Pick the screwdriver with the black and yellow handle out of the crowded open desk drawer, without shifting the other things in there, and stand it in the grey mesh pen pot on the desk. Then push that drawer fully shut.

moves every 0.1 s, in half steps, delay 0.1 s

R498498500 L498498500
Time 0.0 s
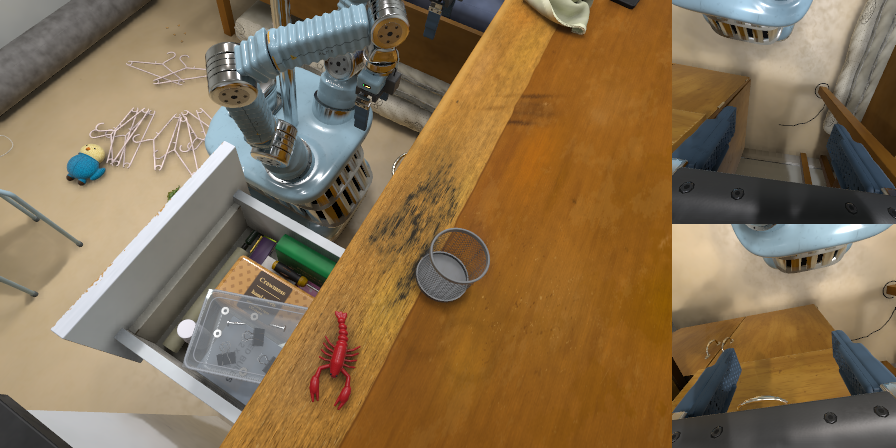C563 R527673412500600500551500586094e453645408 L572670484500600500551500586094e527645541

R498492500 L498492500
R498478502e500482500 L498478502e500482500
R498460502e500464500 L498460502e500464500
R498446502e502452500 L498446502e500452500
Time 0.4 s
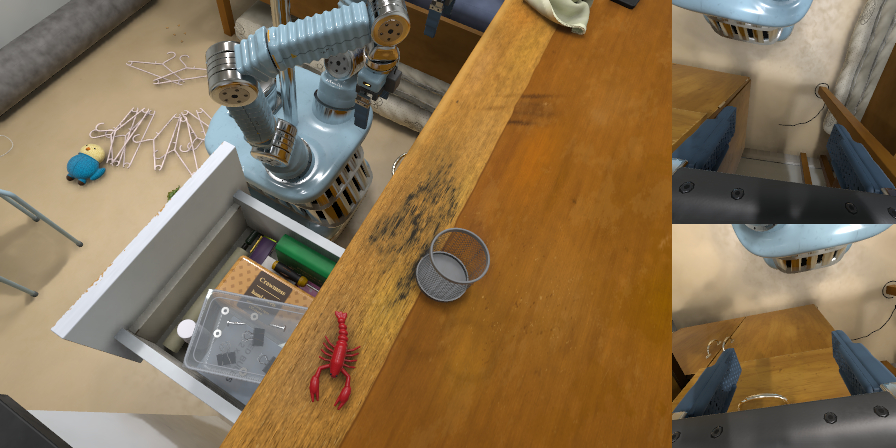C563 R527669412500600500551500586094e453641408 L572666484500600500551500586094e527641541

R500444500e504454498 L498444500e504454498
R500446500e504454498 L500446500e504454498
R498452500e500454500 L500450500e500454500
R498452502e498454500 L498452502e498454500
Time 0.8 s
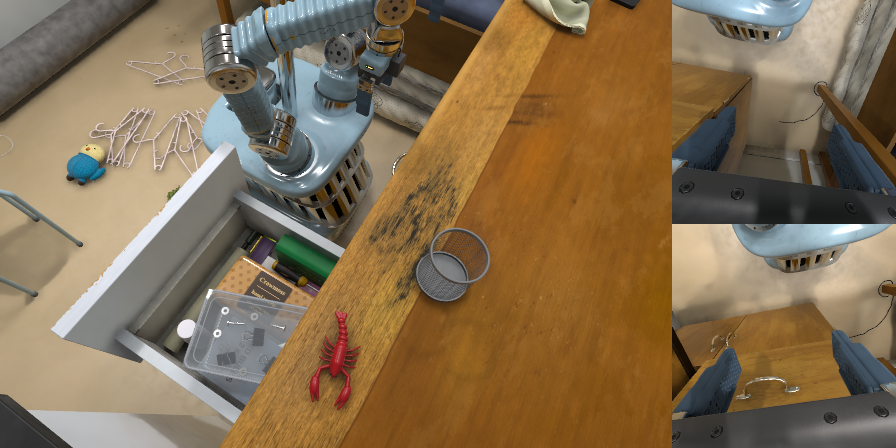C563 R527659412500600500551500586094e454632408 L573656484500600500551500586094e528632540

R498458502e496454502 L498458502e496454502
R500472502e496464502 L498474500e494464504
R498490500
hold
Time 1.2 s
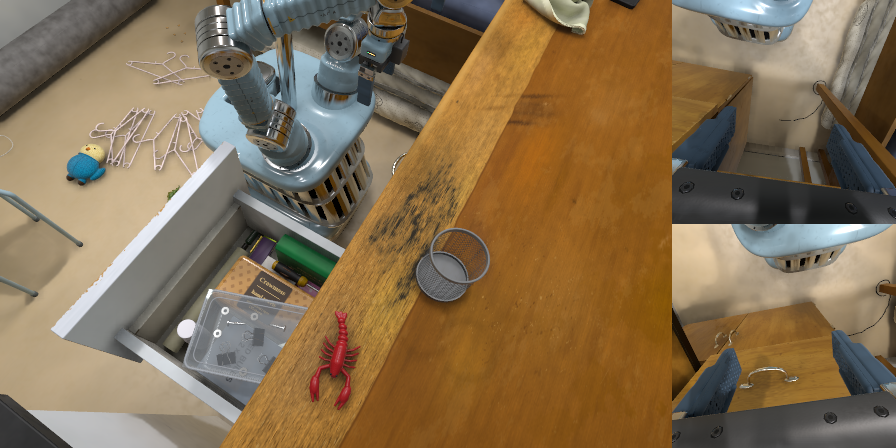C563 R527654412500600500551500586094e453625408 L572651484500600500551500586094e527625541

hold
hold
L498496502
R498496498500500500460
R493500487500500498460
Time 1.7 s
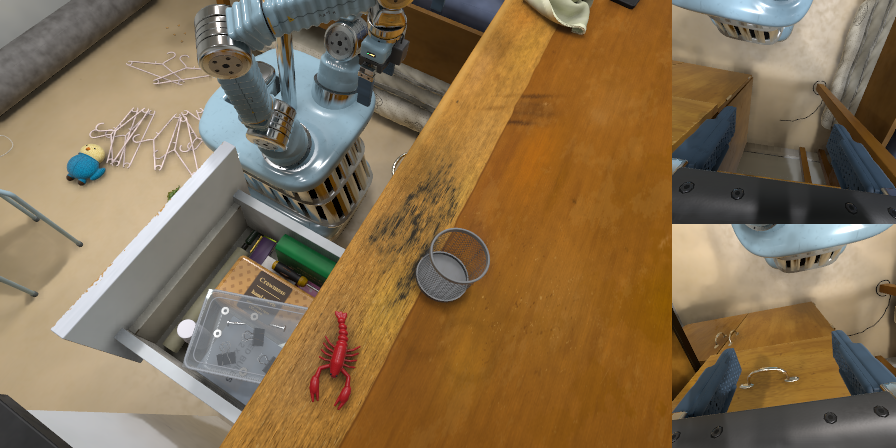C563 R527654412500600500551500586094e453625408 L572651484500600500551500586094e527625541

R486506471498500496460
R474514444498500494460
R466522421498500494460
R460526404497500492462
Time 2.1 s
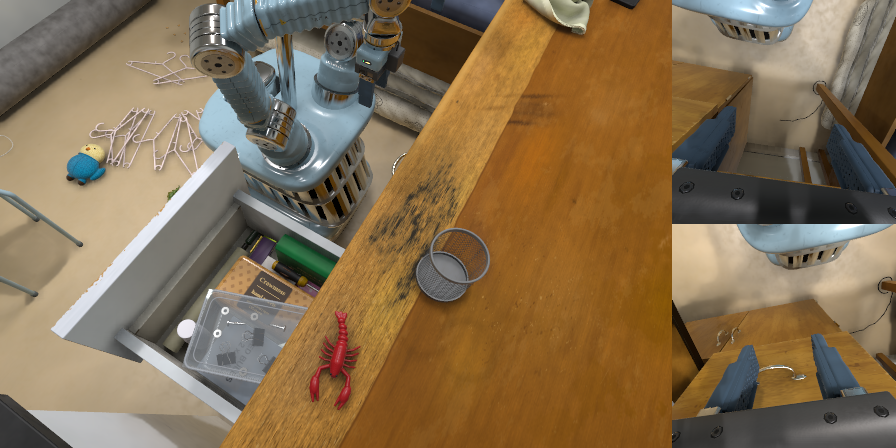C563 R524656404502600500551499586041e447626410 L572651484500600500551500586094e527625541

R458528400497500490500
R458528398497502490500
R458528396497502492500
R458526398497500492500
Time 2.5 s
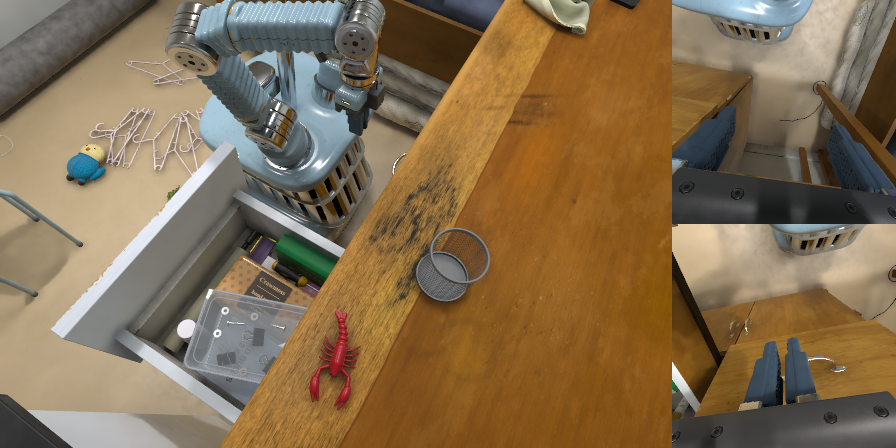C563 R516663384509600498552497586010e439628412 L572651484500600500551500586094e527625541

R458526398497500490500
R458528396495500490500
R458528396495500490500
R458528396495502492500
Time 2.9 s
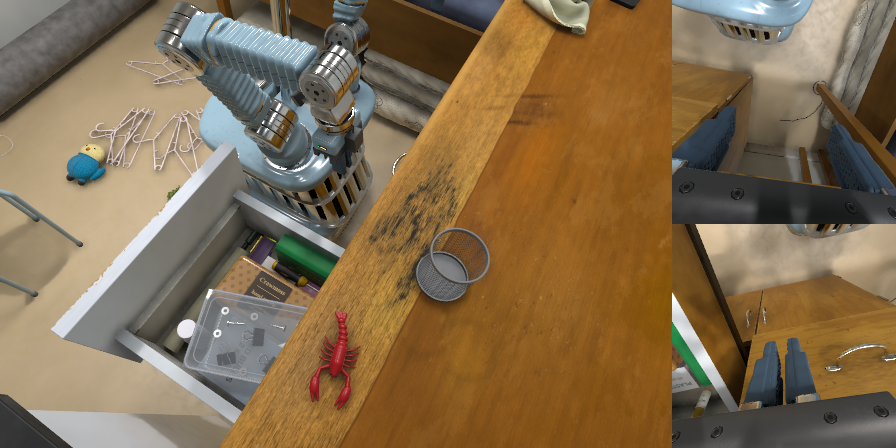C563 R508669364515599497551495586010e436628413 L572651484500600500551500586094e527625541

R458526396497502490500
R460526398497500490500
R462528399497500492500
R464532397495500492500
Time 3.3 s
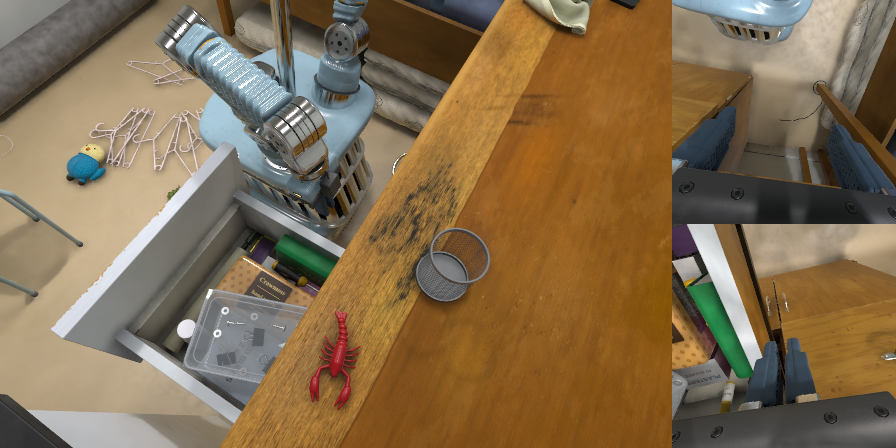C563 R499675344522597495551492586010e440628409 L572651484500600500551500586094e527625541

R472538399
R481542406496502496500
R491544417
R495536437
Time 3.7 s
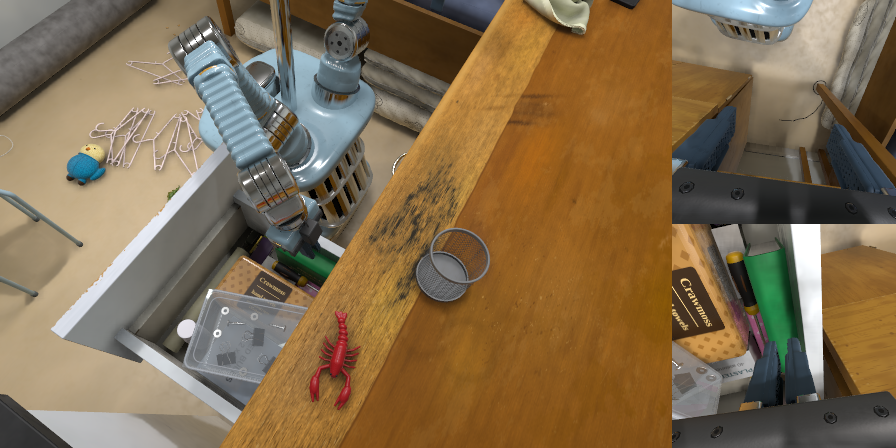C563 R494683324526596494551492585010e449629400 L572651484500600500551500586094e527625541

R499524462
R501510482
hold
hold
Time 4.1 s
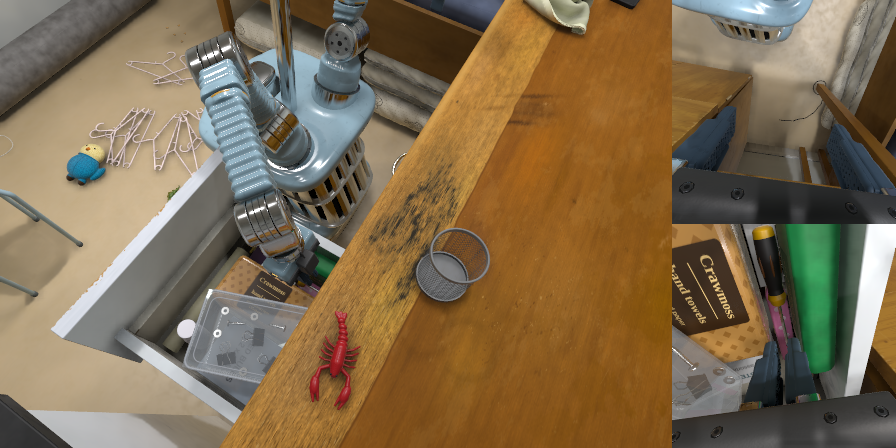C563 R494688317526596493551492585010e453629397 L572651484500600500551500586094e527625541

hold
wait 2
R500494504
hold
hold
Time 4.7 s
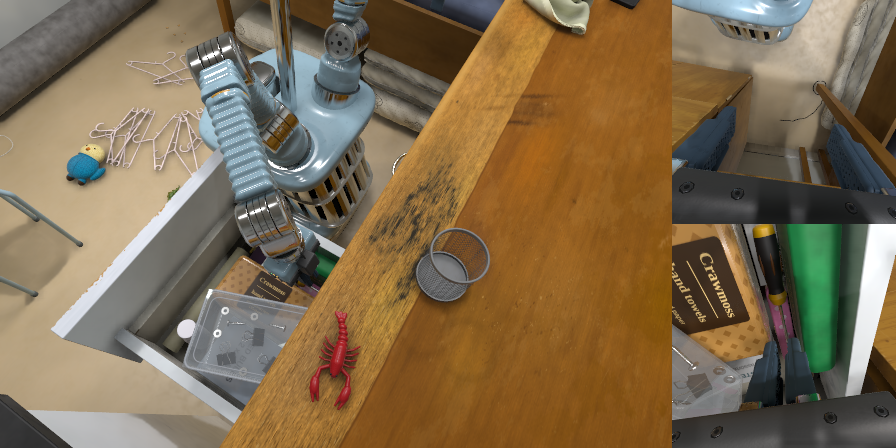C563 R494688317526596493552492585010e453629397 L572651484500600500551500586094e527625541

R500496502
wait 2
R502500500
R504508498500500498500
R506520495
R508528495
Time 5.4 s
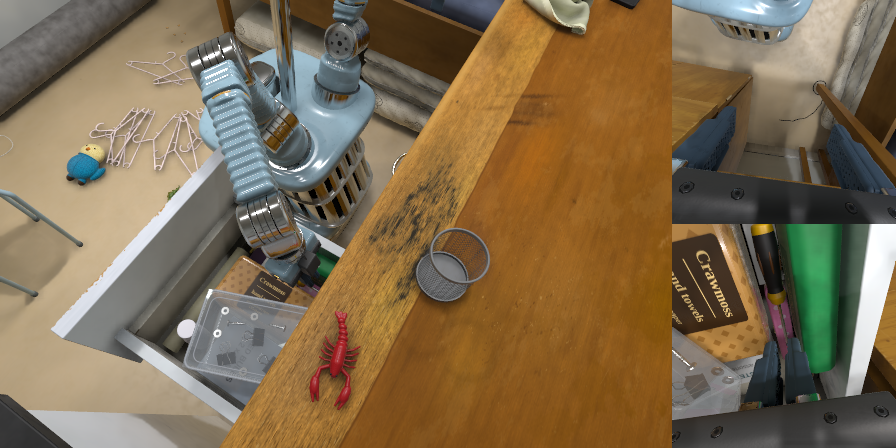C563 R495690317526596493551492585010e454629396 L572651484500600500551500586094e527625541

R510536495
R510540497
R510540497
R512538497
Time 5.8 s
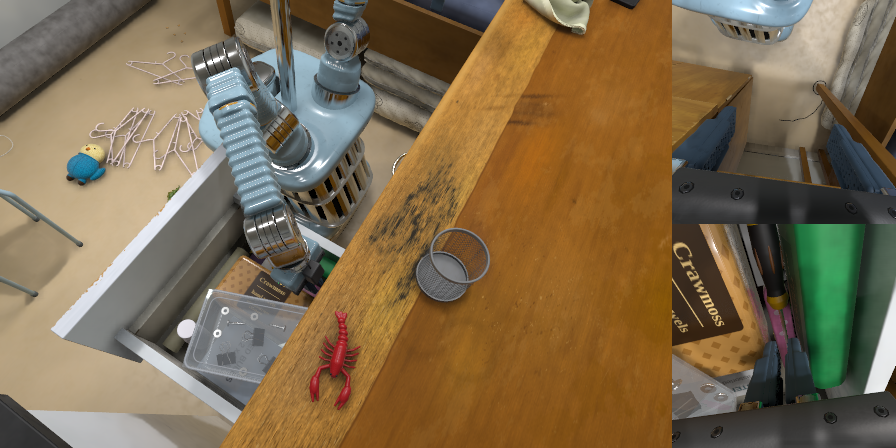C563 R497698315526596493551492585010e456630394 L572651484500600500551500586094e527625541

R512536499
R508530499
R506526500
R506524500
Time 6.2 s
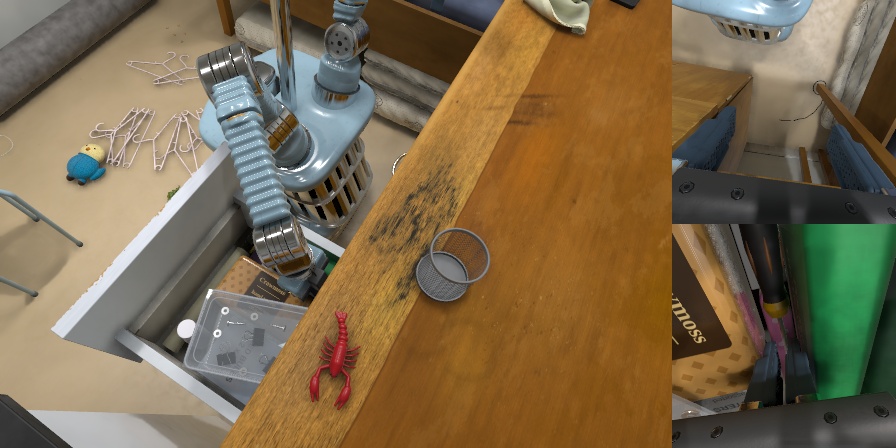C563 R499705315526596493551492585010e458631393 L572651484500600500551500586094e527625541

R506518500
R504512500
hold
R500500502500498500500
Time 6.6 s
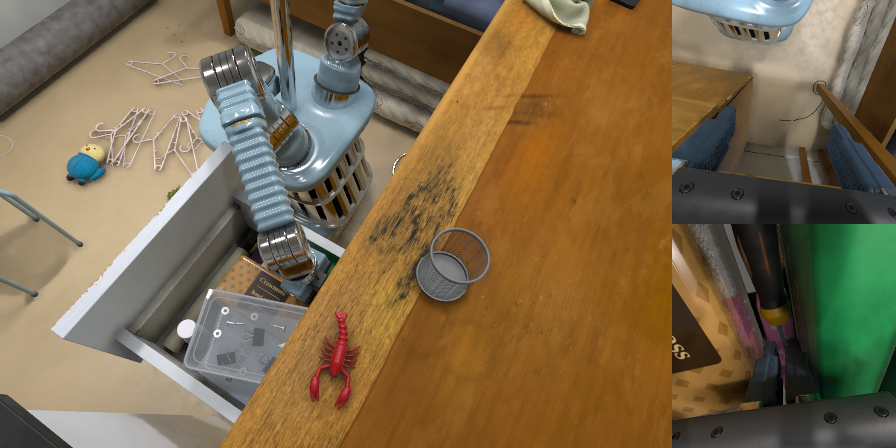C563 R500708315526596493551492585010e459631392 L572651484500600500551500586094e527625541

hold
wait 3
R500498500
R500500500
R502502500
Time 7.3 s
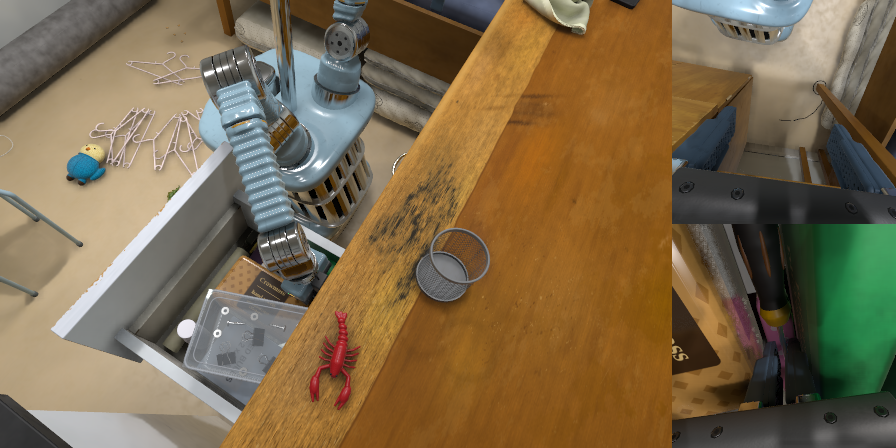C563 R500709315526596494551492586010e459631392 L572651484500600500551500586094e527625541

R502504502
R502504502
R500496502
hold
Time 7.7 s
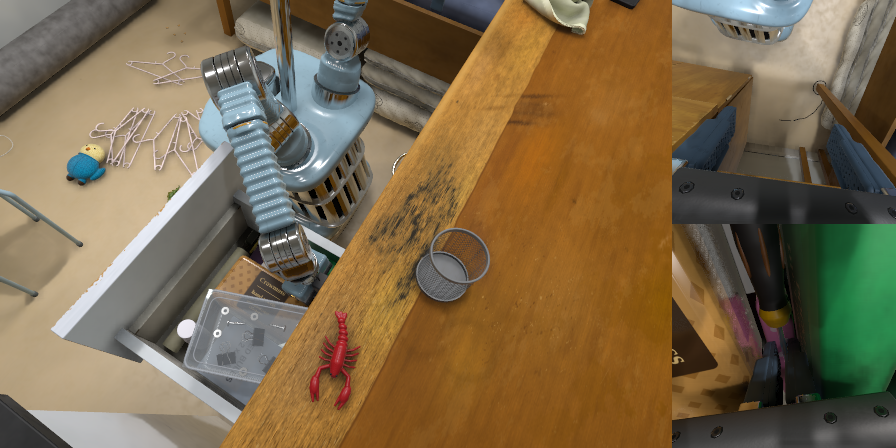C563 R500709315526596494551492586010e459631391 L572651484500600500551500586094e527625541

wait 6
R498496502
hold
hold
hold
R500496502500500500490
hold
hold
hold
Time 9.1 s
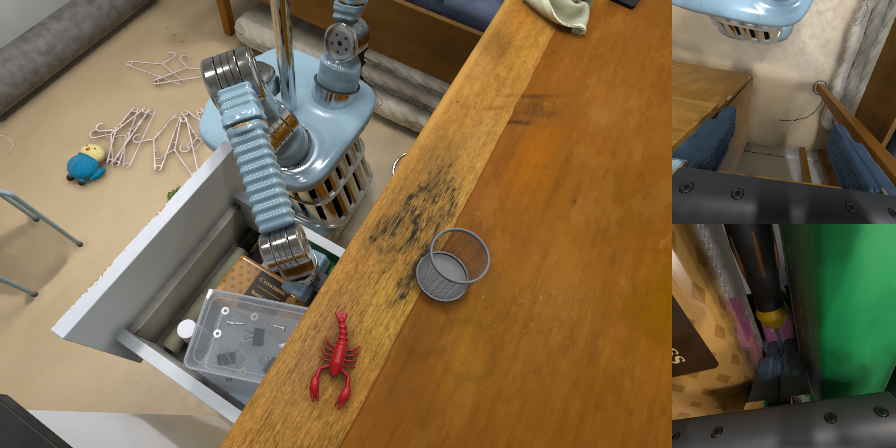C563 R500709315526596494551492586004e459631391 L572651484500600500551500586094e527625541

R498494502
R496488502
R494478502
R492466503
R488450505
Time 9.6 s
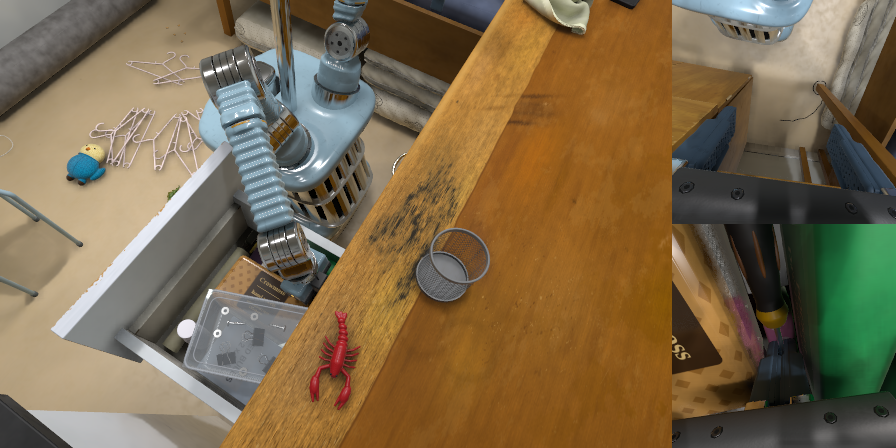C563 R499707315526596494551492586004e458631392 L572651484500600500551500586094e527625541

R483434507
R479420508498502498500
R475408510494504496500
R475400516489506491500
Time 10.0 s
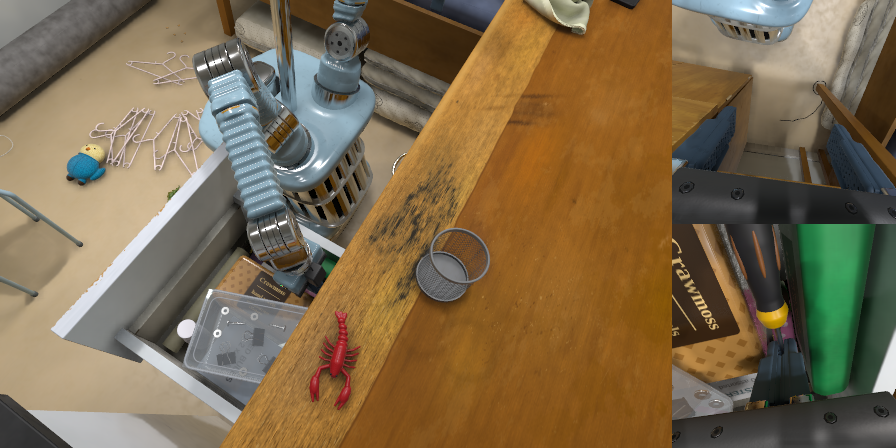C563 R496694316527596492551492585004e453629397 L572651484500600500551500586094e527625541

R474392522483510487500
R474392526477514482500
R474388528474516480500
R480390524472516478500
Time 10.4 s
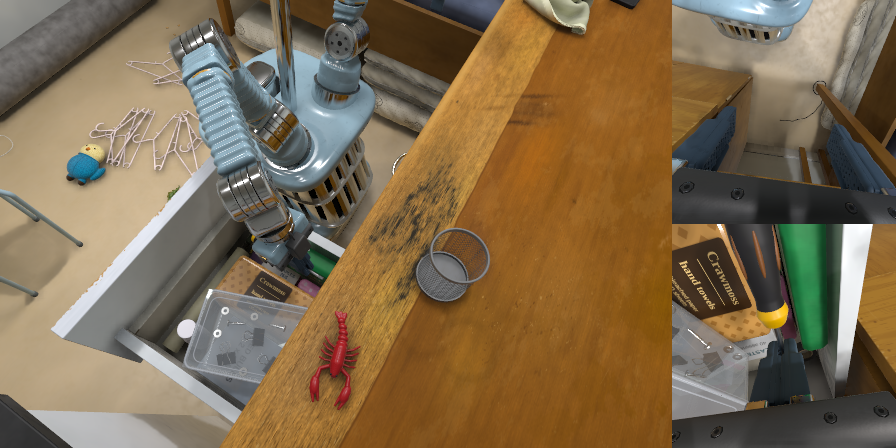C563 R491673320535591478557498582004e439628409 L572651484500600500551500586094e527625541

R488390519472516478500
R507394509474514480500
R532396497474514480500
R553402484474516480500
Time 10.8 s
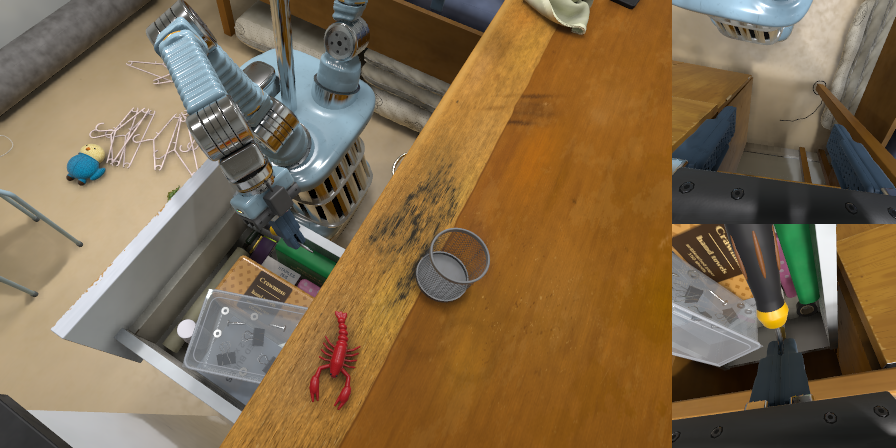C563 R490652323544579458566504575004e432629417 L572651484500600500551500586094e527625541

R566402475472516478500
R573402472472516478500
R575402470472514478500
R575402472472514478500
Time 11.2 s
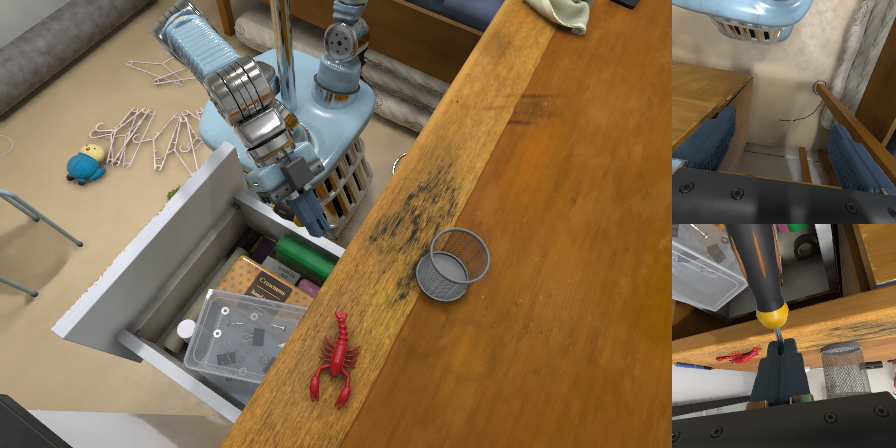C563 R503634317548563439574507566004e437628415 L572651484500600500551500586094e527625541

R573404472472516480500
R570406474472516480500
R566408475474514480500
R556422480477512482500
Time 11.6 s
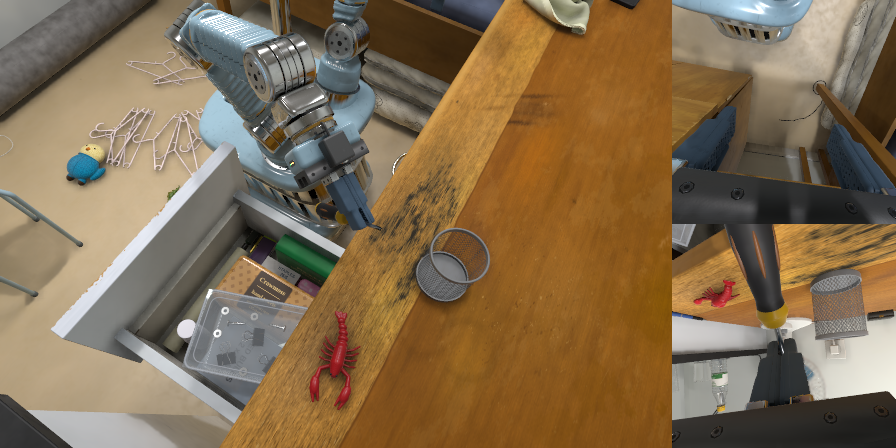C563 R518616312549544424582508557004e445626410 L572651484500600500551500586094e527625541

R539442485483508487500
R523464492489506493500
hold
hold
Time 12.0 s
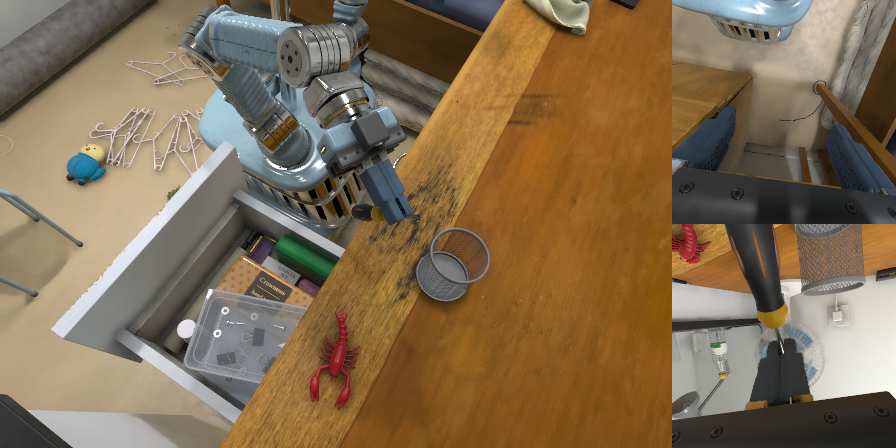C563 R525606309547532418585507552004e450626407 L572651484500600500551500586094e527625541

hold
hold
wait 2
R496498502
hold
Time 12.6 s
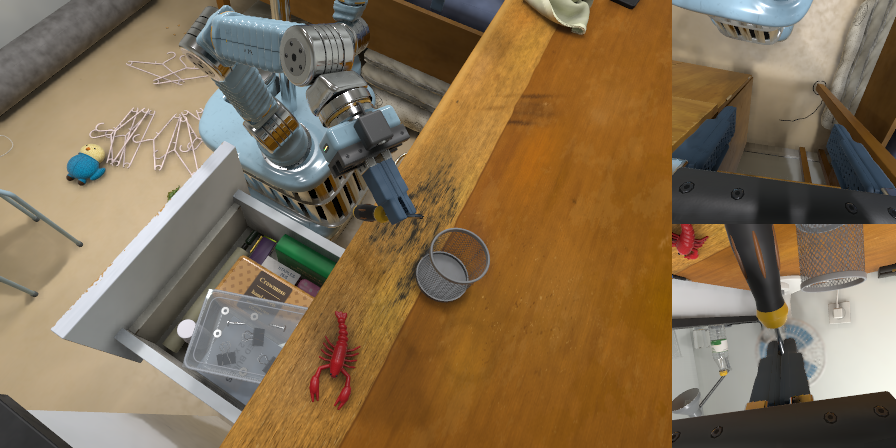C563 R525606309547532418585507552004e449626407 L572651484500600500551500586094e527625541

hold
hold
R510484499496502496500
R523468494493504493500
R543446485485508489500
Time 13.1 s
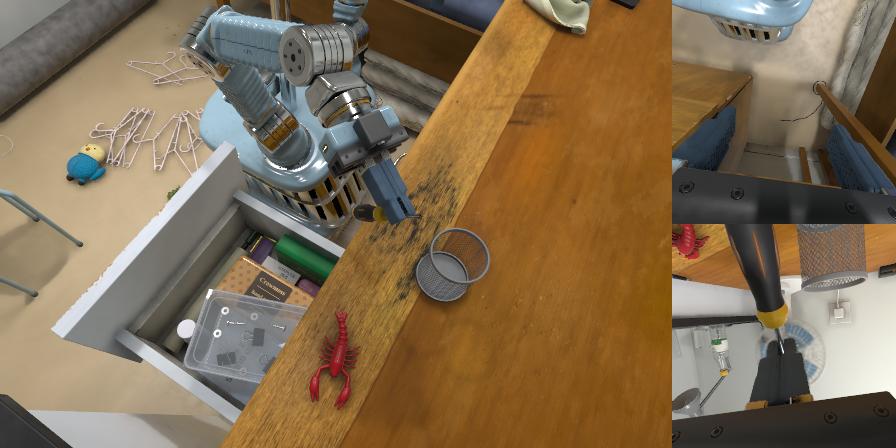C563 R526604308547530417586506551004e451626406 L572651484500600500551500586094e527625541

R560428477477512482500
R576418472472514480500
R581420470472514478500
R577444470474514480500
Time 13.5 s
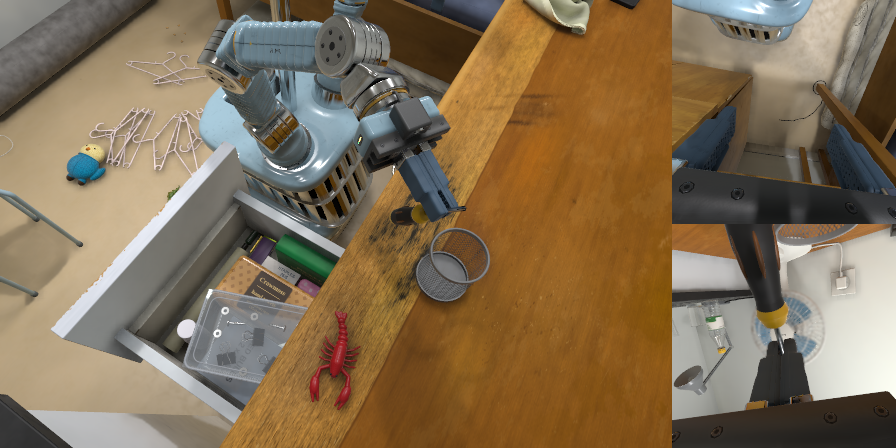C563 R538592303542513410590504543004e465629396 L572651484500600500551500586094e527625541

R565478471477512482500
R544516473
R524544480492502495500
R507560489
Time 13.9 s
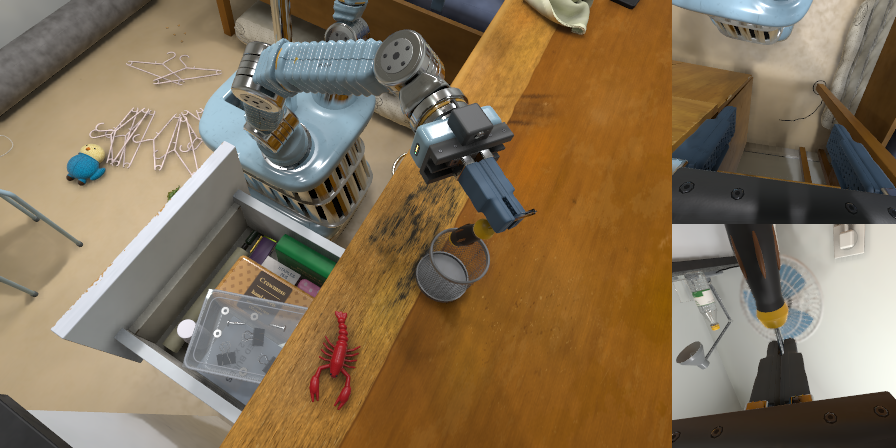C563 R550590297537498407593500537004e472631392 L572651484500600500551500586094e527625541

R500568496500500500500
R498570502
R500572502504500500500
R498562504
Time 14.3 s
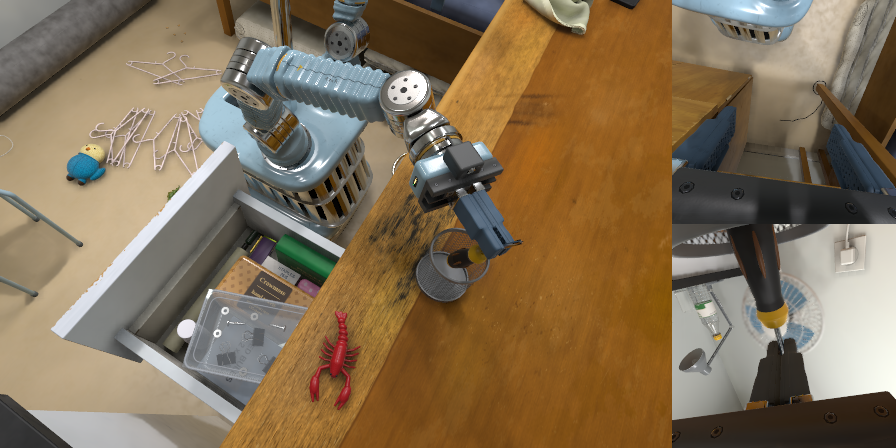C563 R550604296537497407593500537004e466630395 L572651484500600500551500586094e527625541

R498550504
R498534504
R500524502
R498514500
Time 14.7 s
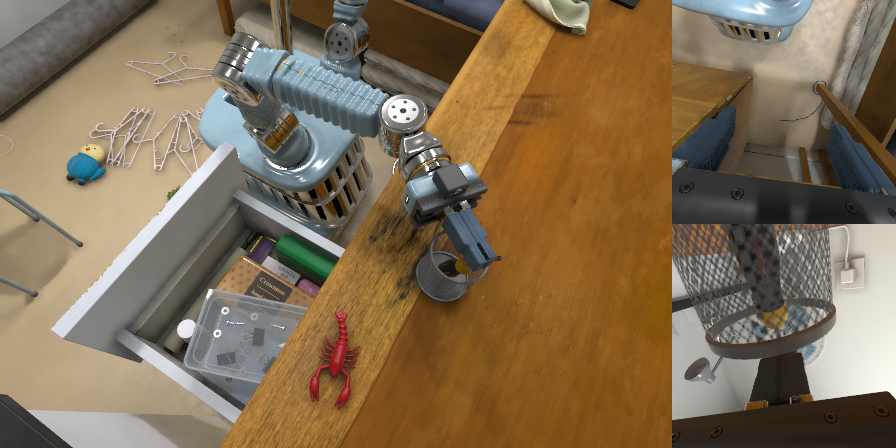C563 R550614296537498407593499537004e464629396 L572651484500600500551500586094e527625541

R498506502
R498500502
hold
hold
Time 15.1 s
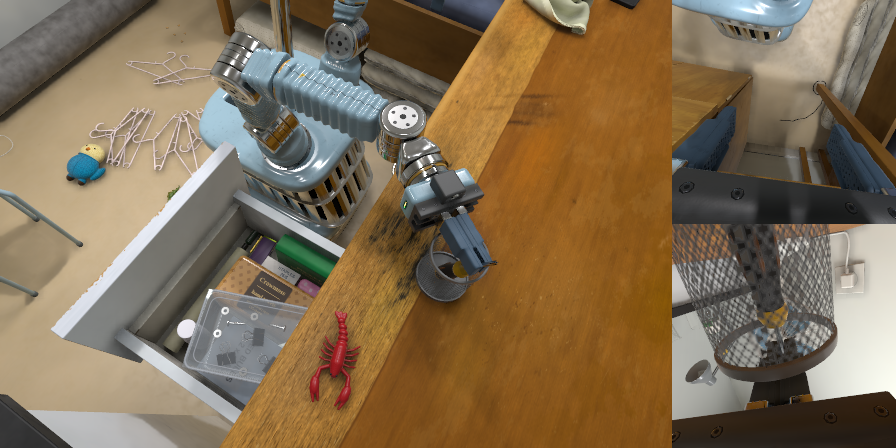C563 R550615296537499407593499537004e464629396 L572651484500600500551500586094e527625541

R500496502500500502520
hold
R498496502500500500500
R498496502
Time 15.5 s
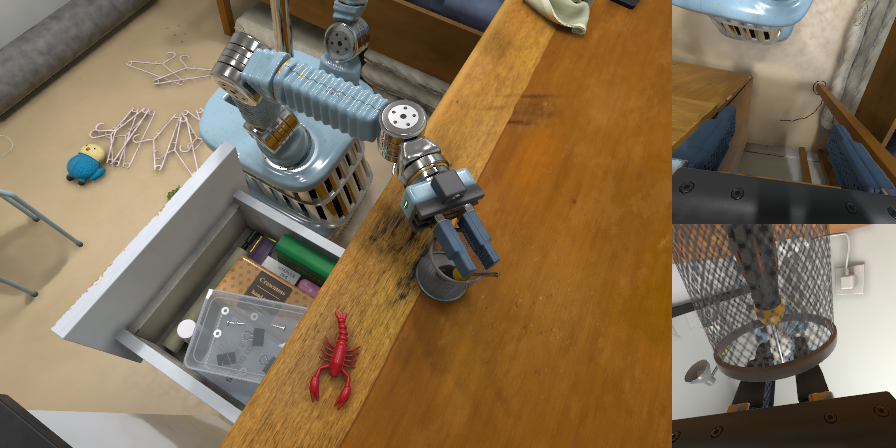C563 R550615296537499407593500537024e464629396 L572651484500600500551500586094e527625541

R495496508
R493494517
R485492539
R477490560
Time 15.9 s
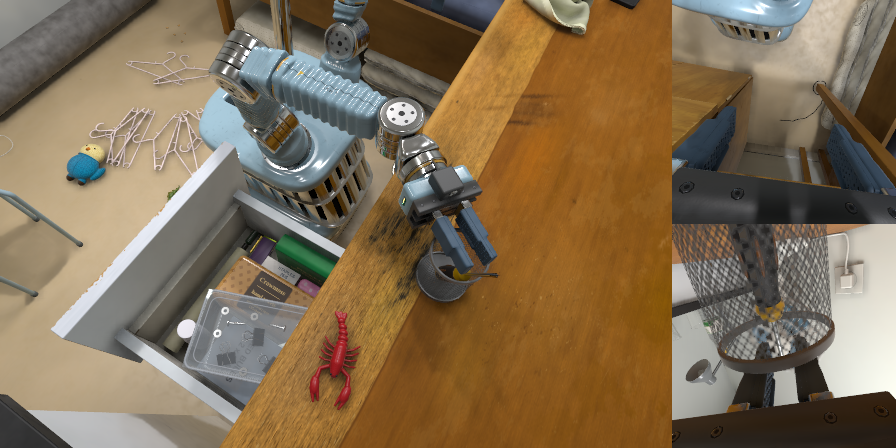C563 R549615299537499407593500537024e462628398 L572651484500600500551500586094e527625541

R464488573502498500500
R454484577502496502500
R438482569506490504500
R421482558509484507500
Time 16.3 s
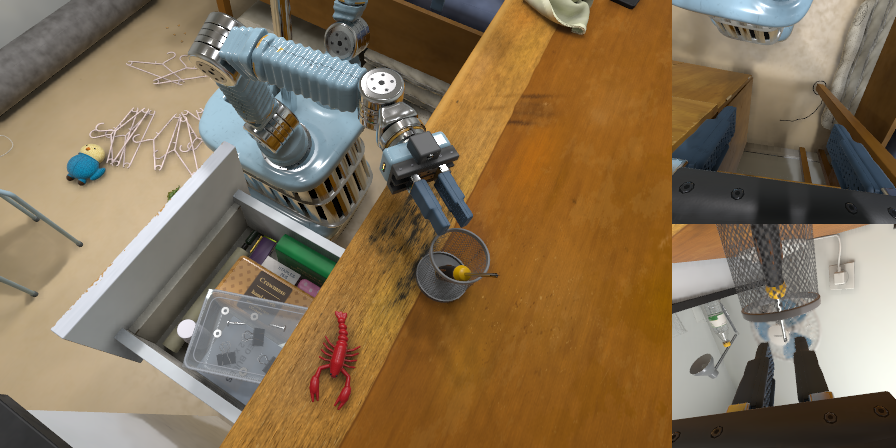C563 R541613314540501408592501540024e449626408 L572651484500600500551500586094e527625541

R408484547511480509500
R400488544511480511500
R398498540509480509500
R397514536509482509500
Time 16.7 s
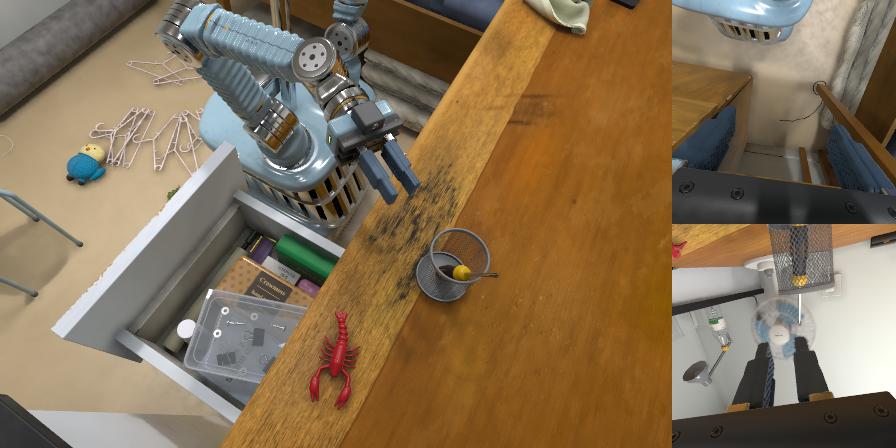C563 R522611323551509415586503552024e432629420 L572651484500600500551500586094e527625541

R397526530509484507500
R397534528509484507500
R398538526507484507500
R398540526507486509500e402580490
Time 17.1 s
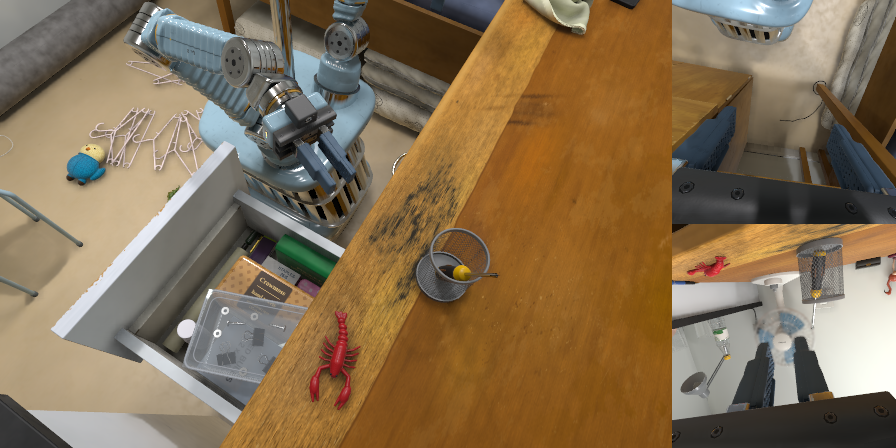C563 R502618328560516422579503561024e412640423 L572651484500600500551500586094e527625541

R397540528507486509500
R397540528509486509500
R397540528509486507500
R397538528507486507500
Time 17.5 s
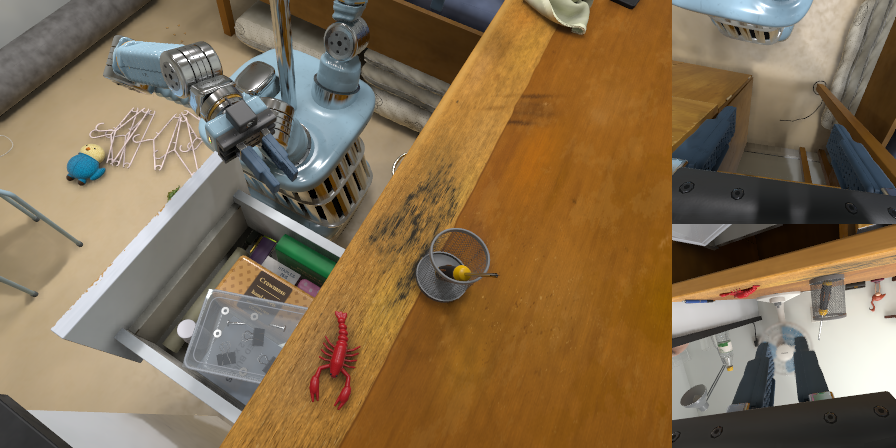C563 R481626334566523429573503569024e395657422 L572651484500600500551500586094e527625541

R395538528507486507500
R395538528507486509500e454584496
R395538528507486509500e462578497
R395536528507488507500e472566502
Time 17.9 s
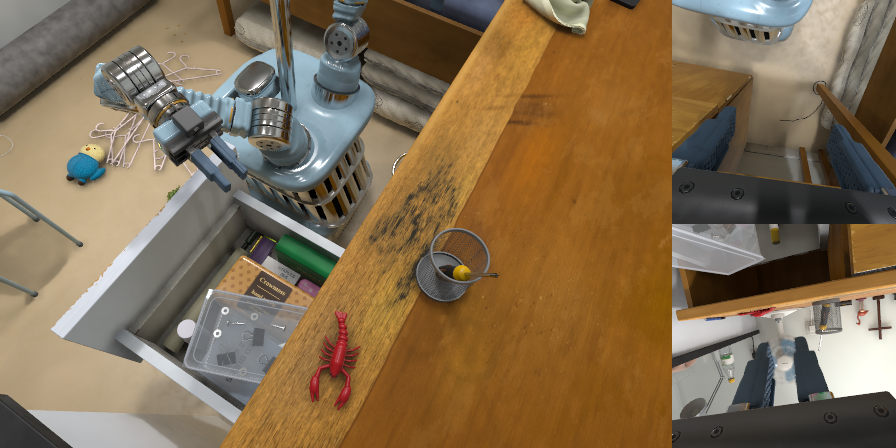C563 R461635339572529437565503576024e386674421 L572651484500600500551500586094e527625541

R393536530507488507500e477560506
R395536530507488509500e482554505
R397536530507486509500e486546505
R395538530507486507500e490536505
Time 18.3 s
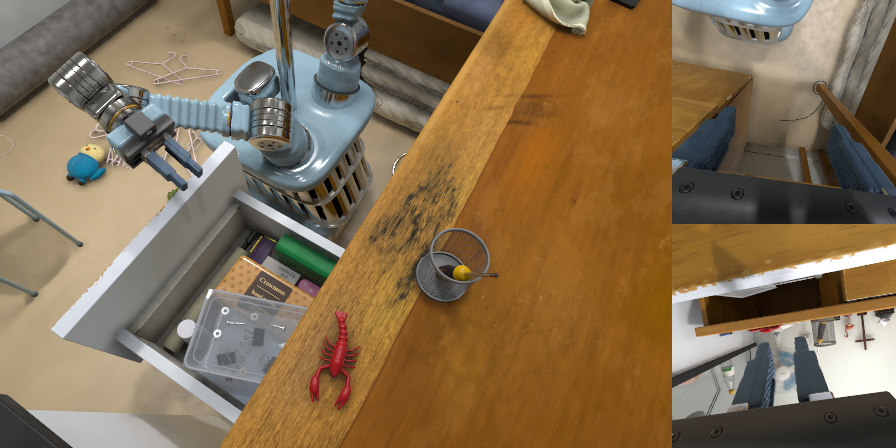C563 R441643345576535446557502582024e381686422 L572651484500600500551500586094e527625541

R402544522507488507500e492534505
R417552513507492507500e493536507
R440566501505494506500e492544501
R463582487
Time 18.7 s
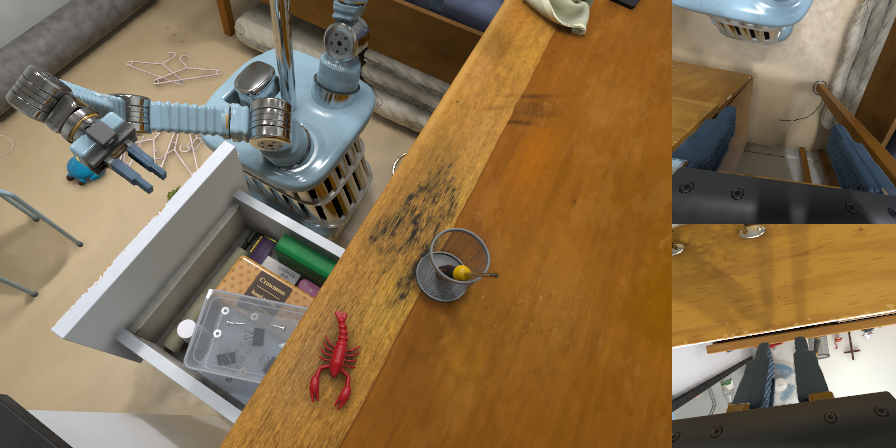C563 R424654348579540453551500586024e380695423 L572651484500600500551500586094e527626541

R486580477
R502568474e497534518
R512542479e498506520 Le502502500
R515518485e499492516
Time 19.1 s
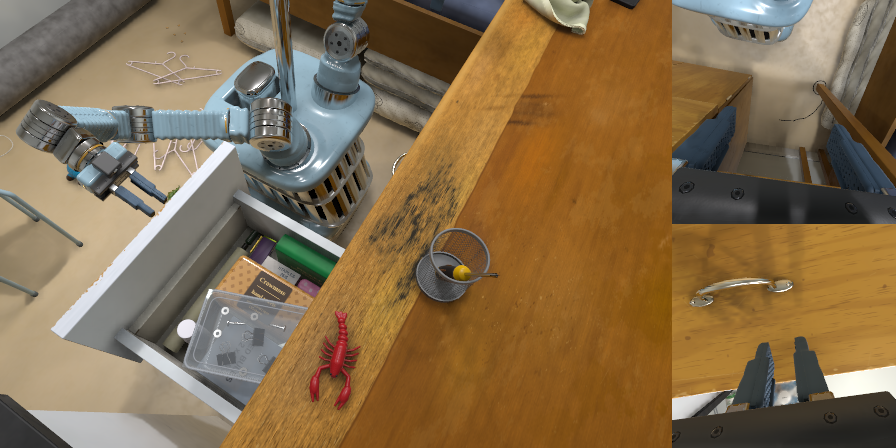C563 R423668343579541454551500586024e379702425 L572651484500600500551500586094e527626541

R513502491e499486510 Le496492502
hold
hold
hold
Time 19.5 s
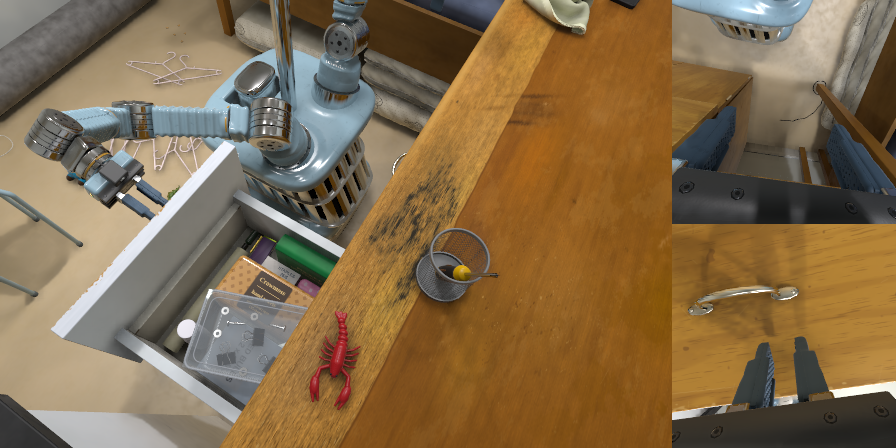C563 R425669341579541453551500586024e379701426 L572651484500600500551500586094e527625541

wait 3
R502496502
R504496500
hold
hold
R500496502
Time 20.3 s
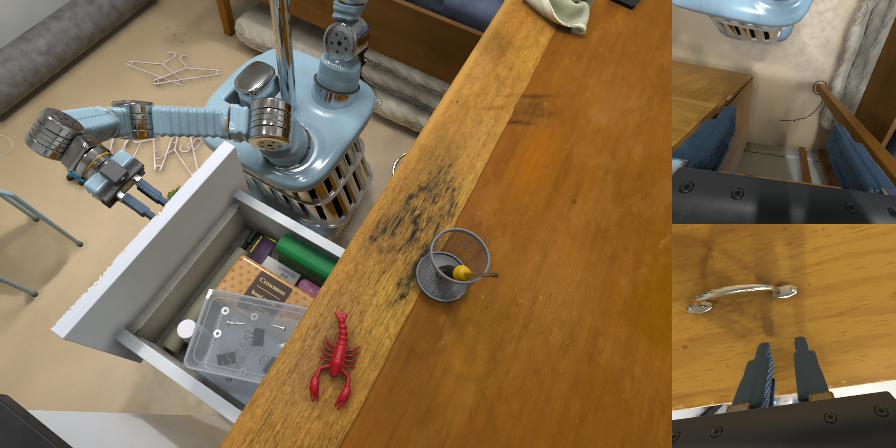C563 R425669341578541453551500586024e379700426 L572651484500600500551500586094e527625541

hold
R502496502
R506496498
R508498497e501486510
R510498495e501484510
R510498497e501484510
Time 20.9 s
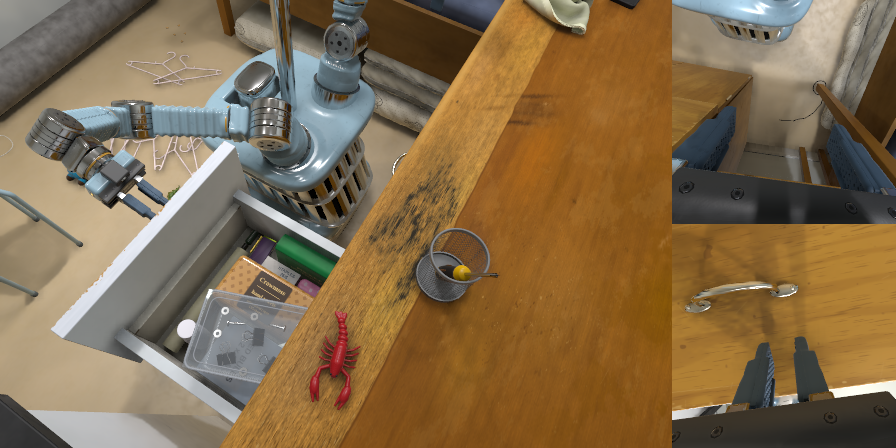C563 R426669341578541453551500586024e379698427 L572651484500600500551500586094e527626541

R512496495e501484508
R512496495e501484508
R512496495e503480510
R515496493e503480508
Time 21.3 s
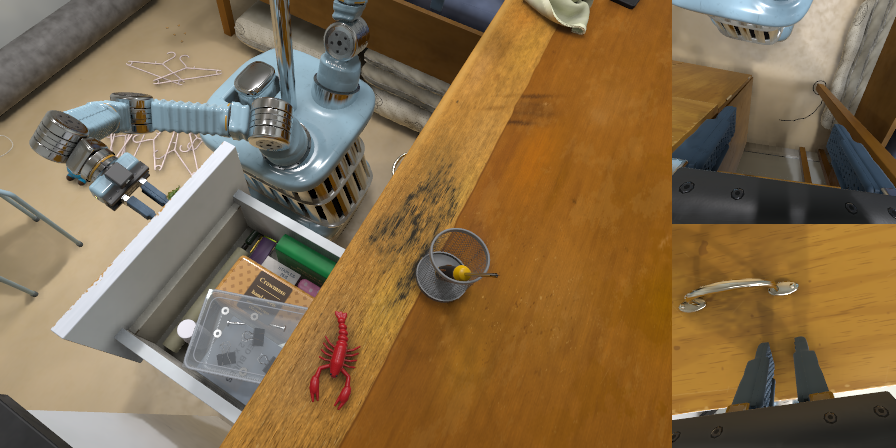C563 R428669340578541453551500586024e379695429 L572651484500600500551500586094e527625541

R521496490
R527496486
R534498481
R540498477
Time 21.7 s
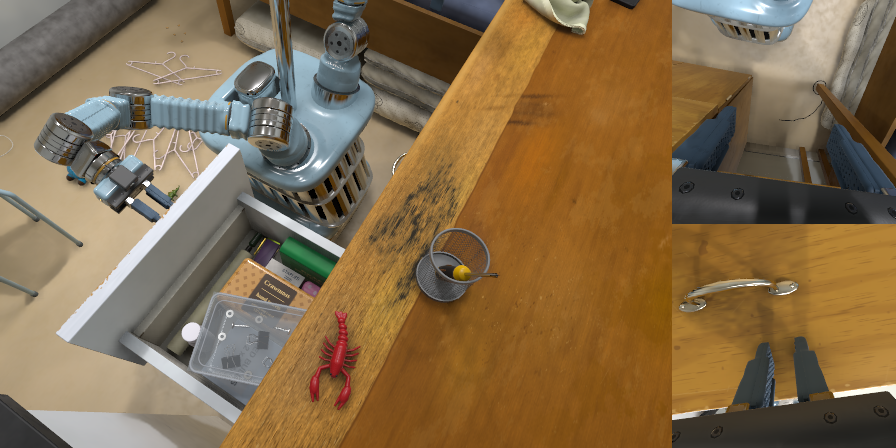C563 R431669338578541453551500586024e380693428 L572651484500600500551500586094e527625541

R546498476
R552498472
R559498469
R565498465
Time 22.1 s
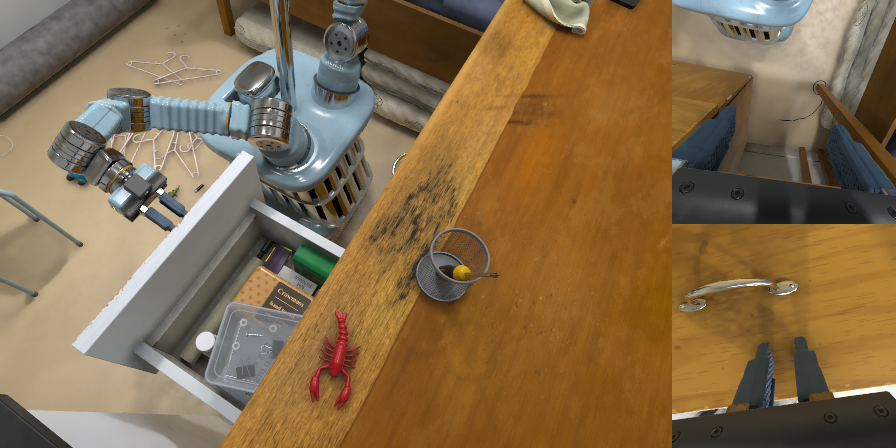C563 R439669333578541453551500586024e380690424 L572651484500600500551500586094e527625541

R571498462
R576498458e512478451
R582496454
R586496451
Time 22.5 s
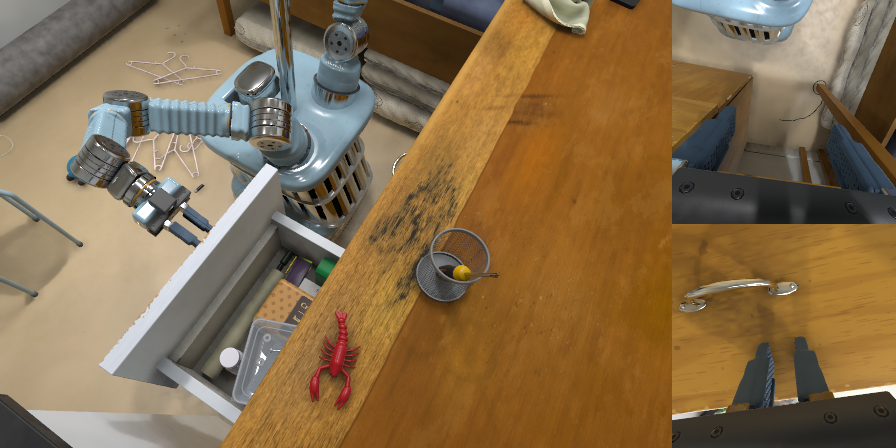C563 R453669325578541453551500586024e383685415 L572651484500600500551500586094e527625541

R590496449
R588496451
R582496454
R576496458
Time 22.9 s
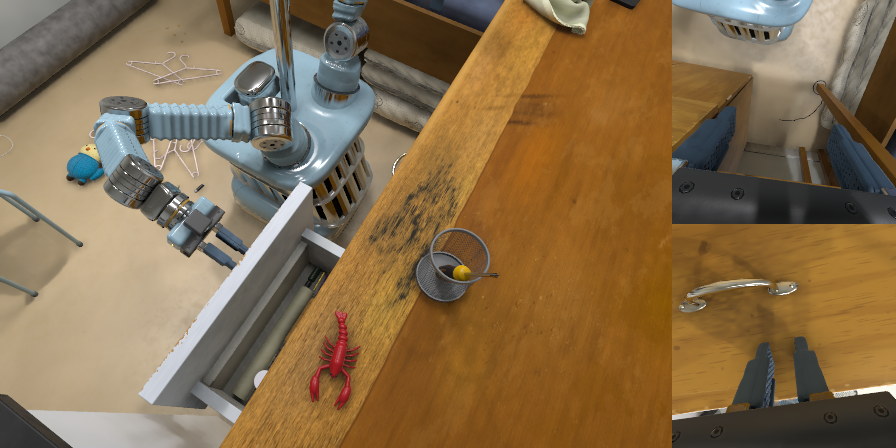C563 R470669315578541454551500586024e388677404 L572651484500600500551500586094e527625541

R571496462e532476448
R567498463
R559498467
R553498470
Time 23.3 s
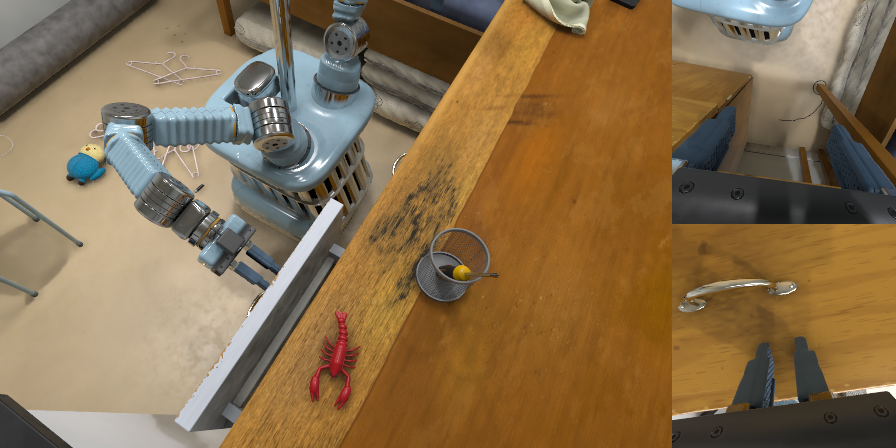C563 R483669307579541454551500586024e395672394 L572651484500600500551500586094e527625541

R546496474
R542496477
R535496483
R529496486
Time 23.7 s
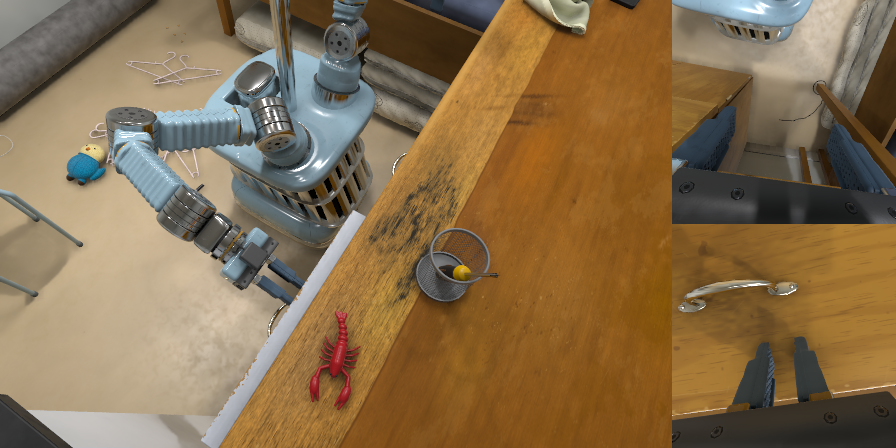C563 R492669301578541453551500586024e400669388 L572651484500600500551500586094e527625541

R523496490
R519496491
hold
hold
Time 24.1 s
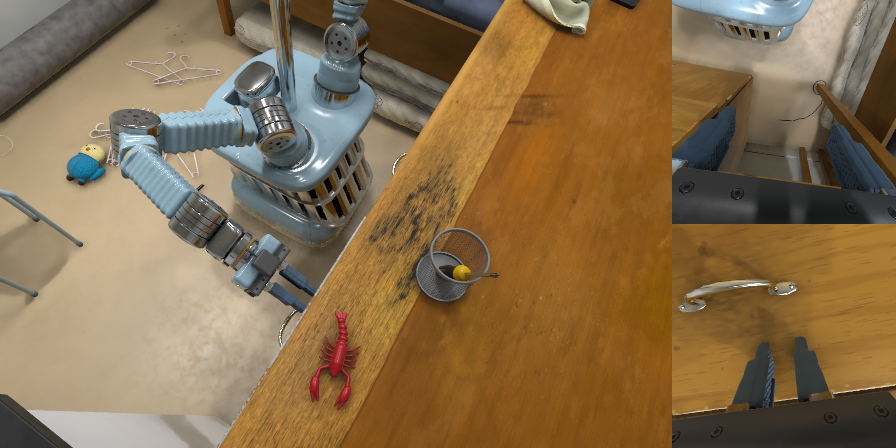C563 R496669299578541453551500586024e402668386 L572651484500600500551500586094e527625541

hold
R502496502
R504496500
R508496497
R510496495
R510496495
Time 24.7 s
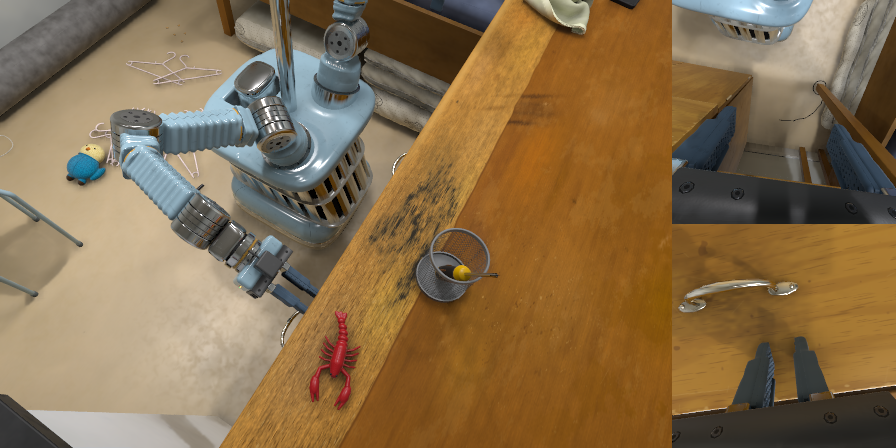C563 R497669299578541453551500586024e403667385 L572651484500600500551500586094e527625541

R510496497
R510496497
R512496495
R502496502
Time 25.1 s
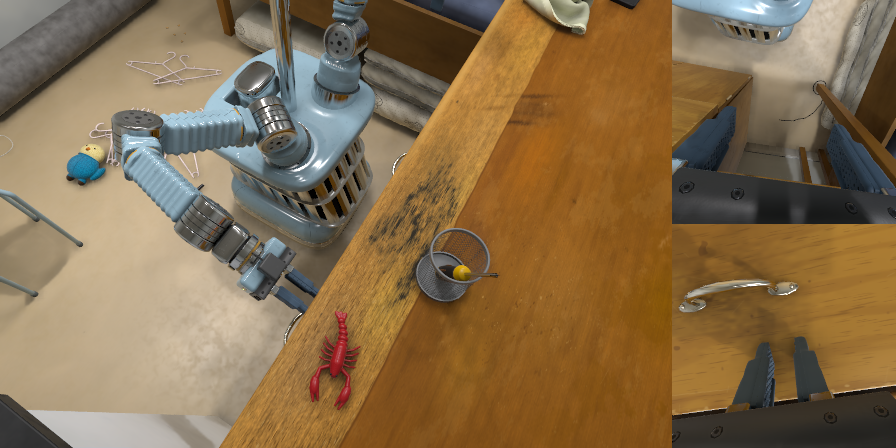C563 R498669298578541453551500586024e404667385 L572651484500600500551500586094e527625541

hold
hold
hold
hold
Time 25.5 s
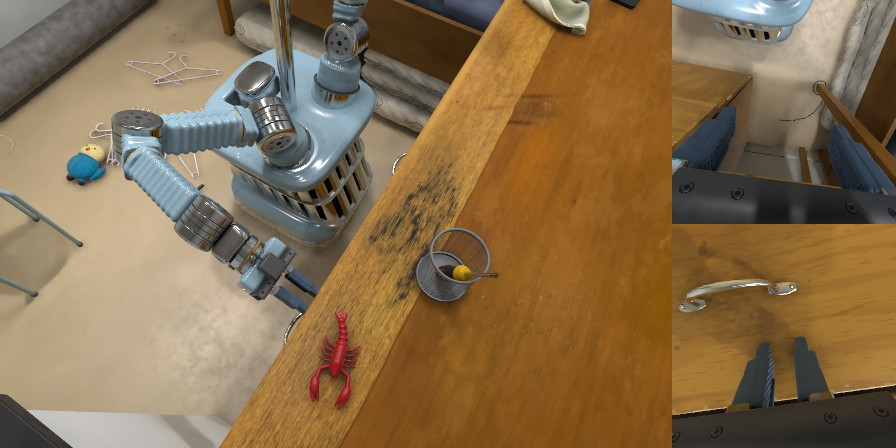C563 R498669298578541453551500586024e404667385 L572651484500600500551500586094e527625541

hold
R491494507
R479490514
R456486527
R441482537
R430480543
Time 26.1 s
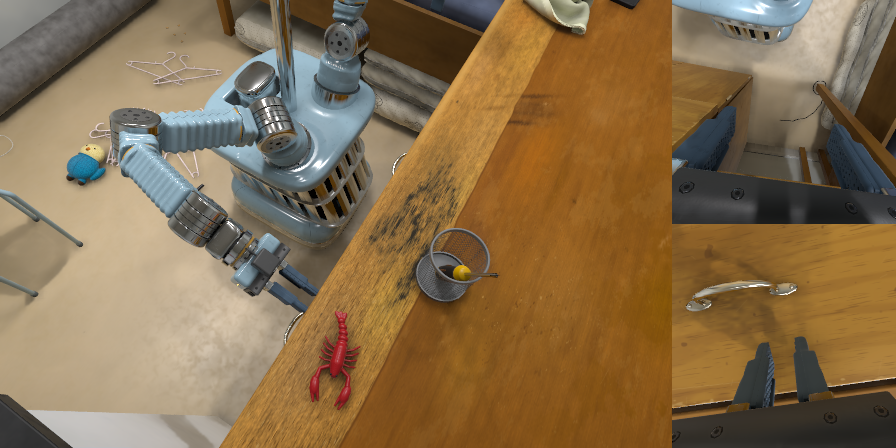C563 R492668301578541453551500586024e399668390 L572651484500600500551500586094e527625541

R430480543
R447484534
R466486523
R483492513
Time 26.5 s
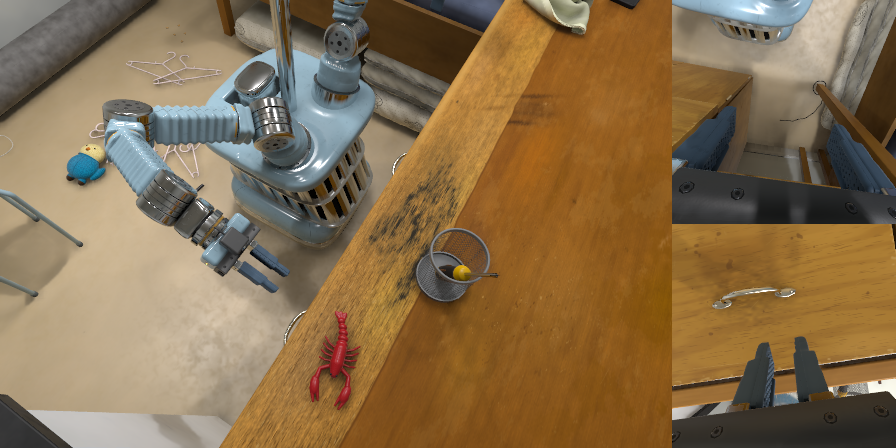C563 R481665308578541453551500586024e394671398 L572651484500600500551500586094e527625541

hold
hold
R500496502
hold
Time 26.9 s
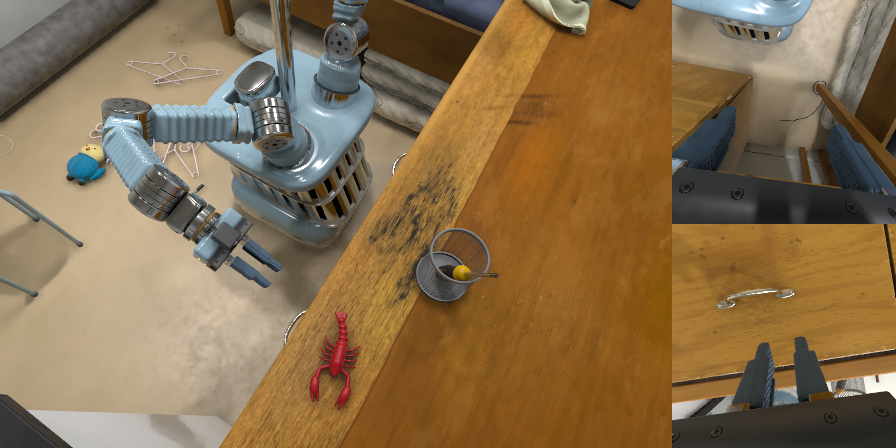C563 R479664309578541453551500586024e393672398 L572651484500600500551500586094e527625541

hold
hold
hold
hold
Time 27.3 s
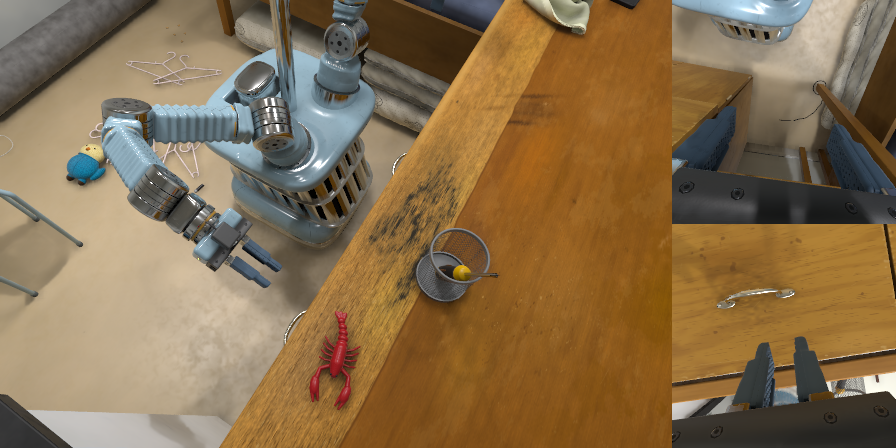C563 R479664309578541453551500586024e393672398 L572651484500600500551500586094e527625541

hold
hold
hold
hold
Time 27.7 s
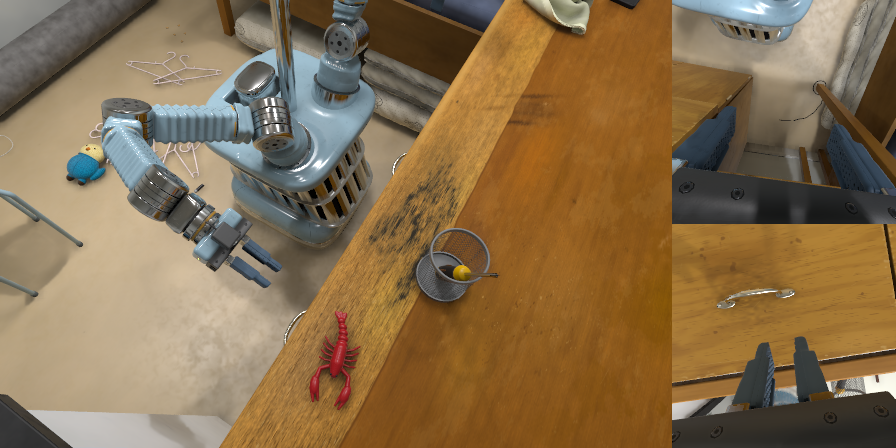C563 R479664309578541453551500586024e393672398 L572651484500600500551500586094e527625541

done
